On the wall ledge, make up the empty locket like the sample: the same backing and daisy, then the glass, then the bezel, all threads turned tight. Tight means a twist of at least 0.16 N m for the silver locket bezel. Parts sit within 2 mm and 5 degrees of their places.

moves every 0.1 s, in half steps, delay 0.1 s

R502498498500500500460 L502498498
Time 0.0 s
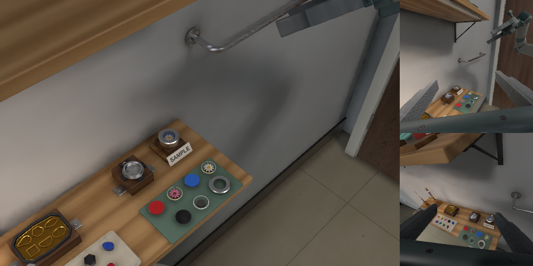C548 R534605402413550507531542585127e644623440 L467627307528507596595483473128e472702228

R496506500502500500460
R484520503504498498460
R468542508506498496460
R453564513507496492469
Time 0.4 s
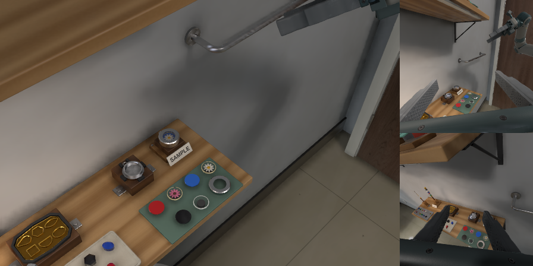C548 R531609404414551507531540586043e643624440 L467627307528507596595483473128e472702228

R439584518511496489500
R431600518513494489500
R429610517515494489500
R431616514515494487500
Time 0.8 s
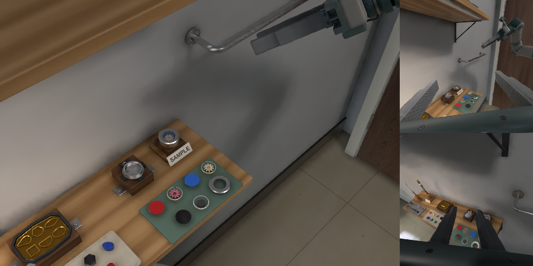C548 R520624407417556508530532590043e636630442 L467627307528507596595482473128e472702228

R433620510515494487500
R434624506515494487500e442556502
R438626502517494487500
R442626498517494487500
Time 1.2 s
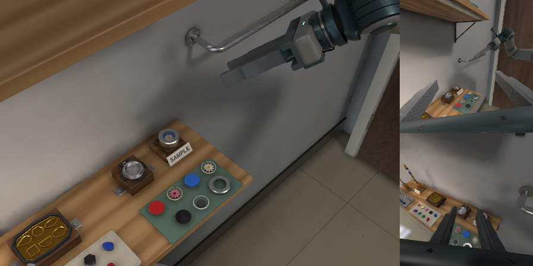C548 R511642408421560510529524593043e628639442 L467627307528507596595482473128e472702228

R447628493515494487500
R451630489515494487500
R455632487515494487500
R459632483515494487500e451570485
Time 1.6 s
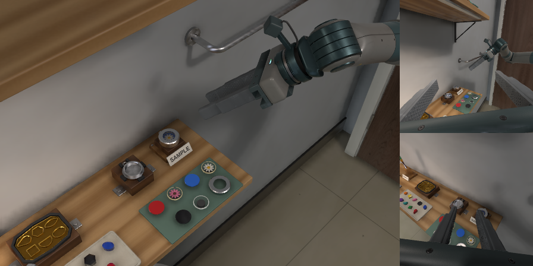C548 R501665407425565512527513595043e619650441 L467627307528507596595482473128e472702228

R465632478515494487500e453568481
R470634474515494487500e459570479
R478628473513494489500e464566474
R484618473511496491500e474564476
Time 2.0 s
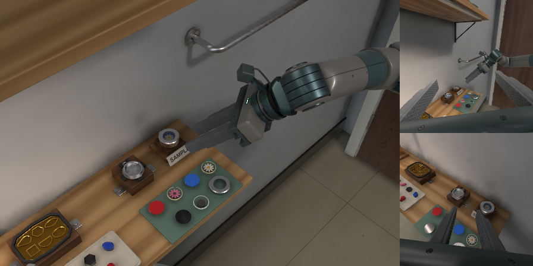C548 R497684404429569515525504597043e613661438 L467627307528507596595482473128e472702228

R492596476
R499572480506498496500
R501546488
hold
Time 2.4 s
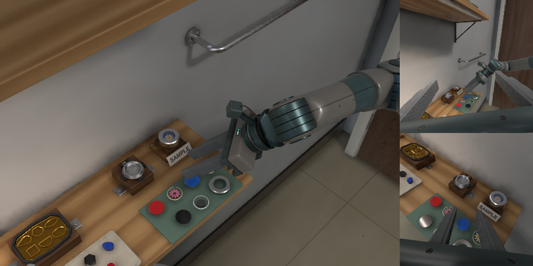C548 R495698401431571517523500597043e611668435 L467627307528507596595482473128e472702228

R502510498
R502502498
hold
hold
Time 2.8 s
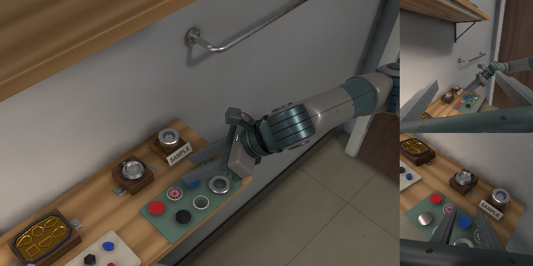C548 R495699400431571517523500597043e611669435 L467627307528507596595482473128e472702228

hold
hold
R502496498
R504496498
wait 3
R500516500
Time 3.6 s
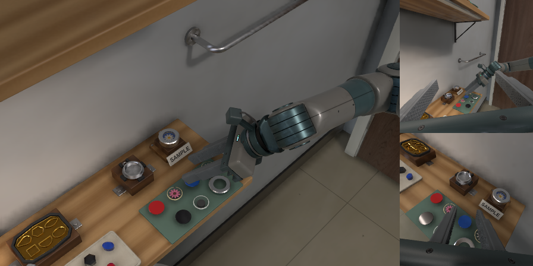C548 R496698400431571517523500597043e611669435 L467627307528507596595482473128e472702228

R500534500
R500544500
R500540500
R502526500
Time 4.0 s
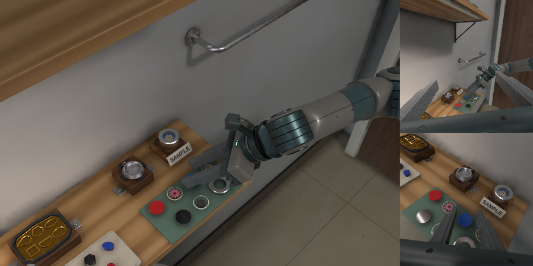C548 R495705401431571517523500597043e613672433 L467627307528507596595482473128e472702228

R502516498
R502506500
hold
hold
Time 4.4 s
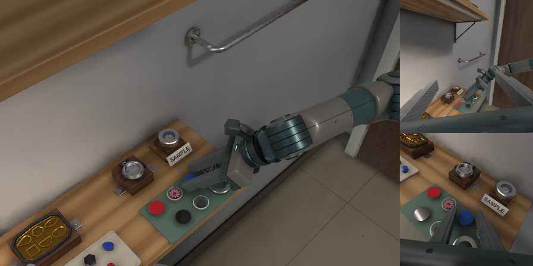C548 R495706401431571517523500597043e613673433 L467627307528507596595482473128e472702228

R502498500500500500488
hold
hold
hold
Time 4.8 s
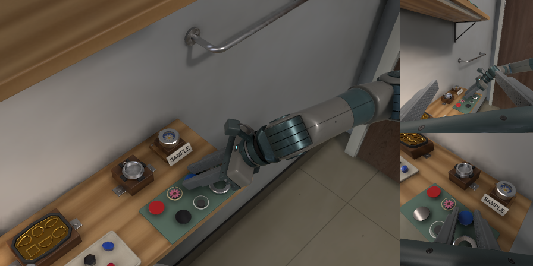C548 R496706401431571517523500597033e613673433 L467627307528507596595482473128e472702228

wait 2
R498484498
R492468499
R474448500500502502500
R452436503e436478506
R428436505e414478504
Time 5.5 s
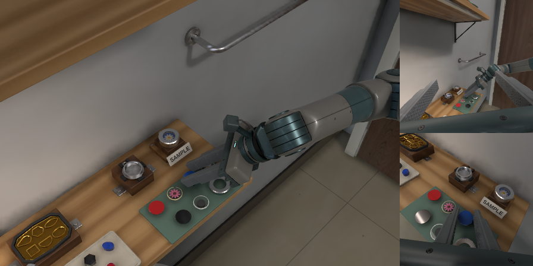C548 R493701401431570517524500597033e609671433 L467627307528507596595482473128e472702228

R408442508500502500500e400478498
R396454507
R390468507500502500500
R394486507
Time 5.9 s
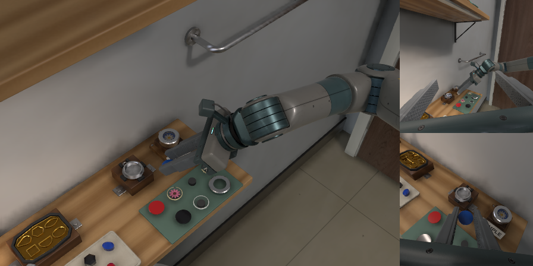C548 R479693402431571517525500597033e593668433 L467627307528507596595482473128e472702228

R406502506
R432514504
R458520503
R480518501
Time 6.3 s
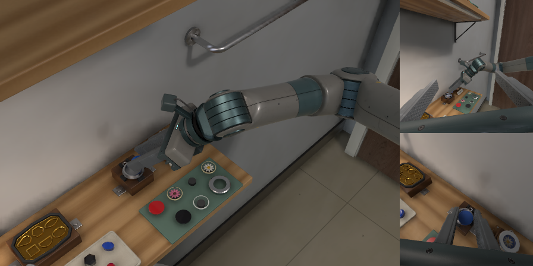C548 R465693403432571518525500597033e582669429 L467627306528507596595482473128e472702228

hold
hold
hold
R502498498500502500500
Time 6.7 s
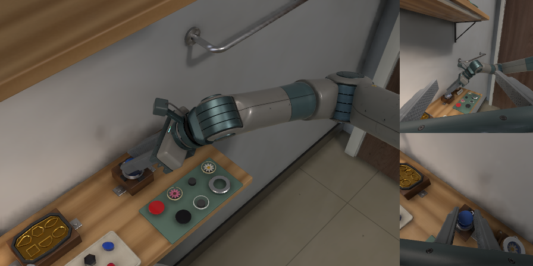C548 R463696403431570518525500597033e582670429 L467627306528507596595482473128e472702228

hold
hold
hold
R502504500
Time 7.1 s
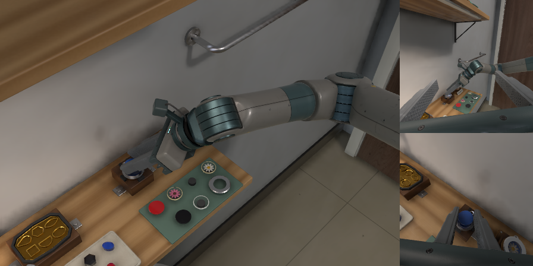C548 R463696403432571519526500597033e582671428 L467627306528507596595482473128e472702228

R502512502
R502516502
R502514500
R502508500
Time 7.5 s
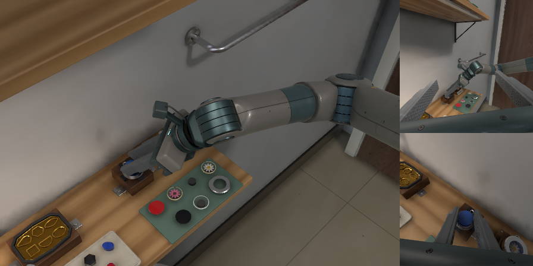C548 R463698404432571519526500597033e582672428 L467627306528507596595482473128e472702228

R502504500500500500510
hold
hold
R504500498
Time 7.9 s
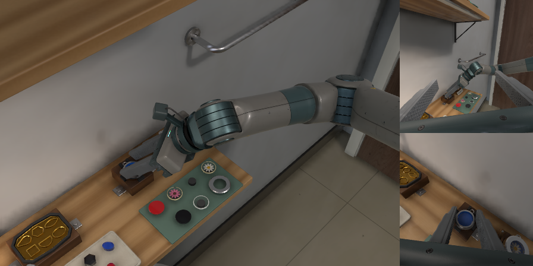C548 R463699403432571519526500597043e582672428 L467627306528507596595482473128e472702228

hold
hold
R502498500
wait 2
R512484501
R526472502
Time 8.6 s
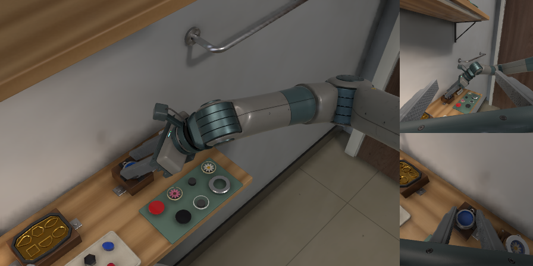C548 R464698404432571519526500597043e583672428 L467627306528507596595482473128e472702228

R555466507500502500500
R581468511500504500500e560478528
R607476515500506500500
R623486518500506500500
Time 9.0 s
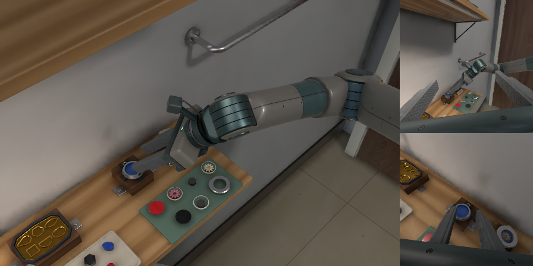C548 R476693405432570520528500596043e591669432 L467627306528507596595482473128e472702228

R634496519500506500500
R634506519500506500500
R625516518500506498500
R609524515500506498500
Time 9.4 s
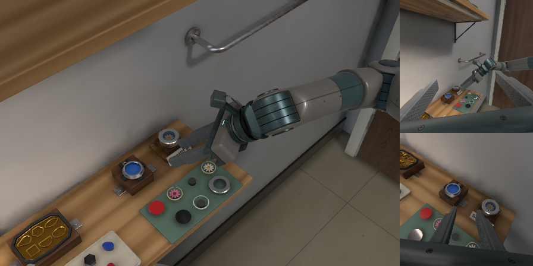C548 R494694408432570522531500595043e610667435 L467627307528507596595482473128e472702228

R581528511
R552528505
R528520502
hold
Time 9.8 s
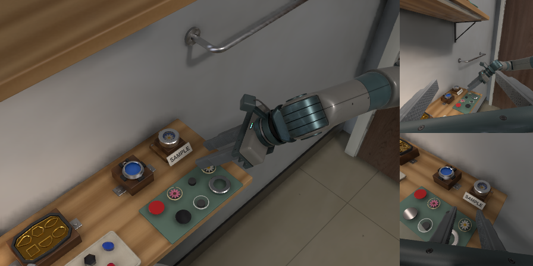C548 R504698410433571523533500595043e622666435 L467627307528507596595482473128e472702228

R506504500
hold
hold
hold
R502514500
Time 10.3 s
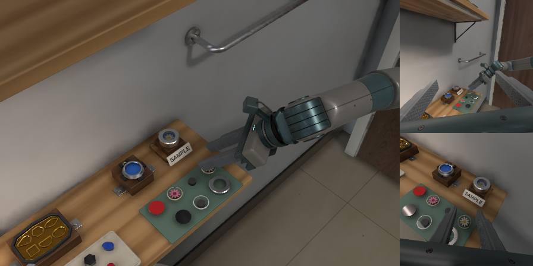C548 R505699410433571523533500595043e623666435 L467627307528507596595482473128e472702228

R502530500e504508496
R502538500
R502536498
R502524498
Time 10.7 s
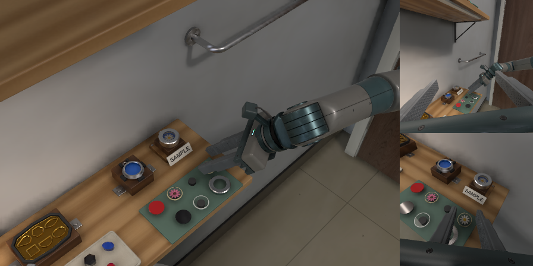C548 R505704410433571523533500594043e624668435 L467627307528507596595482473128e472702228

hold
hold
hold
hold
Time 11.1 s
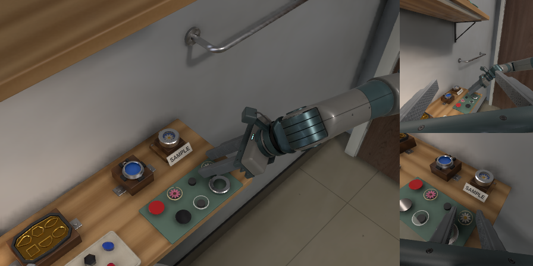C548 R505706410433571523533500595043e624669434 L467627307528507596595482473128e472702228

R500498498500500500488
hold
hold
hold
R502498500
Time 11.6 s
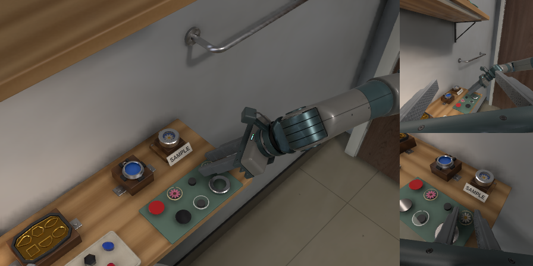C548 R505706410433571523533500595033e624669434 L467627307528507596595482473128e472702228

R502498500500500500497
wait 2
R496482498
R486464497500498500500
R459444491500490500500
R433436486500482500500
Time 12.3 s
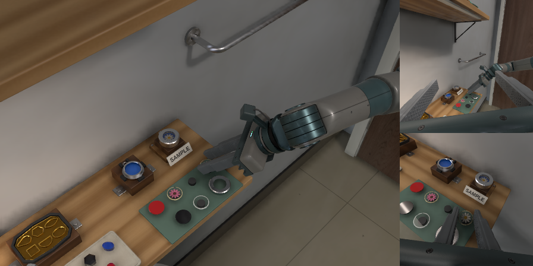C548 R502701409433571521530500595033e621667435 L467627307528507596595483473128e472702228

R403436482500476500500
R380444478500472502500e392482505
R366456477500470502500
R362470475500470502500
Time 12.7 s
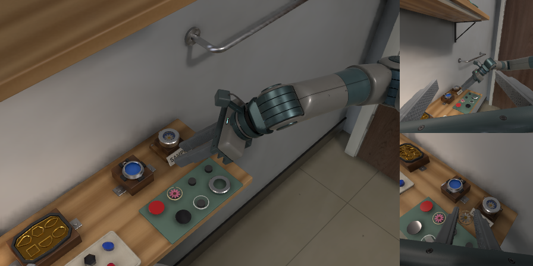C548 R483693406431571511516500599033e606665436 L467627307528507596595482473128e472702228

R370486476500472502500
R384500479500476502500
R415514483500482502500
R445522489
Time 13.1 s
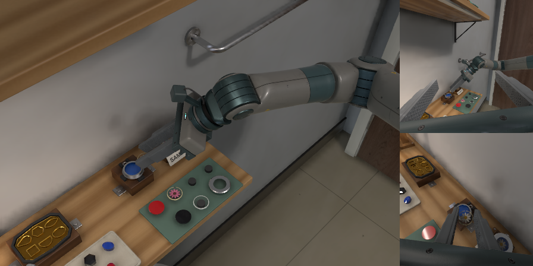C548 R466693404430571503504500600033e590665434 L467627307528507596595482473128e472702228

R474518494
R490512497500498500500
hold
R500500500
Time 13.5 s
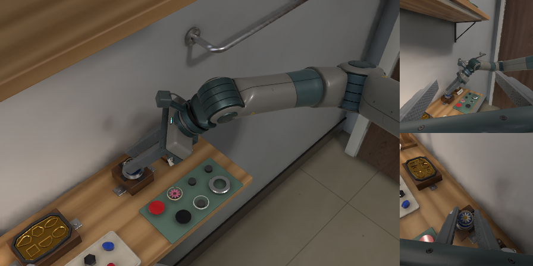C548 R463695403430571501502500600033e588666432 L467627306528507596595483473128e472702228

hold
hold
R502506500
R504512500
R504516500
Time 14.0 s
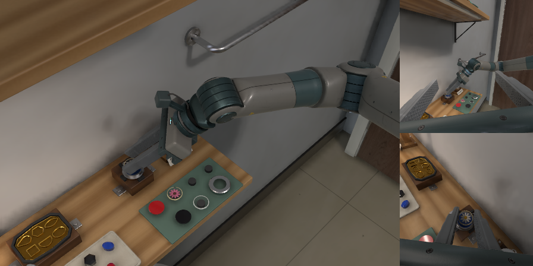C548 R463696403430571501502500600033e588667432 L467627306528507596595482473128e472702228

R504514500
R502510500
R502506498500500500510
hold
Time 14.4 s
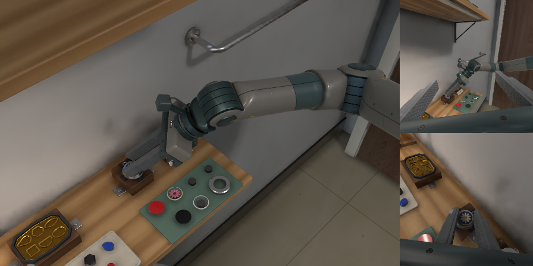C548 R463698403430571501502500600038e588668432 L467627306528507596595482473128e472702228

hold
hold
R502498500
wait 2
R510486495
R523474490502502500500
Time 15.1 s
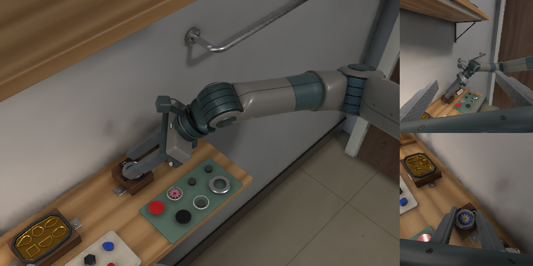C548 R463699403430571501502500600043e588668432 L467627306528507596595482473128e472702228

R549466479502504500500
R572466467500508500500
R595476456500510500500e547496511
R611486449500512498500
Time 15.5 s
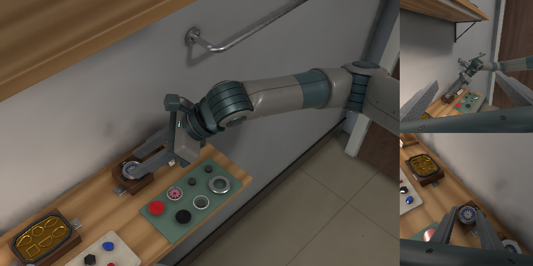C548 R470694400430571503504500600043e593667433 L467627306528507596595482473128e472702228

R619496446500512498500
R619506444500512498500
R611516449500512498500
R597524456500510498500
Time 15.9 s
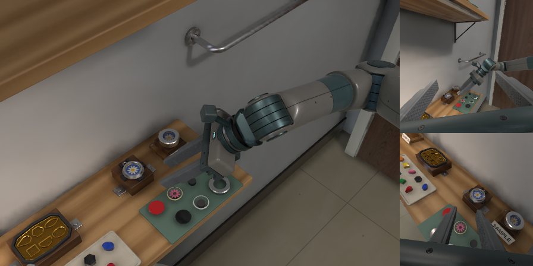C548 R488694391430571508511500599043e602669434 L467627306528507596595482473128e472702228

R572528465498508498500e538520496
R549530477e528516494
R527522486e516510497
Re508506497
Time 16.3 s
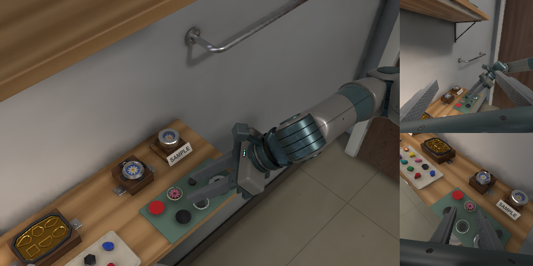C548 R500698386431572510515500599043e607672433 L467627307528507596595482473128e472702228

hold
hold
hold
hold
R502516500
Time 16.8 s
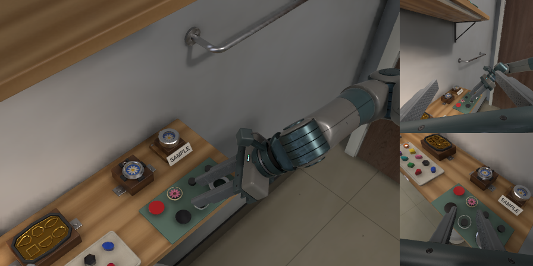C548 R500699386431572510515500599043e608672433 L467627307528507596595482473128e472702228

R502532500
R502540500
R502534498
R502524498
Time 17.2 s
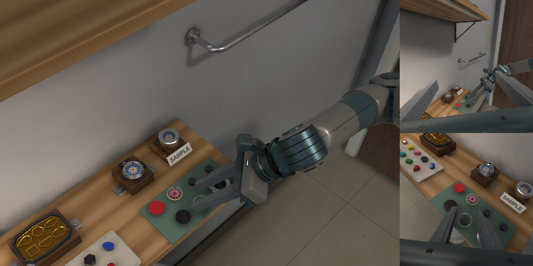C548 R500704386432572510515500599043e610675432 L467627307528507596595482473128e472702228

hold
R502506498
hold
R502500500
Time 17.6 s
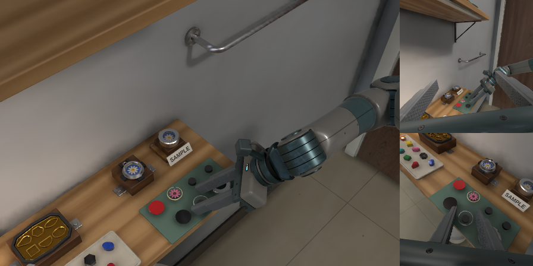C548 R500706386432572510515500599043e611676431 L467627307528507596595482473128e472702228

R502498500502500500488
hold
hold
hold
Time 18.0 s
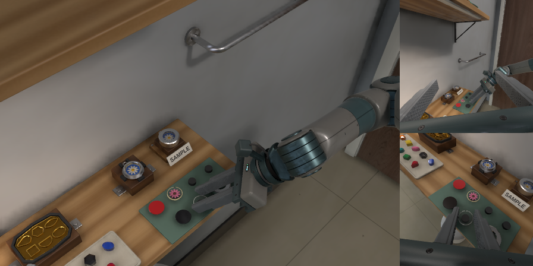C548 R500706386432572511515500599033e610676431 L467627307528507596595482473128e472702228

hold
R502498500500500500497
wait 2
R496482500
R488464505500502502500
R465444514500504502500e455472511
R442436528500506500500
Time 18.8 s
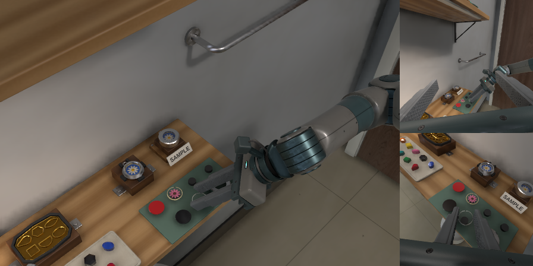C548 R497701387431572512516500599033e608674432 L467627307528507596595482473128e472702228

R414438540500508500500
R395446549500510500500
R383458556500510500500
R379470558500510500500
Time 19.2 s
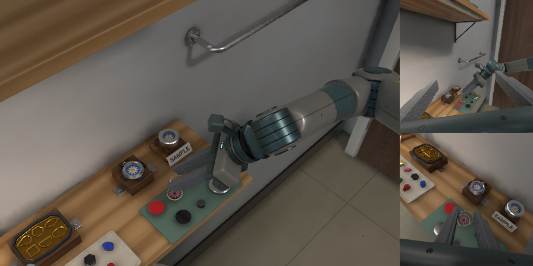C548 R481693395432572515521500598033e594670432 L467627307528507596595482473128e472702228

R385486553500510500500e417488485
R397500547500508502500e429494483
R424514535500506502500
R452522525
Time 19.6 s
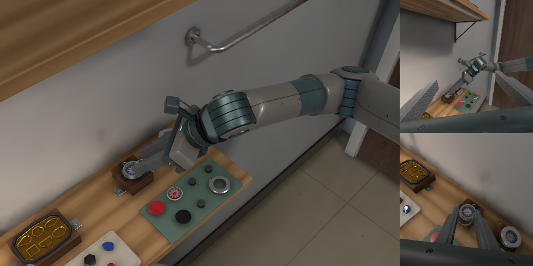C548 R465693402433572517525500597033e582668430 L467627306528507596595482473128e472702228

R477520514
hold
hold
hold
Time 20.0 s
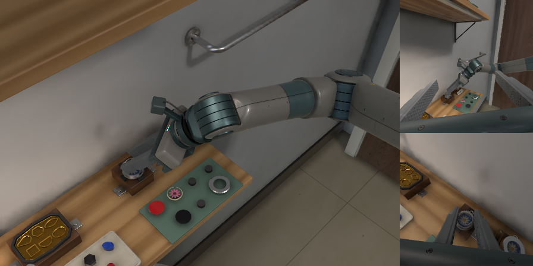C548 R463696403433572518526500597033e581669429 L467627306528507596595482473128e472702228

hold
hold
R502506500
R502512500
R502514500
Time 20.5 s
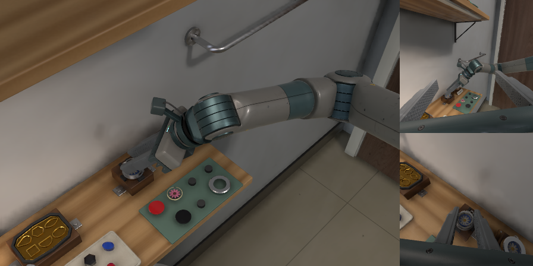C548 R463696403433572518526500597033e581670429 L467627306528507596595482473128e472702228

R502512500
R502508500
R502504500500500500510
hold
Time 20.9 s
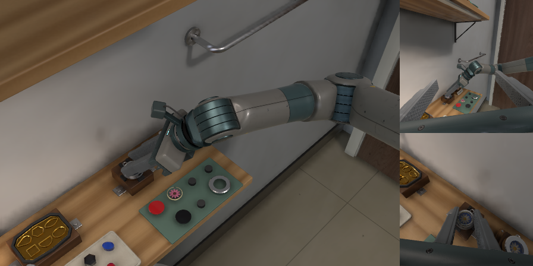C548 R463699404433572518526500597041e582671428 L467627306528507596595482473128e472702228

hold
hold
hold
hold
R512486497502498498514
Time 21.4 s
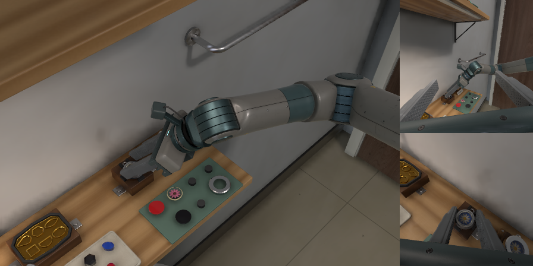C548 R463699404433572518526500597043e582671428 L467627306528507596595482473128e472702228

R526476496506494494500
R548472493515478481500
R570476492524462466500
R588484490531446454500
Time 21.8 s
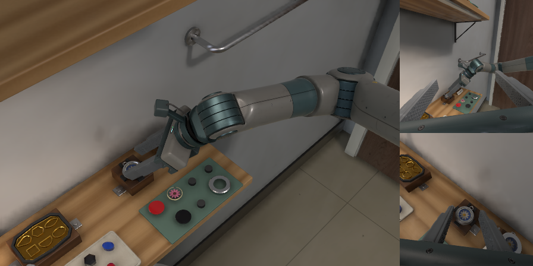C548 R468695403437576517517492598057e583666431 L467627306528507596595482473128e472702228

R597490488533434446500
R603498487530428442500
R605502487526422442500
R607506487522418442500
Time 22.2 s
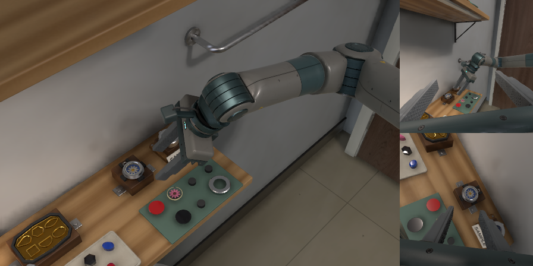C548 R484695401456589512476476594057e584654436 L467627306528507596595482473128e472702228

R607510487516416443500
R607514487511414445500
R605520487507414447500
R598524490501420452500
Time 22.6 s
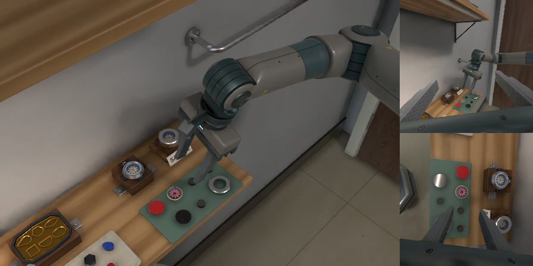C548 R502698399484599504426485566057e585646438 L467627306528507596595482473128e472702228

R584526491497428458500
R566528492496448470500
R546528493497468482500
R528520494
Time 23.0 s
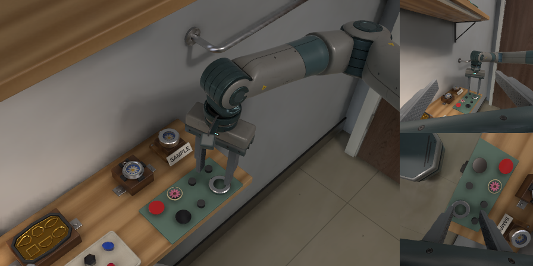C548 R512702398499600500410499543057e586646438 L467627307528507596595482473128e472702228

R516512497
hold
hold
hold
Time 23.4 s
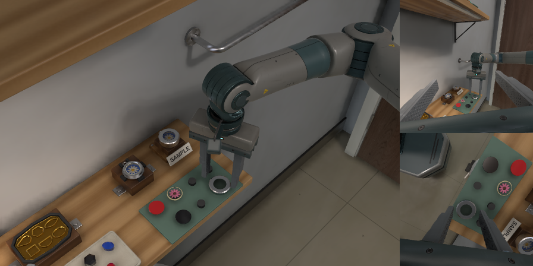C548 R513703398500600500409500542057e587646439 L467627306528507596595482473128e472702228

hold
R502514500
R502528500
R502536500
R502532500
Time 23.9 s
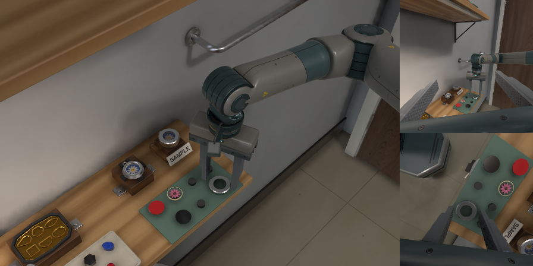C548 R513707398500600500409500542057e587648438 L467627306528507596595482473128e472702228

R502522498
R502512498
hold
hold
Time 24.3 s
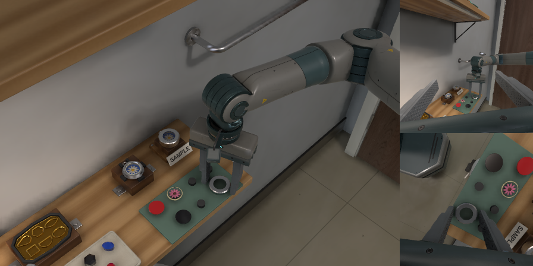C548 R513710398500600500409500542057e588650438 L467627307528507596595482473128e472702228

hold
R502498500500500500488
hold
hold
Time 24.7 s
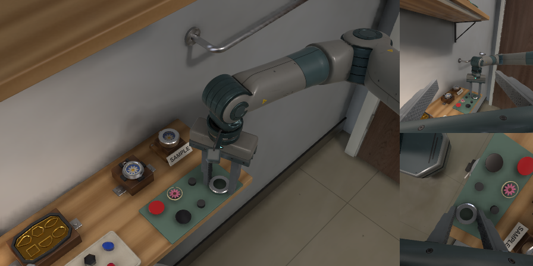C548 R513710398500600500409500542048e588650438 L467627307528507596595482473128e472702228

hold
R502498500500500500495
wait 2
R502488498
R500474498500498500500
R490460499500488500500
R476450502500472500500
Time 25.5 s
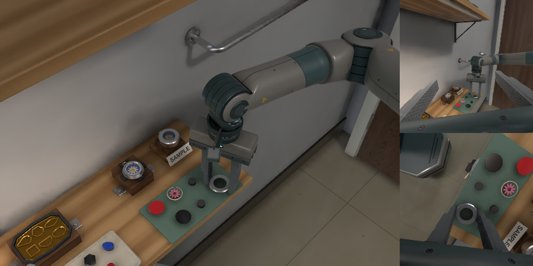C548 R513707398500600500408500540048e587648438 L467627307528507596595482473128e472702228

R454448505500442500500
R432450506500414500500
R418456507500392500500
R412462508500382500500e420462477
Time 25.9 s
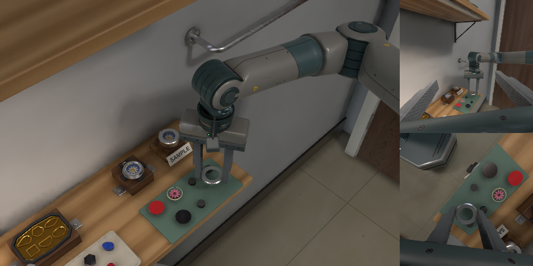C548 R505700399500600500401500510048e579643437 L467627307528507596595482473128e472702228

R408468508502376502500
R406472510500376502500
R406476510500374502500
R404482510500374502500
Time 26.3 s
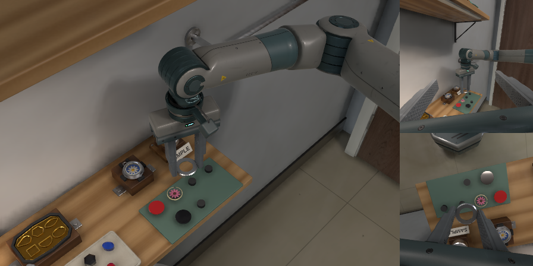C548 R491695400501600500415500447048e567638432 L467627306528507596595482473128e472702228

R404486510502374502500
R404492510502376502500
R410498510502384502500
R422506509500398502500
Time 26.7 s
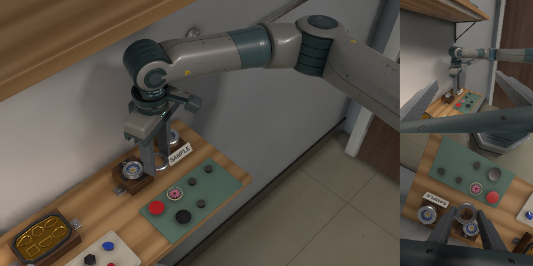C548 R475694402501600500468500405048e554634426 L467627306528507596595482473128e472702228

R442516506500426502500
R460520505500456502500
R478516501
hold
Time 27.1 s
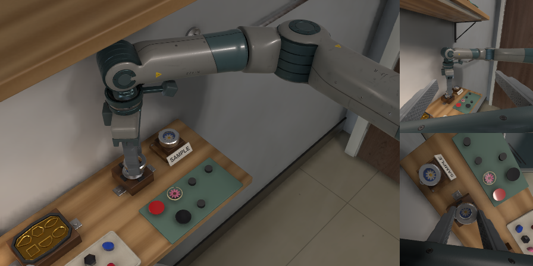C548 R466696403501600500506500400048e548635421 L467627306528507596595482473128e472702228

hold
R502500500
hold
hold
R504508500
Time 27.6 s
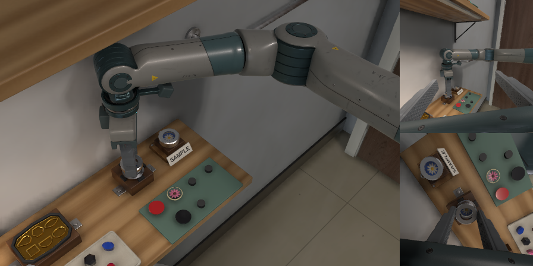C548 R465697403500600500508500400048e548635421 L467627306528507596595482473128e472702228

R504518500
R504524500
R502522500
R502516500
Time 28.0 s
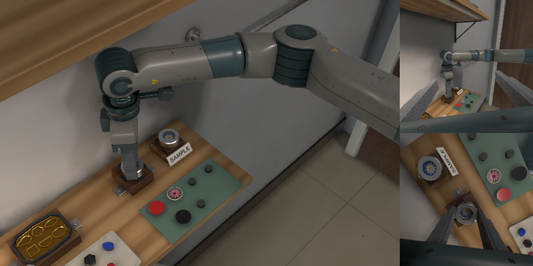C548 R465701403500600500508500400048e548636421 L467627306528507596595482473128e472702228

R502510500
hold
hold
hold
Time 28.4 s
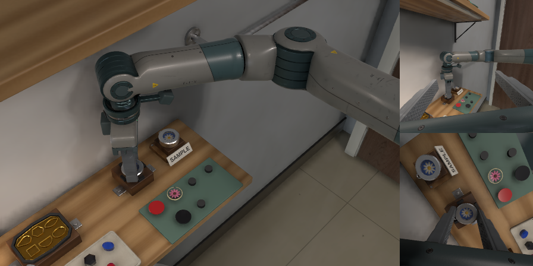C548 R465702403500600500508500400048e548637421 L467627306528507596595482473128e472702228

hold
R502502500500516500500
R502502500500536500500
R502502500500572500500
R502500500500602500500
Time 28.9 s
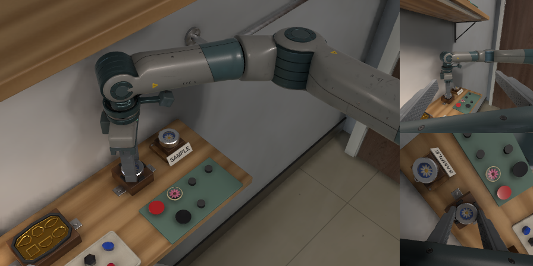C548 R465702403500600500492500400048e548637421 L467627306528507596595482473128e472702228

R502500500500626500500
R504500500500636500500
R504500500500640502500
R504500500500642502500
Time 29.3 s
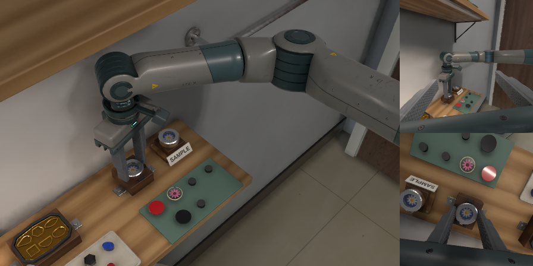C548 R465702403500600500430500429048e548639421 L467627306528507596595482473128e472702228

R502500500500640500500
R502500500500640500500
R502500500500640500500
R502500500500642500500e497522492
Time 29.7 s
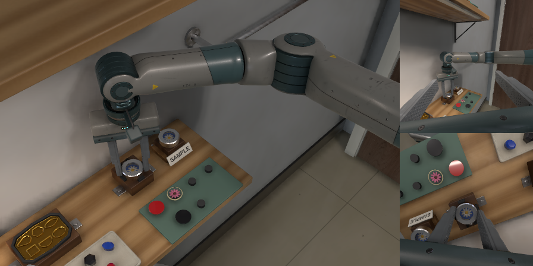C548 R465702403500600500400500497048e548640420 L467627306528507596595482473128e472702228

R502500500500642500500
R502500500500642502500
R502500500500642502500
R502500500500642502500
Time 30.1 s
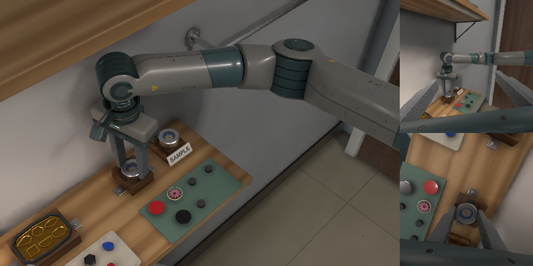C548 R465702403500600500433500574048e548643420 L467627306528507596595482473128e472702228

R502500500500642500500
R502500500500634500500
R502500500500598500500
hold
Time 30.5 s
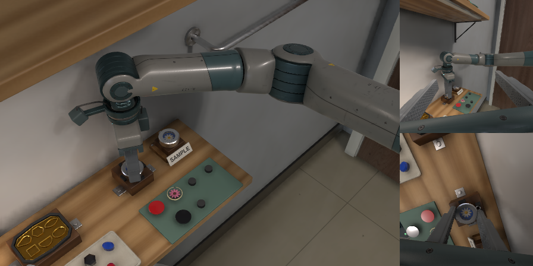C548 R465702403500600500492500600048e548646419 L467627306528507596595482473128e472702228

R502500500500524502500
hold
hold
hold
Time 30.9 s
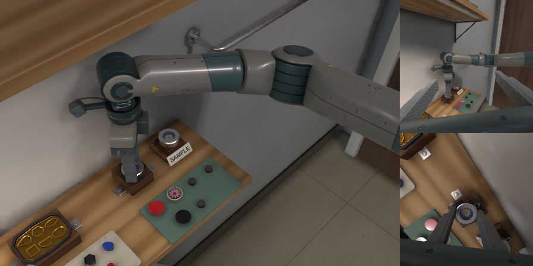C548 R465702403500600500499500600048e548646419 L467627306528507596595482473128e472702228

R502500500500500500510
hold
hold
R502496500
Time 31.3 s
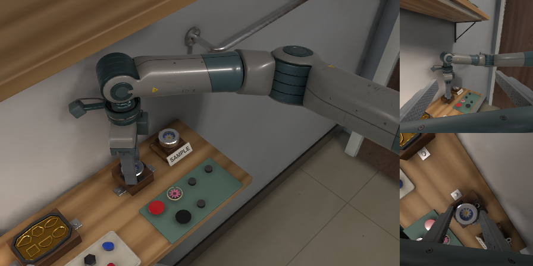C548 R465702403500600500499500600058e548646419 L467627306528507596595482473128e472702228

R502496500500496500500
R502496500500484500500
R502496500500464500500
R502496500500430500500
R502496500500396500500
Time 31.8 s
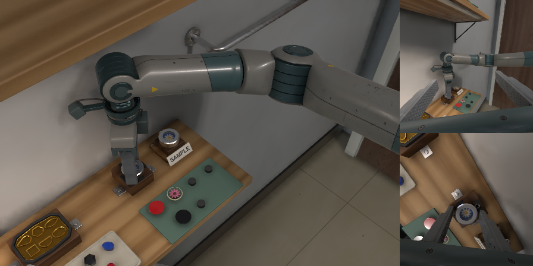C548 R465702403500600500488500599058e548645419 L467627306528507596595482473128e472702228

R502498500500374500500
R504498500500364500500
R504498500500360500500
R504498502498358500500e498494500
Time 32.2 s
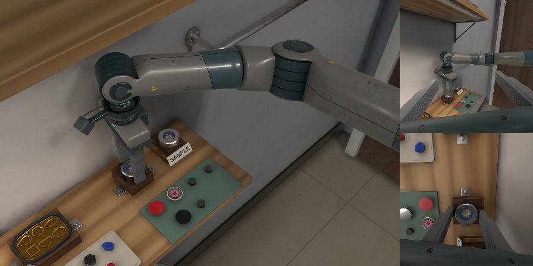C548 R465702403500600500429500571058e548643420 L467627306528507596595482473128e472702228

R502498502498358500500
R504498500500358500500
R502498500500358500500
R502498500500358500500
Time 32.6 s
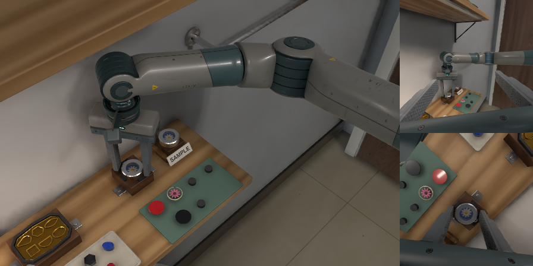C548 R465702403500600500400500492058e548641420 L467627306528507596595482473128e472702228

R502498500500358500500
R502498500500358500500
R504498500500358500500
R504498500500358500500
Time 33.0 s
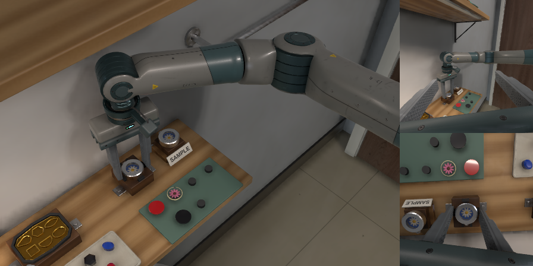C548 R465702403500600500434500425058e548639421 L467627306528507596595482473128e472702228

R502498500500358500500
R502498500500364500500
R502498500500400500500
hold
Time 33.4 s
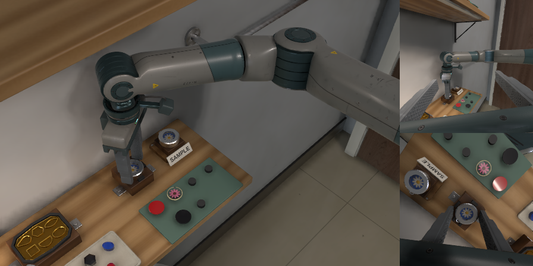C548 R465702403500600500494500400058e548637421 L467627306528507596595482473128e472702228

hold
R502498500500492500487
hold
hold
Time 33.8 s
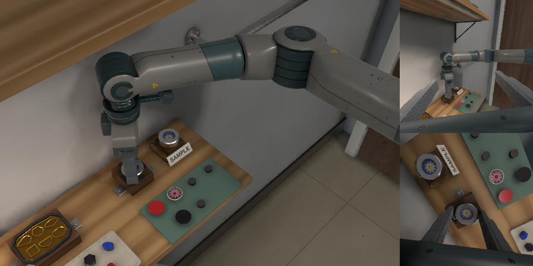C548 R465702403500600500511500401048e548637421 L467627306528507596595482473128e472702228

hold
R504498500500500500495
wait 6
R504498500500516500500
R504498500500538500500
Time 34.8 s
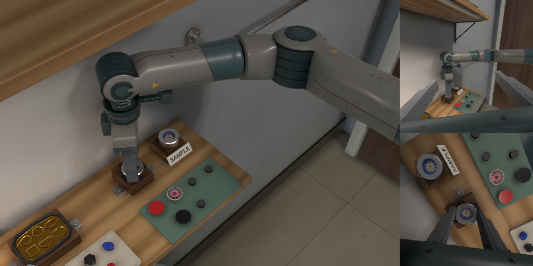C548 R465702403500600500510500400048e548637421 L467627306528507596595482473128e472702228

R504500502500572500500
R504500502500604500500
R504500502500626500500
R504500500500636500500
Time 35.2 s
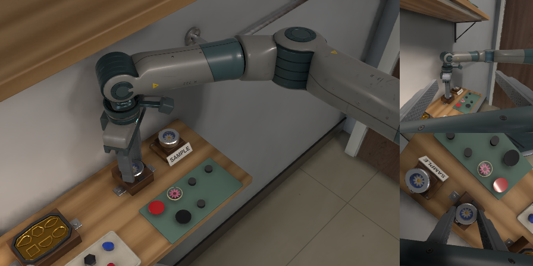C548 R465702403500600500463500407048e548638421 L467627306528507596595482473128e472702228

R504498500500640500500e496516494
R502498500500642500500
R502498500500642500500
R502498500500642500500
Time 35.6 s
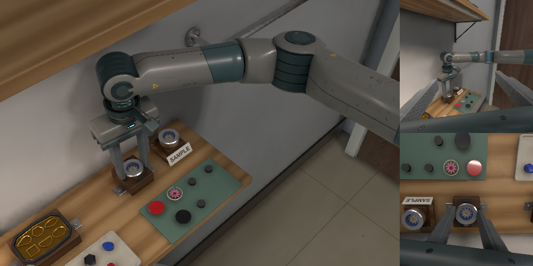C548 R465702403500600500409500459048e548640421 L467627306528507596595482473128e472702228

R504498500500642500500
R504498502500642500500
R504498502500642500500
R504498500500642500500e495522492
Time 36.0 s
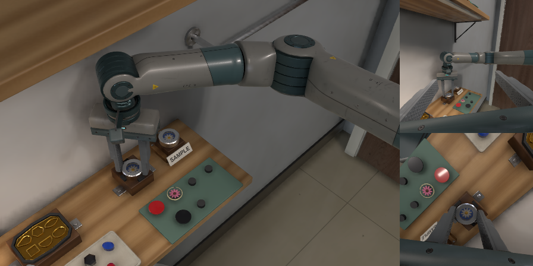C548 R465702403500600500406500534048e548642420 L467627306528507596595482473128e472702228

R502498500502642500500
R502500500502642500500
R502498500500642500500
R504498502500636500500
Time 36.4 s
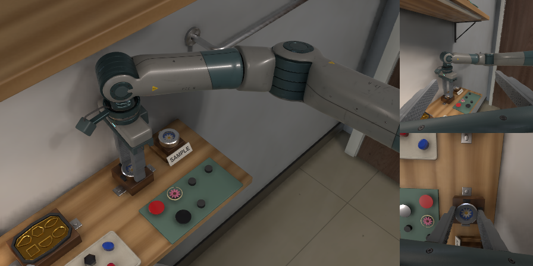C548 R465702403500600500456500590048e548645419 L467627306528507596595482473128e472702228

R504498502500600500500
R504498500500558500500
hold
R502498500
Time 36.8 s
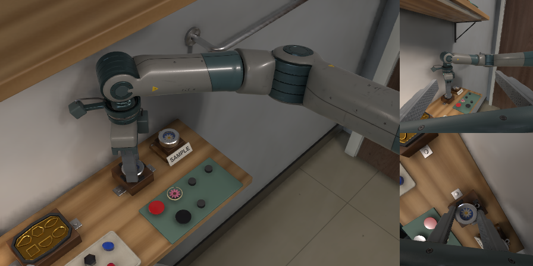C548 R465702403500600500498500600048e548646419 L467627306528507596595482473128e472702228

hold
hold
R502498500500502500510
R502498500500500500509
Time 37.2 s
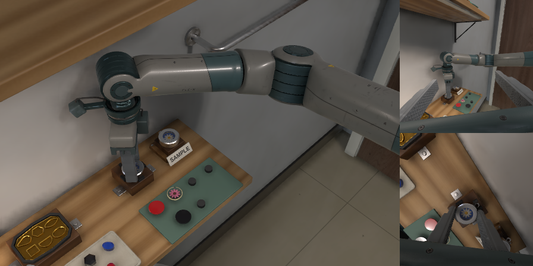C548 R465702403500600500499500600058e548646419 L467627306528507596595482473128e472702228

hold
R504498500
R504498500500498502500
R504498500500484502500
R502498500500464502500
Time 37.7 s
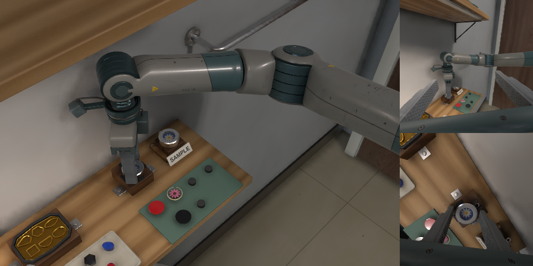C548 R465702403500600500497500600057e548646419 L467627306528507596595482473128e472702228

R502496500500430500500
R502496500500398500500
R502496500500374500500
R504498500500364500500
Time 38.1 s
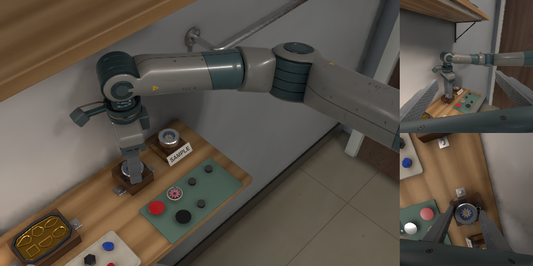C548 R465702403500600500452500588057e548644420 L467627306528507596595482473128e472702228

R504498500500360500500
R504498502500358500500
R502498500500358500500
R502498500500358500500
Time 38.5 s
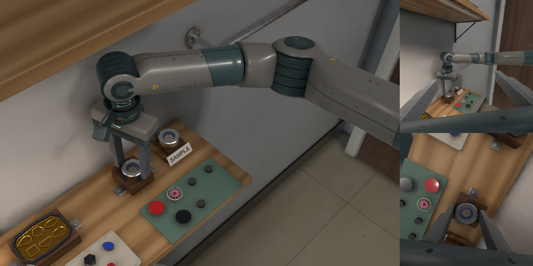C548 R465702403500600500402500521057e548641420 L467627306528507596595482473128e472702228

R502498500500358500500
R502498500500358500500
R502498500500358500500
R504498500500358500500
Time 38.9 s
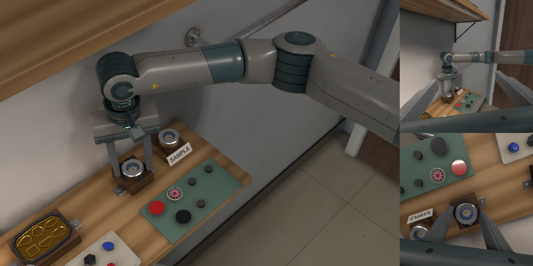C548 R465702403500600500411500455057e548639421 L467627306528507596595482473128e472702228

R504498500500358500500e498498498
R502498500500358500500
R502498500500358500500
R502498500500364500500
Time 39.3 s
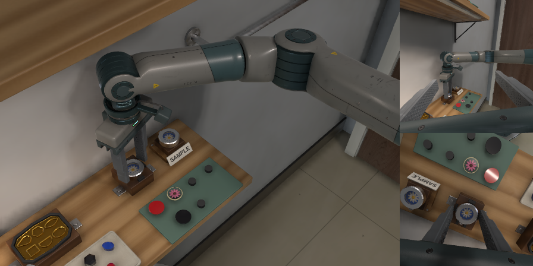C548 R465702403500600500467500405057e548638421 L467627306528507596595482473128e472702228

R502498500500400500500
R504498500500442500500
hold
R502498500500492500488
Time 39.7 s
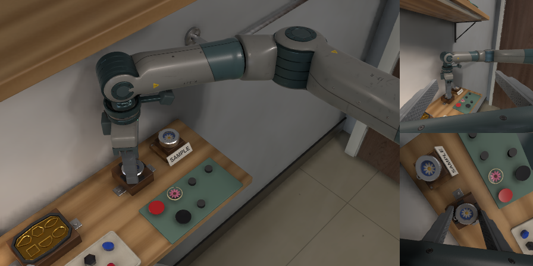C548 R465702403500600500510500401057e548637421 L467627306528507596595482473128e472702228

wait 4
R504498500500500500495
hold
hold
R502498500500516500500
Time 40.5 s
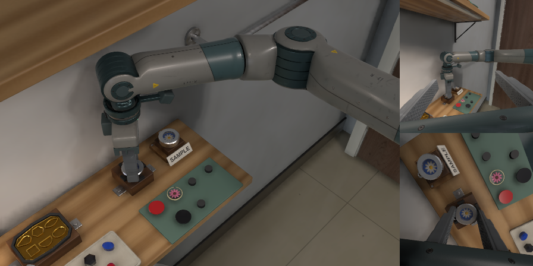C548 R465702403500600500511500401048e548637421 L467627306528507596595482473128e472702228

R502498500500538500500
R502500500500572500500
R504500500500604500500
R504500500500626500500
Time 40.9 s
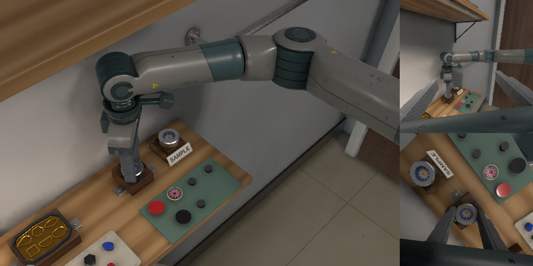C548 R465702403500600500480500402048e548638421 L467627306528507596595482473128e472702228

R504498500500636500500
R504498500500640500500
R504498500500642500500
R502498500500642500500
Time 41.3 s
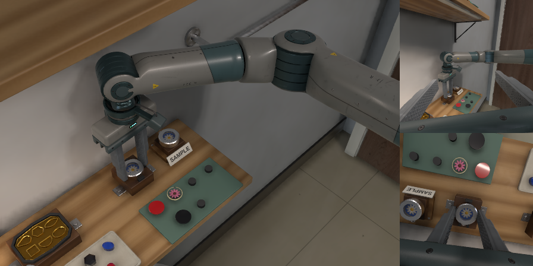C548 R465702403500600500419500442048e548639421 L467627306528507596595482473128e472702228

R502498500500642500500
R502498502500642500500e495520492
R504498502500642500500
R504498502500642500500
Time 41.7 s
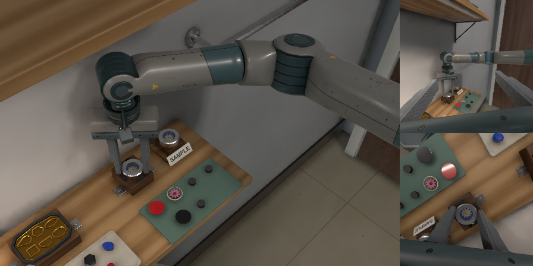C548 R465702403500600500401500515048e548641420 L467627306528507596595482473128e472702228

R504498502500642500500
R504498500502642500500
R504498500502642500500
R504498500502642500500
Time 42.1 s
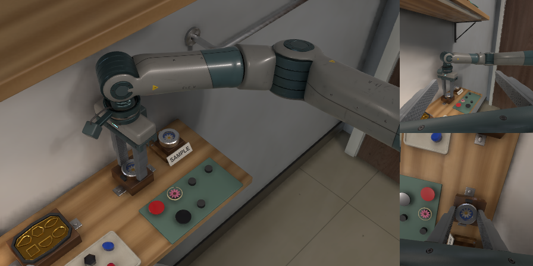C548 R465702403500600500448500585048e548644420 L467627306528507596595482473128e472702227

R504498500500636500500
R504498500500600500500
R504498502500558500500
hold
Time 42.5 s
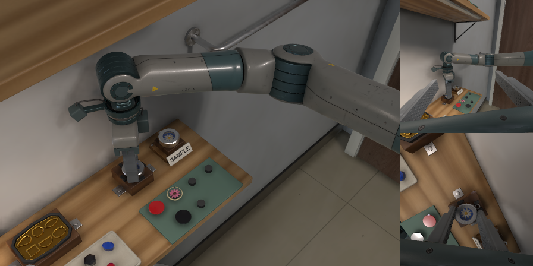C548 R465702403500600500497500600048e548646419 L467627306528507596595482473128e472702228

hold
hold
hold
R502498502500502500510
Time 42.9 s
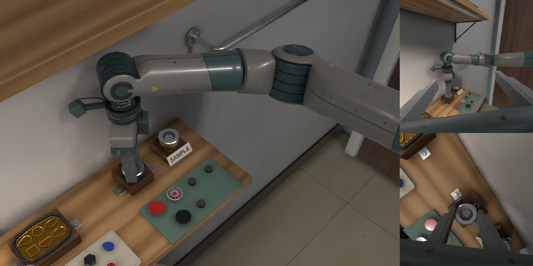C548 R465702403500600500499500600048e548646419 L467627306528507596595482473128e472702227

R502498502500500500509
R502498500
hold
R502498498500498502500
R502498498500484502500
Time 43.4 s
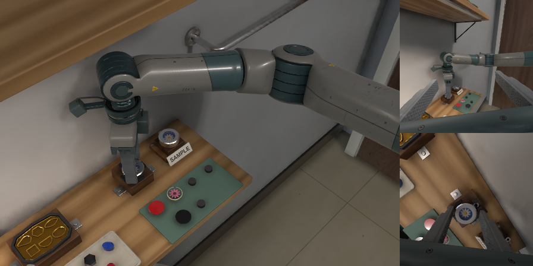C548 R465702403500600500499500600057e548646419 L467627306528507596595482473128e472702228

R504496500500464500500
R504496500500428500500
R502496500500398500500
R502498500500374500500
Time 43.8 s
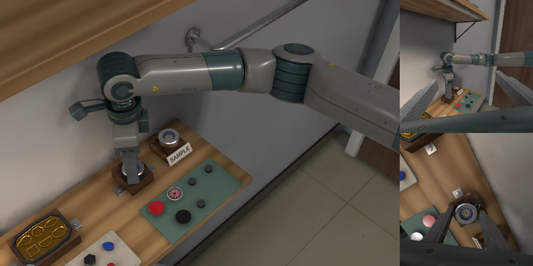C548 R465702403500600500476500597057e548644420 L467627306528507596595482473128e472702228

R504498500500364500500
R504498500500360500500e498492500
R502498502500358500500
R502498500500358500500
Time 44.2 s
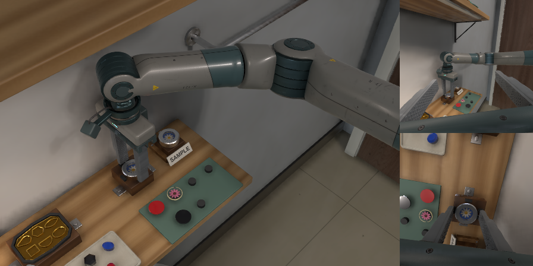C548 R465702403500600500417500556057e548642420 L467627306528507596595482473128e472702228

R502498500500358500500
R504498500500358500500
R502498500500358500500
R502498500500358500500
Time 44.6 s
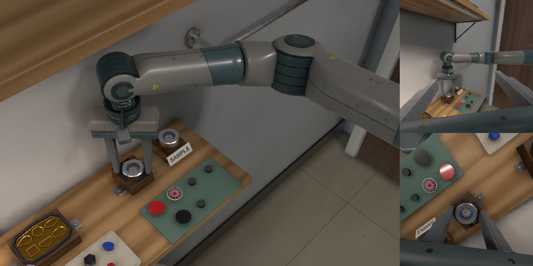C548 R465702403500600500402500482057e548640421 L467627306528507596595482473128e472702228

R502498500500358500500
R504498500500358500500
R504498500500358500500
R502498500500358500500
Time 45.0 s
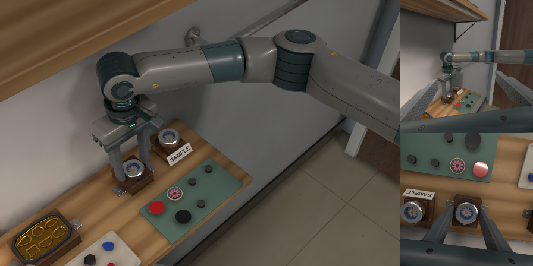C548 R465702403500600500450500413057e549638421 L467627306528507596595482473128e472702228

R502498500500364500500
R502498500500400500500
hold
R502498500500476500500
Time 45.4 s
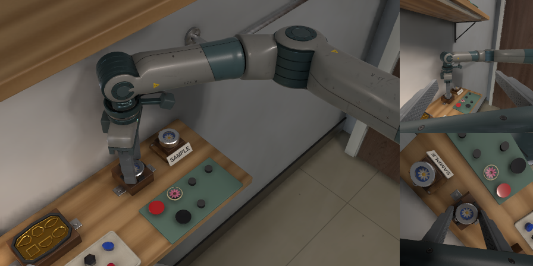C548 R465702403500600500505500400057e548636421 L467627306528507596595482473128e472702228

R502498500500492500487
hold
hold
R504498500
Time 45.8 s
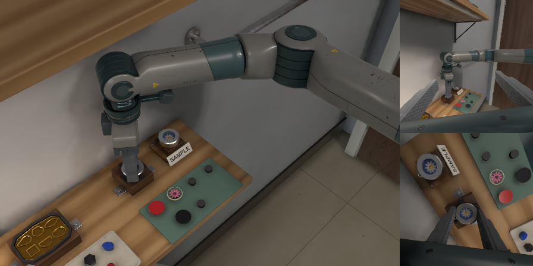C548 R465702403500600500511500401048e548636421 L467627306528507596595482473128e472702228

R504498500500500500495
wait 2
R504498500500516500500
R504500500500538500500
R504500500500570500500
R502500500500598500500
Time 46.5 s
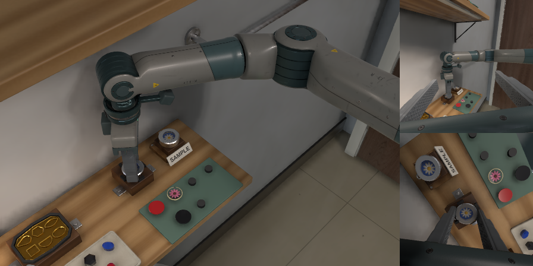C548 R465702403500600500500500400048e548637421 L467627306528507596595482473128e472702228

R502500500500618500500
R502500500500628500500e498518494
R502500500500630500500
R504500500500632500500
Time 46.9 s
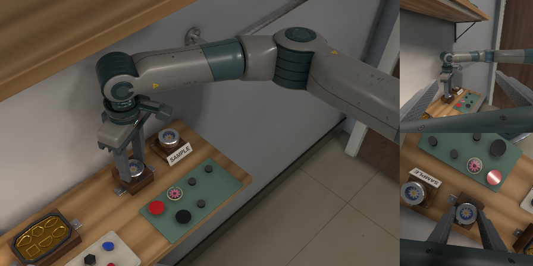C548 R465702403500600500435500424048e548638421 L467627306528507596595482473128e472702228

R502500500500632500500
R504500500500634500500
R504500500500634500500
R504500500500634500500
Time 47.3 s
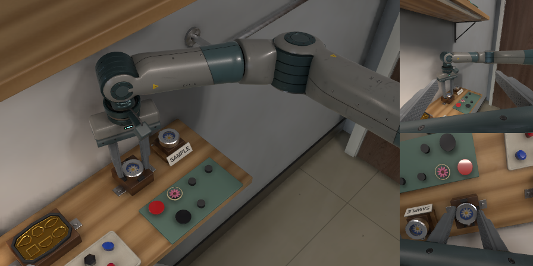C548 R465702403500600500403500477048e548640420 L467627306528507596595482473128e472702228

R504500500500632500500
R502500500500632500500
R502498500500632500500e497520492
R502498500500630500500
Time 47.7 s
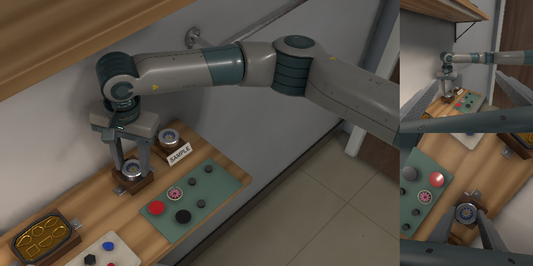C548 R465702403500600500416500555048e548642420 L467627306528507596595482473128e472702228

R504498502500614500500
R504498502500596500500
R504498502500580500500
R504498502500574500500
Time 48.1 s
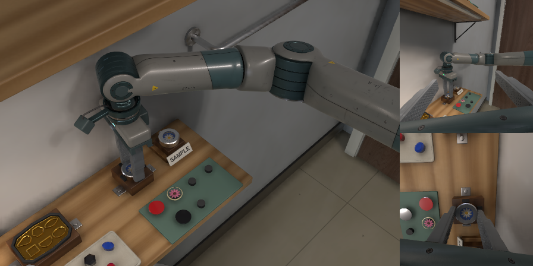C548 R465702403500600500459500591048e548645419 L467627306528507596595482473128e472702228

R502498500500572500500
R502500500502568500500
R500500500502550500500
hold
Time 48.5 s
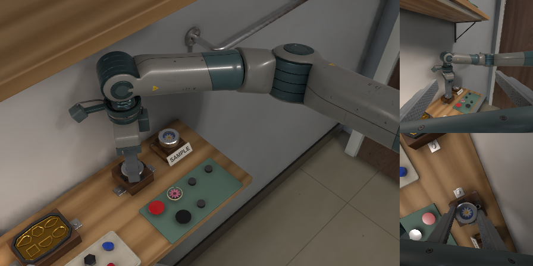C548 R465702403501600500490500600048e548646419 L467627306528507596595482473128e472702228

R502498502
hold
hold
R502498502500502502500
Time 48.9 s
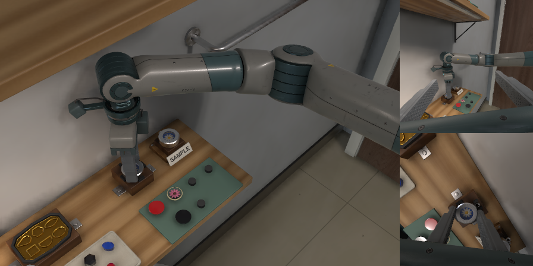C548 R465702403501600500498500600048e548646419 L467627306528507596595482473128e472702228

hold
hold
R502498502500502500510
hold
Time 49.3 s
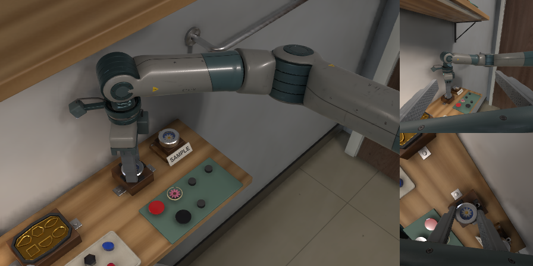C548 R465702403500600500499500600058e548646419 L467627306528507596595482473128e472702228

hold
hold
R502498498500498502500
R502498498500484502500
R504498500500464500500
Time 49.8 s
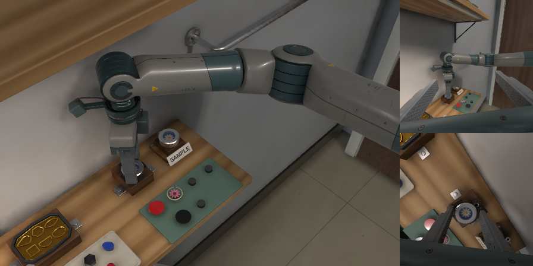C548 R465702403500600500497500600058e548646419 L467627306528507596595482473128e472702228

R504496500500432500500
R502496500500402500500
R502498500500382500500
R504498500500380500500
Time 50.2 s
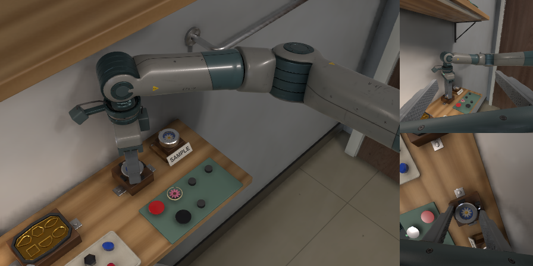C548 R465702403500600500454500589058e548644420 L467627306528507596595482473128e472702228

R504498500500410500500
hold
hold
R502498500500492500487
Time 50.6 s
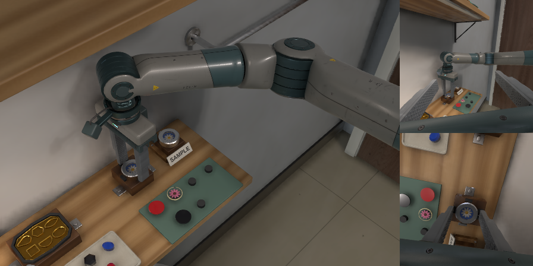C548 R465702403500600500424500565058e548642420 L467627306528507596595482473128e472702228

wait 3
R502498500500500500496
hold
hold
R504500500500518500500
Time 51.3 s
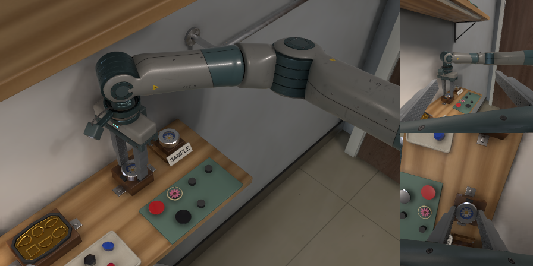C548 R465702403500600500423500564048e548642420 L467627306528507596595482473128e472702228

R504500500500532500500
R504500500500540500500
R504500500500542500500
R502500500500540500500
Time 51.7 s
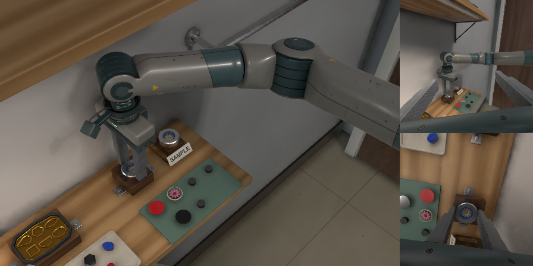C548 R465702403500600500435500576049e548643420 L467627306528507596595482473128e472702228

R502498500500536500500
R502498500500526500500
hold
R502498500500508502500
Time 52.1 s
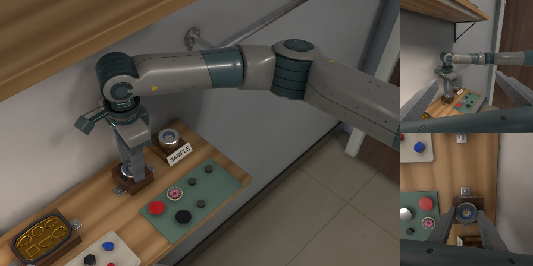C548 R465702403501600500447500585048e548643420 L467627306528507596595482473128e472702228

hold
hold
hold
R502498500500516500500e496510494
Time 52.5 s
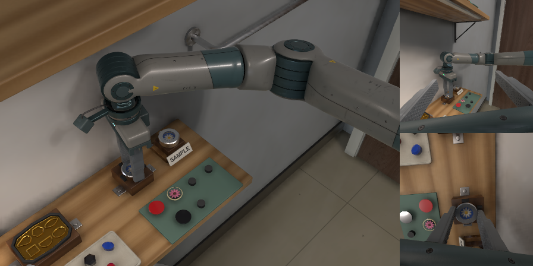C548 R465702403500600500449500586048e548643420 L467627306528507596595482473128e472702228

R502498500500534500500
R502498500500548500500
R504498500500554500500
R504498500500556500500
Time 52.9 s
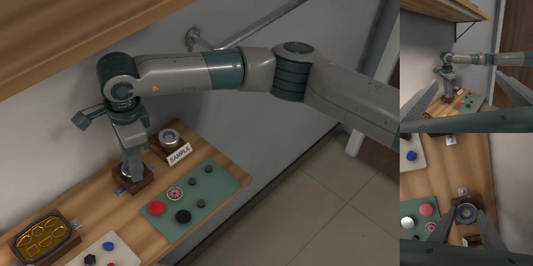C548 R465702403500600500464500593048e548645419 L467627306528507596595482473128e472702228

R502498500500554500500
R502498500500540500500
R502498500500524500504
hold
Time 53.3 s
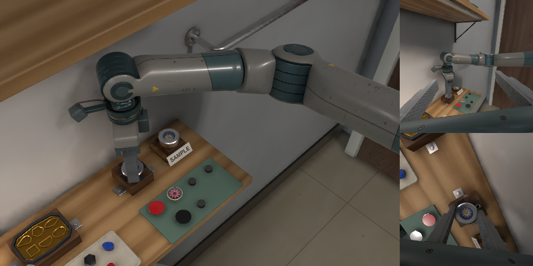C548 R465702403500600500489500599049e548646419 L467627306528507596595482473128e472702228

hold
hold
hold
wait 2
R502498502500500500510
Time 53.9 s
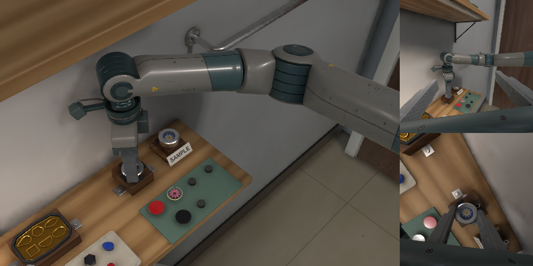C548 R465702403500600500492500600048e548646419 L467627306528507596595482473128e472702228

R502498502500500500509
hold
hold
R504498500500492502500
R504498500500476502500
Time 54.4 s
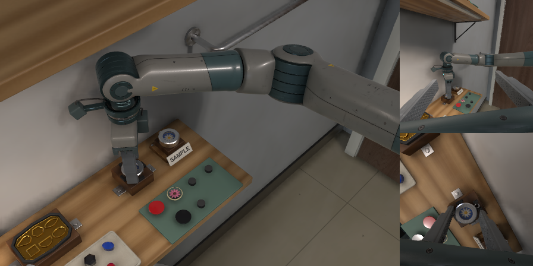C548 R465702403500600500492500600057e548646419 L467627306528507596595482473128e472702228

R504498500500446500500
R502496500500412500500
R502496500500386500500
R502498500500370500500
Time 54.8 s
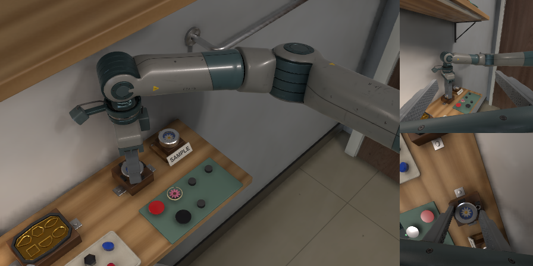C548 R465702403500600500454500589057e548644420 L467627306528507596595482473128e472702228

R504498500500386500500
R502498500500424500500
hold
hold
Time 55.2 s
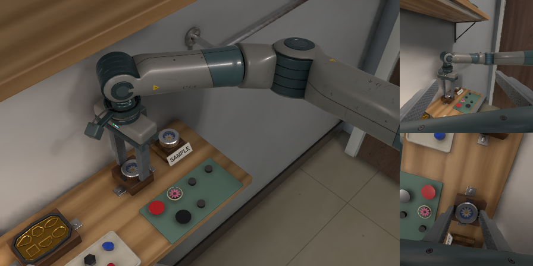C548 R465702403500600500418500558057e548642420 L467627306528507596595482473128e472702228

R504498500500496500488
R504498500
hold
hold
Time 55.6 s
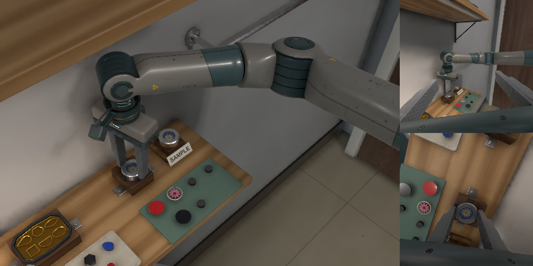C548 R465702403500600500416500555048e548642420 L467627306528507596595482473128e472702228

R504498500500500500495
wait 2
R504500500500516500500
R502500500500534500500
R504500500500548500500
R502500500500554500500
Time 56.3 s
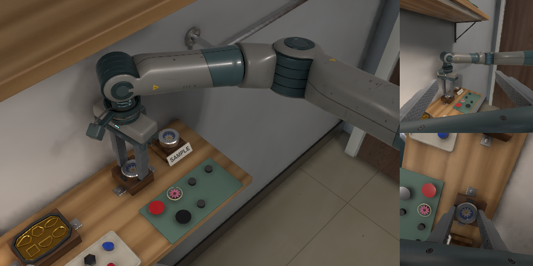C548 R465702403500600500424500565049e548643420 L467627306528507596595482473128e472702228

R502500500500556500500
R502498500500554500500
R502498500500540500500
hold
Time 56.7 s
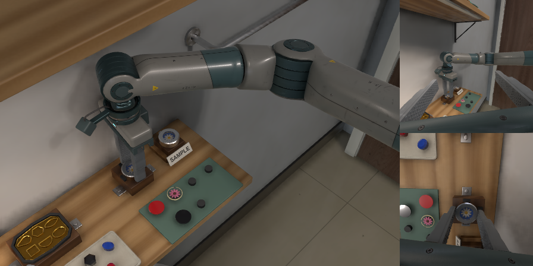C548 R465702403500600500446500584049e548643420 L467627306528507596595482473128e472702228

hold
hold
hold
R502498500500502502500
hold
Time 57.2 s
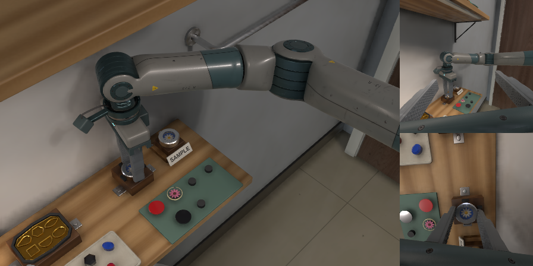C548 R465702403500600500449500586048e548643420 L467627306528507596595482473128e472702228

hold
R502498500500520500500
R502498500500540500500
R502498500500556500500
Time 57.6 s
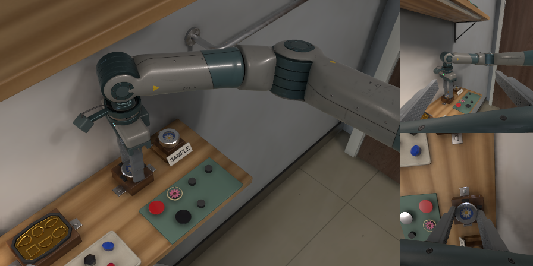C548 R465702403500600500456500590048e548644420 L467627306528507596595482473128e472702228

R504498502500562500500e494514492
R504498502500564500500
R504498502500562500500
R502498500500546500500
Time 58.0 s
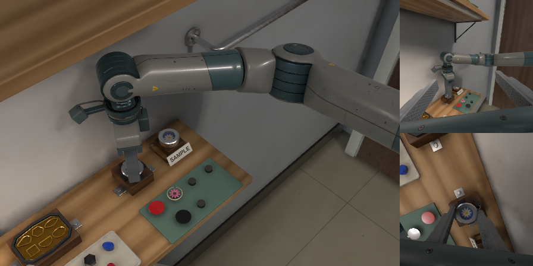C548 R465702403500600500487500599049e548646419 L467627306528507596595482473128e472702228

hold
hold
hold
hold
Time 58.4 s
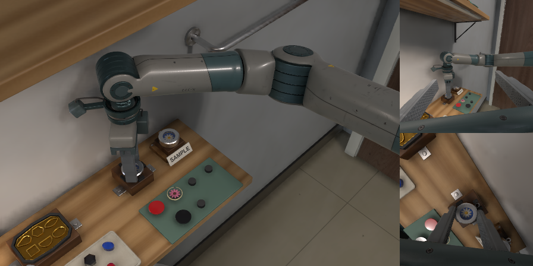C548 R465702403500600500499500600048e548646419 L467627306528507596595482473128e472702228

hold
R504498502500500500510
R504498502500500500509
hold
R502498500
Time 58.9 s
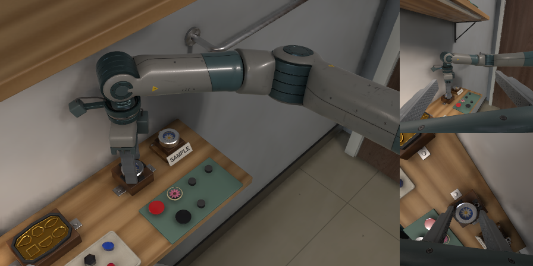C548 R465702403500600500499500600057e548646419 L467627306528507596595482473128e472702228

R502498498500492502500
R502498498500476502500
R502496500500448500500
R502496500500416500500
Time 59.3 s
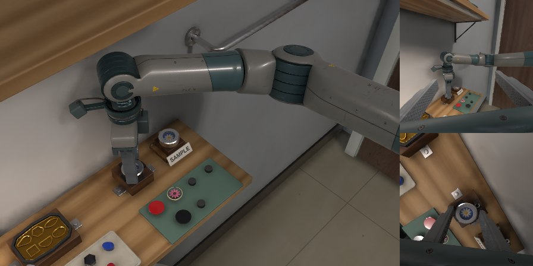C548 R465702403500600500488500599057e548646419 L467627306528507596595482473128e472702228

R502496500500392500500
R504498500500378500500
R504498500500372500500
R504498500500370500500
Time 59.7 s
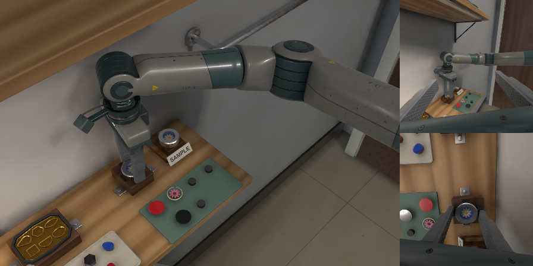C548 R465702403500600500433500574057e548643420 L467627306528507596595482473128e472702228

R502498500500390502500
R502498500500428500500
R504500500500464500500
hold
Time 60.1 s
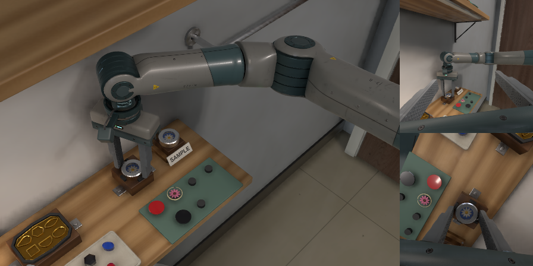C548 R465702403500600500406500535057e548641420 L467627306528507596595482473128e472702228

R502498500500496500488
hold
hold
hold
R502498500500500500496
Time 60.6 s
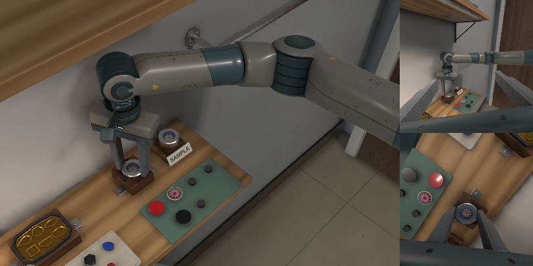C548 R465702403500600500406500533048e548641420 L467627306528507596595482473128e472702228

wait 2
R504498500500516500500
R504498500500534502500
R504500500500550502500
R504500500500560500500
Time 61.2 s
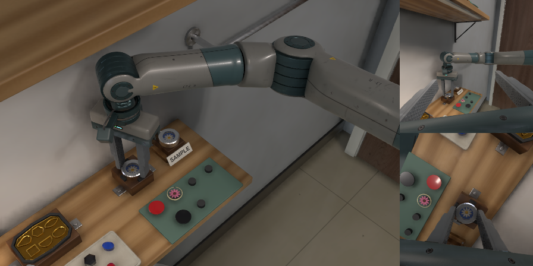C548 R465702403500600500411500545048e548642420 L467627306528507596595482473128e472702228

R502500500500566500500
R502498500500568500504
R502498500500568500500
R502498500500564500500
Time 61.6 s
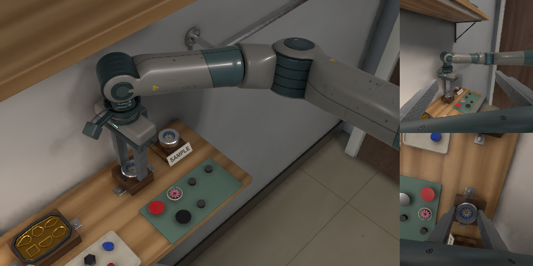C548 R465702403500600500433500574048e548643420 L467627306528507596595482473128e472702228

R502498500500546500500
hold
R502498500500514502500
hold
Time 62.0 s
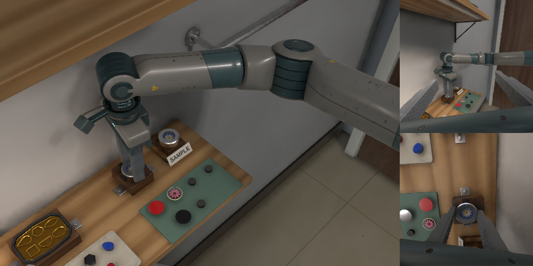C548 R465702403500600500448500585048e548643420 L467627306528507596595482473128e472702228

hold
hold
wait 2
R502498500500520500500
R502498500500540500500e494512492
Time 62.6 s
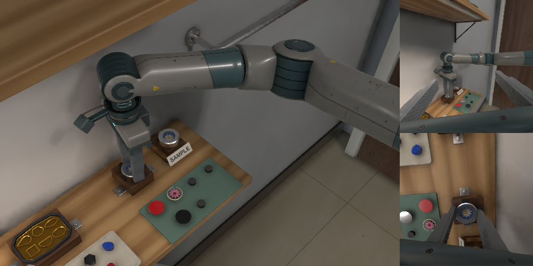C548 R465702403500600500449500586048e548643420 L467627306528507596595482473128e472702228

R502498500500556500500
R502498502500562500500
R504498502500562500500
R504498502500562500500
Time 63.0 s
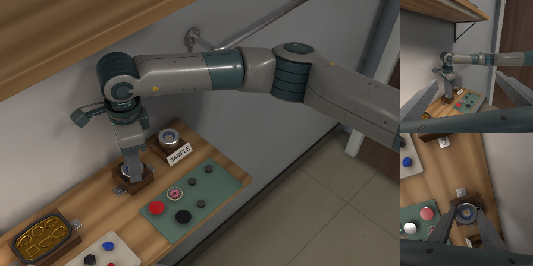C548 R465702403500600500479500598049e548645419 L467627306528507596595482473128e472702228

R502498502500546500500
hold
hold
hold
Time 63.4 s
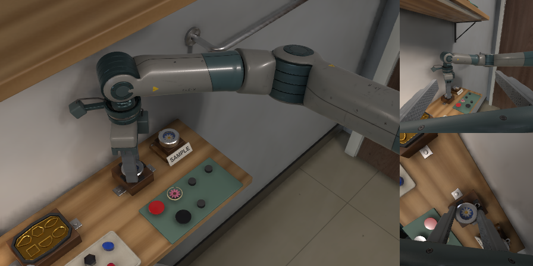C548 R465702403500600500498500600048e548646419 L467627306528507596595482473128e472702228

R504498500
hold
hold
R504498500500500500510
hold
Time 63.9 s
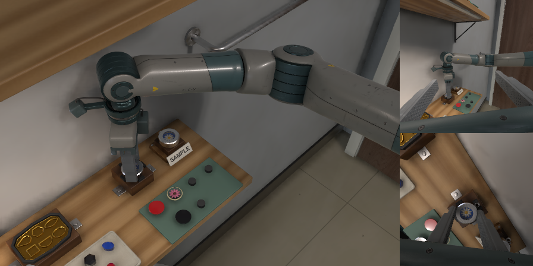C548 R465702403500600500499500600048e548646419 L467627306528507596595482473128e472702228

hold
hold
R502498500500498500500
R502498500500484500500
R502496500500464500500
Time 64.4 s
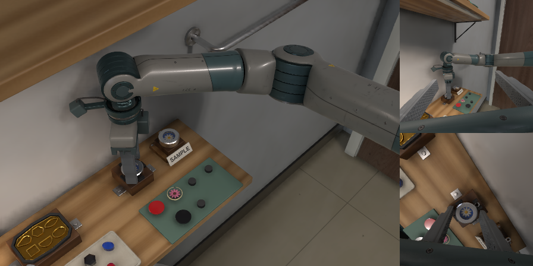C548 R465702403500600500497500600058e548646419 L467627306528507596595482473128e472702228

R502496500500432500500
R502496500500404500500
R502498500500384500500
R504498500500374500500
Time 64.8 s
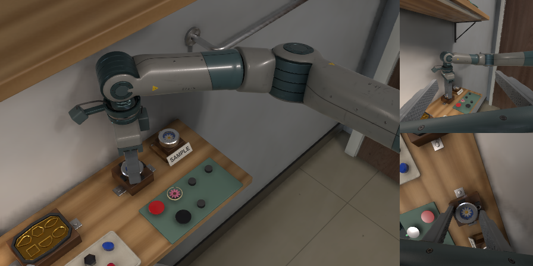C548 R465702403500600500454500589058e548644419 L467627306528507596595482473128e472702228

R504498500500370500500
R502498500500376500500
R502498500500408500500
hold
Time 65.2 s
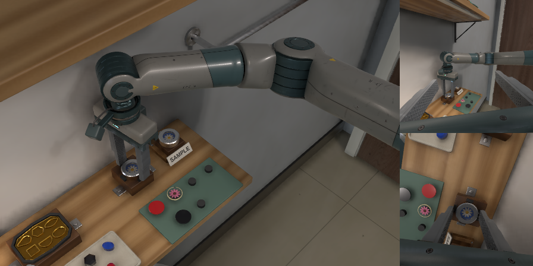C548 R465702403500600501410500543058e548641420 L467627306528507596595482473128e472702228

hold
R502498500498492500487
hold
hold
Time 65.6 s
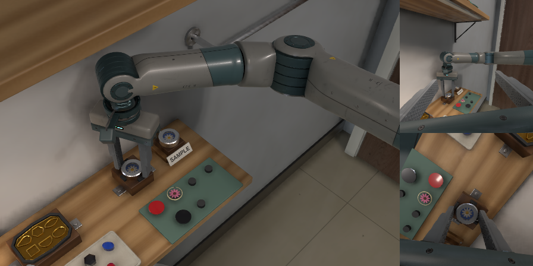C548 R465702403500600500406500533048e548641420 L467627306528507596595482473128e472702228

hold
R504498500500500502496
hold
hold
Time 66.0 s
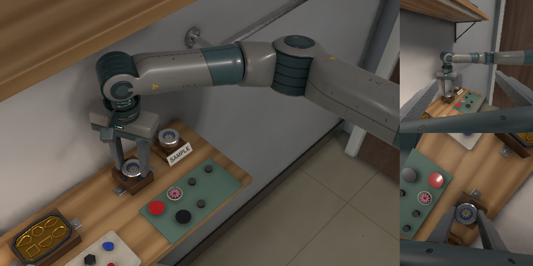C548 R465702403500600500406500533048e548641420 L467627306528507596595482473128e472702228

hold
hold
R502498500500516500500
R502500500500534500500
R502500500500550500500
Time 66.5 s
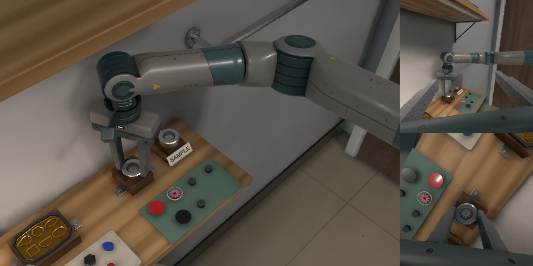C548 R465702403500600500407500537048e548642420 L467627306528507596595482473128e472702228

R504500500500560498500
R504500500500566500500
R504498500500568500504
R504498500500568500500
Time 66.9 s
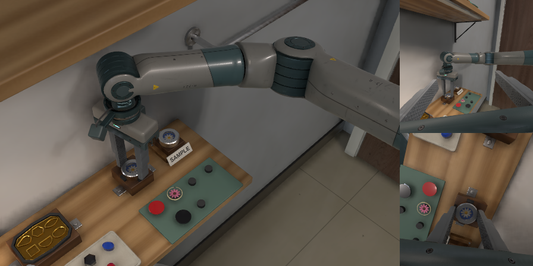C548 R465702403500600500423500564049e548642420 L467627306528507596595482473128e472702228

R504498500500564500500e494514492
R502498500500548500500
hold
hold
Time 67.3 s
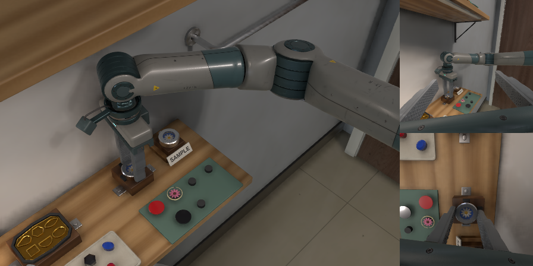C548 R465702403500600500446500584049e548644420 L467627306528507596595482473128e472702228

hold
hold
hold
R504498500500520500500
R504498500500540500500
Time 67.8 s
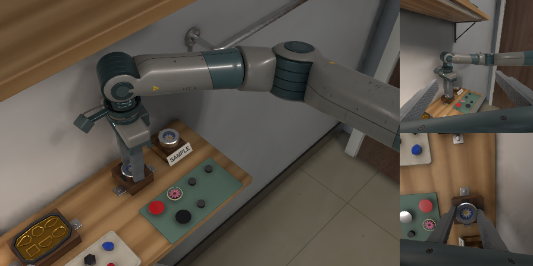C548 R465702403500600500450500587048e548644420 L467627306528507596595482473128e472702228

R504498500500556500500
R502498500500562500500
R502498500500562500500
R502498500500562500500
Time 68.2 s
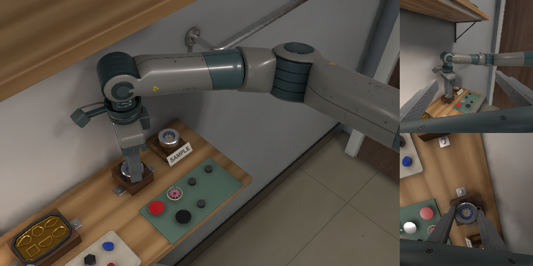C548 R465702403500600500475500597049e548645419 L467627306528507596595482473128e472702228

R502498500500546500500
hold
hold
hold
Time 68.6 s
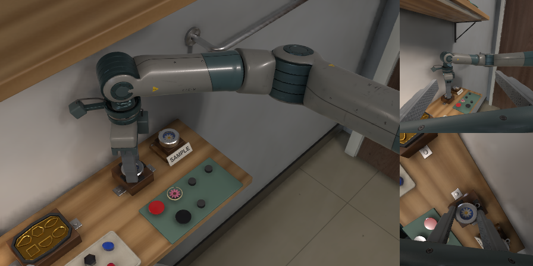C548 R465702403500600500498500600048e548646419 L467627306528507596595482473128e472702228

hold
hold
R502498500500500500510
R502498500500500500509
hold
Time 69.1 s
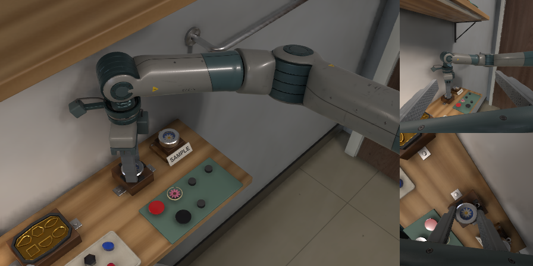C548 R465702403500600500499500600058e548646419 L467627306528507596595482473128e472702228

hold
R504498500500492500500
R504496500500476500500
R504496500500450502500
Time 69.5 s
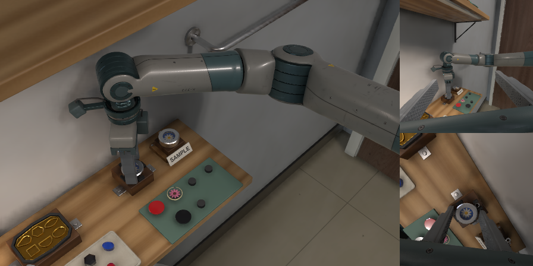C548 R465702403500600500495500600057e548646419 L467627306528507596595482473128e472702228

R502496502500418502500
R502498502500392500500
R502498500500378500500
R504498500500372500500
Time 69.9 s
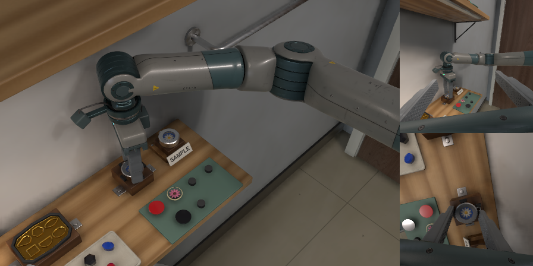C548 R465702403500600500440500580057e548643420 L467627306528507596595482473128e472702228

R504498500500370500500
R502498500500390500500
R502498500500428500500
hold
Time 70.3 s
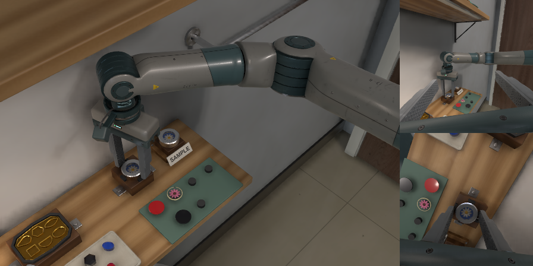C548 R465702403500600500408500539057e548641420 L467627306528507596595482473128e472702228

R502498500500486500500
R504498500500496500488
hold
hold
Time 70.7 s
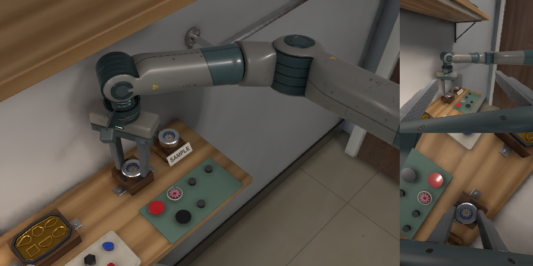C548 R465702403500600500406500534048e548641420 L467627306528507596595482473128e472702228

hold
R502498500500500500496
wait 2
R502498500500516500500
R502500500500532500500
R504500500500550500500
R504500500500560502500
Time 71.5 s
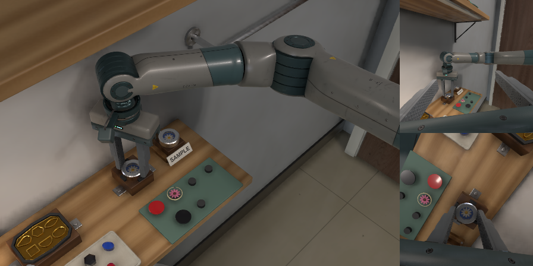C548 R465702403501600500409500542048e548641420 L467627306528507596595482473128e472702228

R502498500500566502505
R504498500500568500500e498516494
R502498500500568500500
R502498500500564500500
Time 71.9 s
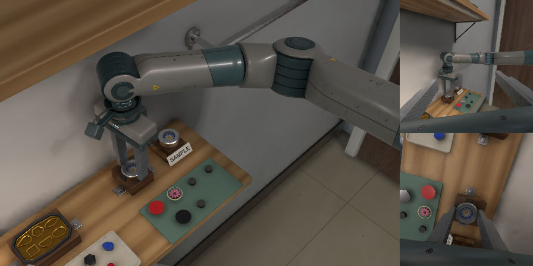C548 R465702403500600500433500574048e548643420 L467627306528507596595482473128e472702228

R502498500500546500500
R502498500500528500500
hold
hold
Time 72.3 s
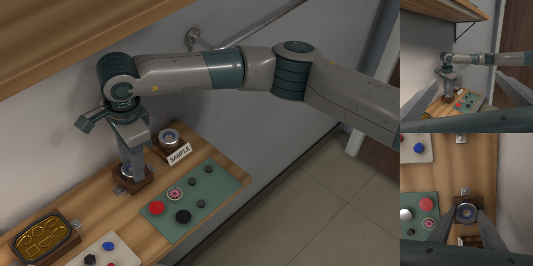C548 R465702403500600500448500585049e548644420 L467627306528507596595482473128e472702228

hold
hold
R502498502500520500500
R502498502500540500500
R502498502500556502500
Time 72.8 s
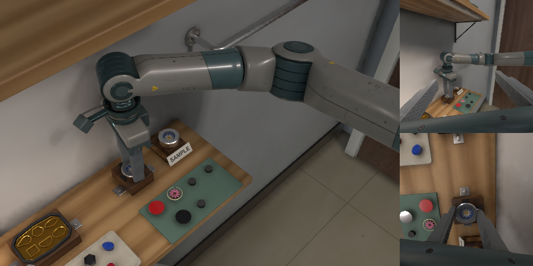C548 R465702403500600500452500588048e548644419 L467627306528507596595482473128e472702228

R502498500500562502500
R502498500500564500500
R504498500500562500500
R502498500500546500500
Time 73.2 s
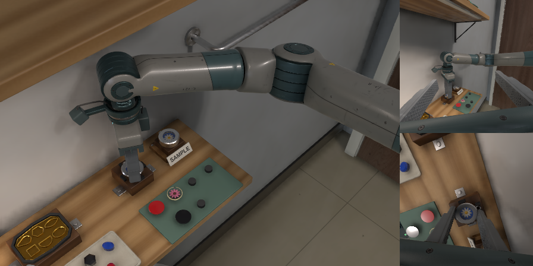C548 R465702403500600500487500599049e548645419 L467627306528507596595482473128e472702228

hold
hold
hold
hold
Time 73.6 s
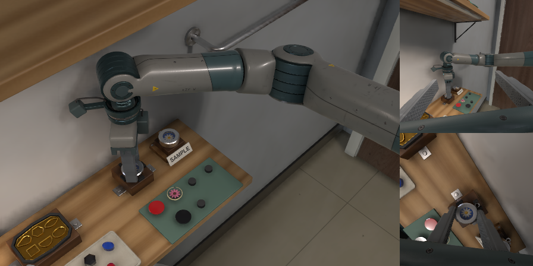C548 R465702403500600500499500600048e548646419 L467627306528507596595482473128e472702228

hold
R504498502500500500510
R504498502500500500509
hold
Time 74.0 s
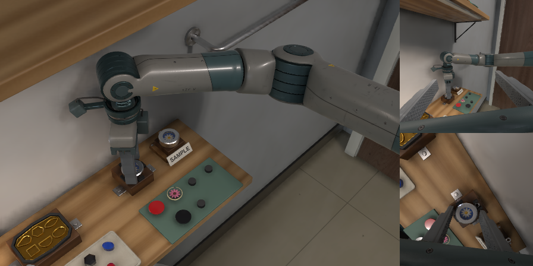C548 R465702403500600500499500600057e548646419 L467627306528507596595482473128e472702228

R502498500
R502498500500492500500
R502498498500476500500
R502496500500450500500
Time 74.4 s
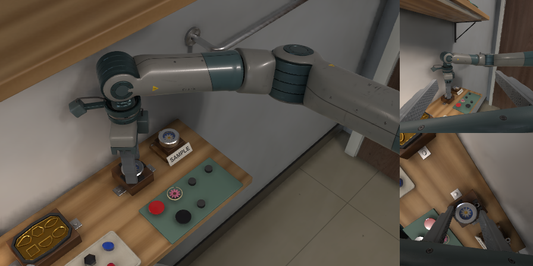C548 R465702403500600500495500600057e548646419 L467627306528507596595482473128e472702228

R502496500500418502500
R502498500500392502500
R504498500500378500500
R504498500500372500500
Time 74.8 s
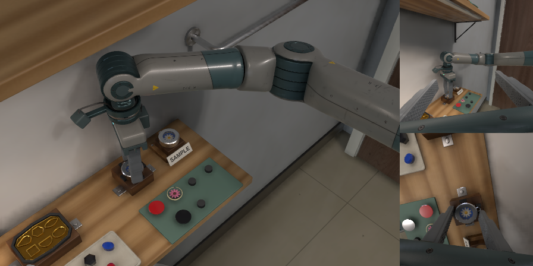C548 R465702403500600500447500585057e548644420 L467627306528507596595482473128e472702228

R504498500500370500500
R502498500500390500500
R502498500500428500500
hold
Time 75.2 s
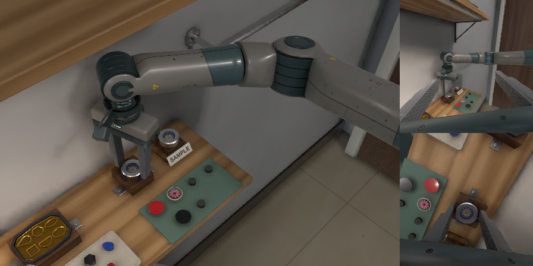C548 R465702403500600500408500539057e548641420 L467627306528507596595482473128e472702228

R502498500500486500500
R504498500500494500488
hold
hold
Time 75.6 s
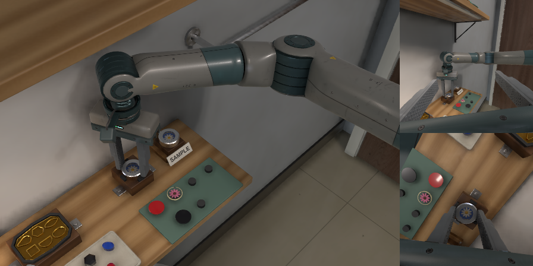C548 R465702403500600500406500533048e548641420 L467627306528507596595482473128e472702228

hold
R502498500500502500496
hold
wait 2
R502498500500516502500
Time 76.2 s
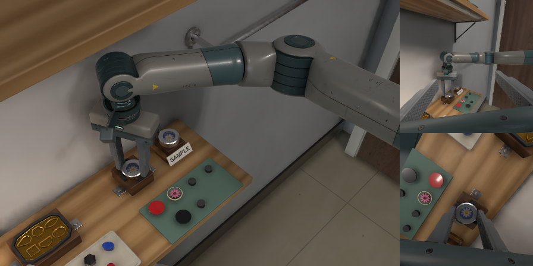C548 R465702403500600500406500534048e548641420 L467627306528507596595482473128e472702228

R502500500500532502500
R504500500500550500500
R504500500500560500500
R502500500500566500505
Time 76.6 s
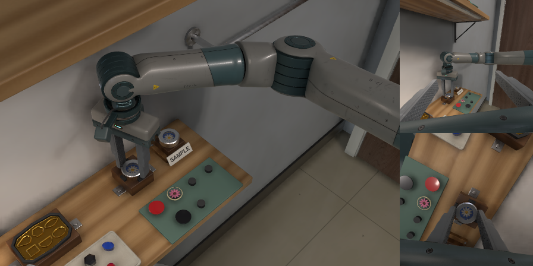C548 R465702403500600500417500556049e548642420 L467627306528507596595482473128e472702228

R502498500500568500500
R502498500500568500500
R502498500500564500500e495516492
R502498500500546500500
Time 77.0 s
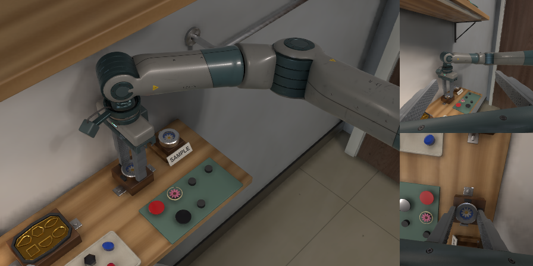C548 R465702403500600500439500579049e548643420 L467627306528507596595482473128e472702228

hold
hold
hold
hold
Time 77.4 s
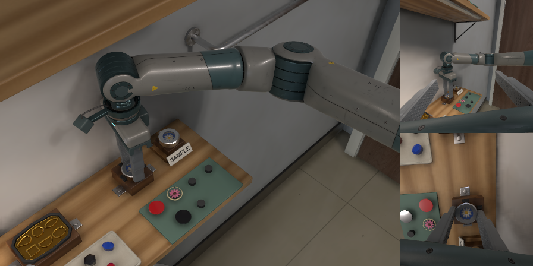C548 R465702403500600500448500586048e548644419 L467627306528507596595482473128e472702228

hold
R504498500500502502490
hold
hold
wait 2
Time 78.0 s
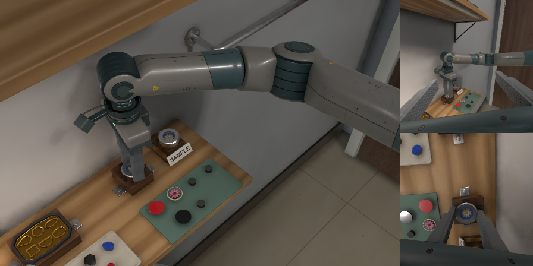C548 R465702403500600500449500586048e548644420 L467627306528507596595482473128e472702228

hold
R502498500500510500500
R502498500500524500500
R502498500500530500500
R502498500500524500500
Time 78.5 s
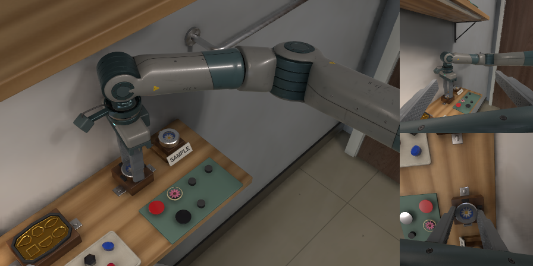C548 R465702403500600500454500589048e548645420 L467627306528507596595482473128e472702228

hold
hold
hold
hold
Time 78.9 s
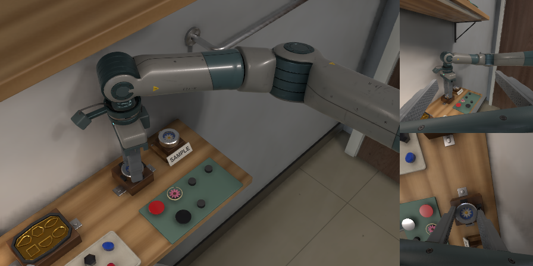C548 R465702403500600500461500592047e548645420 L467627306528507596595482473128e472702228

R504498502500502500510
hold
hold
R502498500
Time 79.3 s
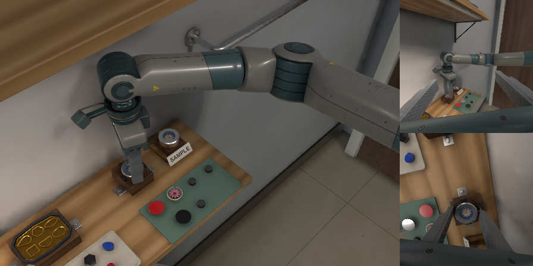C548 R465702403500600500462500592057e548645420 L467627306528507596595482473128e472702228

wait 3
R502486500
R504474500500500502540
R508458497502500506540
R514446495507500512540
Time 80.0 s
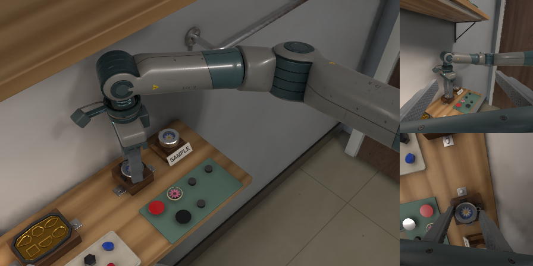C548 R465699403499600500462499592087e549643420 L467627306528507596595482473128e472702228

R525436488512500523513
R541430481514500533500
R557432476517500539500
R568438472517500541500
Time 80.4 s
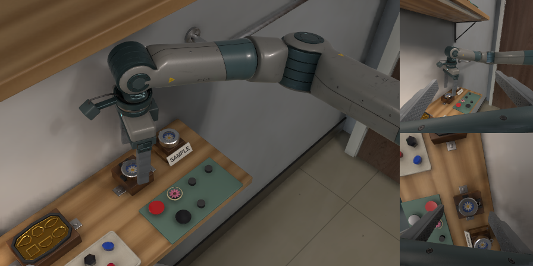C548 R469690401487599506463489592100e558641427 L467627306528507596595482473128e472702228

R570450469517500539500
R566460470514500535500
R556470474510500525500
R543480479507500516500
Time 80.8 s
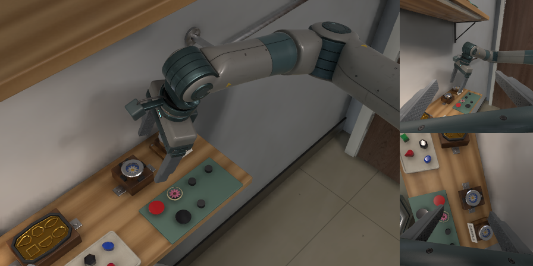C548 R480682396465592516467472590100e570642434 L467627306528507596595482473128e472702228

R527488486
hold
hold
hold
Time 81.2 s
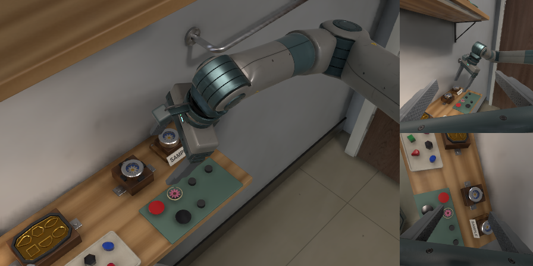C548 R483681395462591518468469590100e572642434 L467627306528507596595482473128e472702228

R504498500
hold
hold
hold
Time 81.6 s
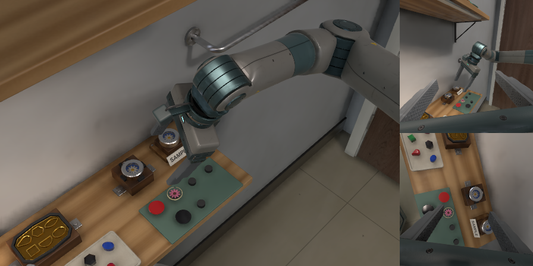C548 R483681395462591518468469590100e573642434 L467627306528507596595482473128e472702228

hold
hold
hold
hold
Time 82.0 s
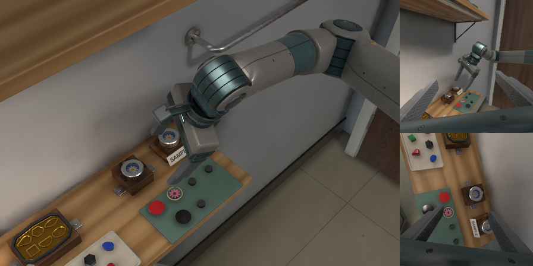C548 R483681395462591518468469590100e573642435 L467627306528507596595482473128e472702228

done
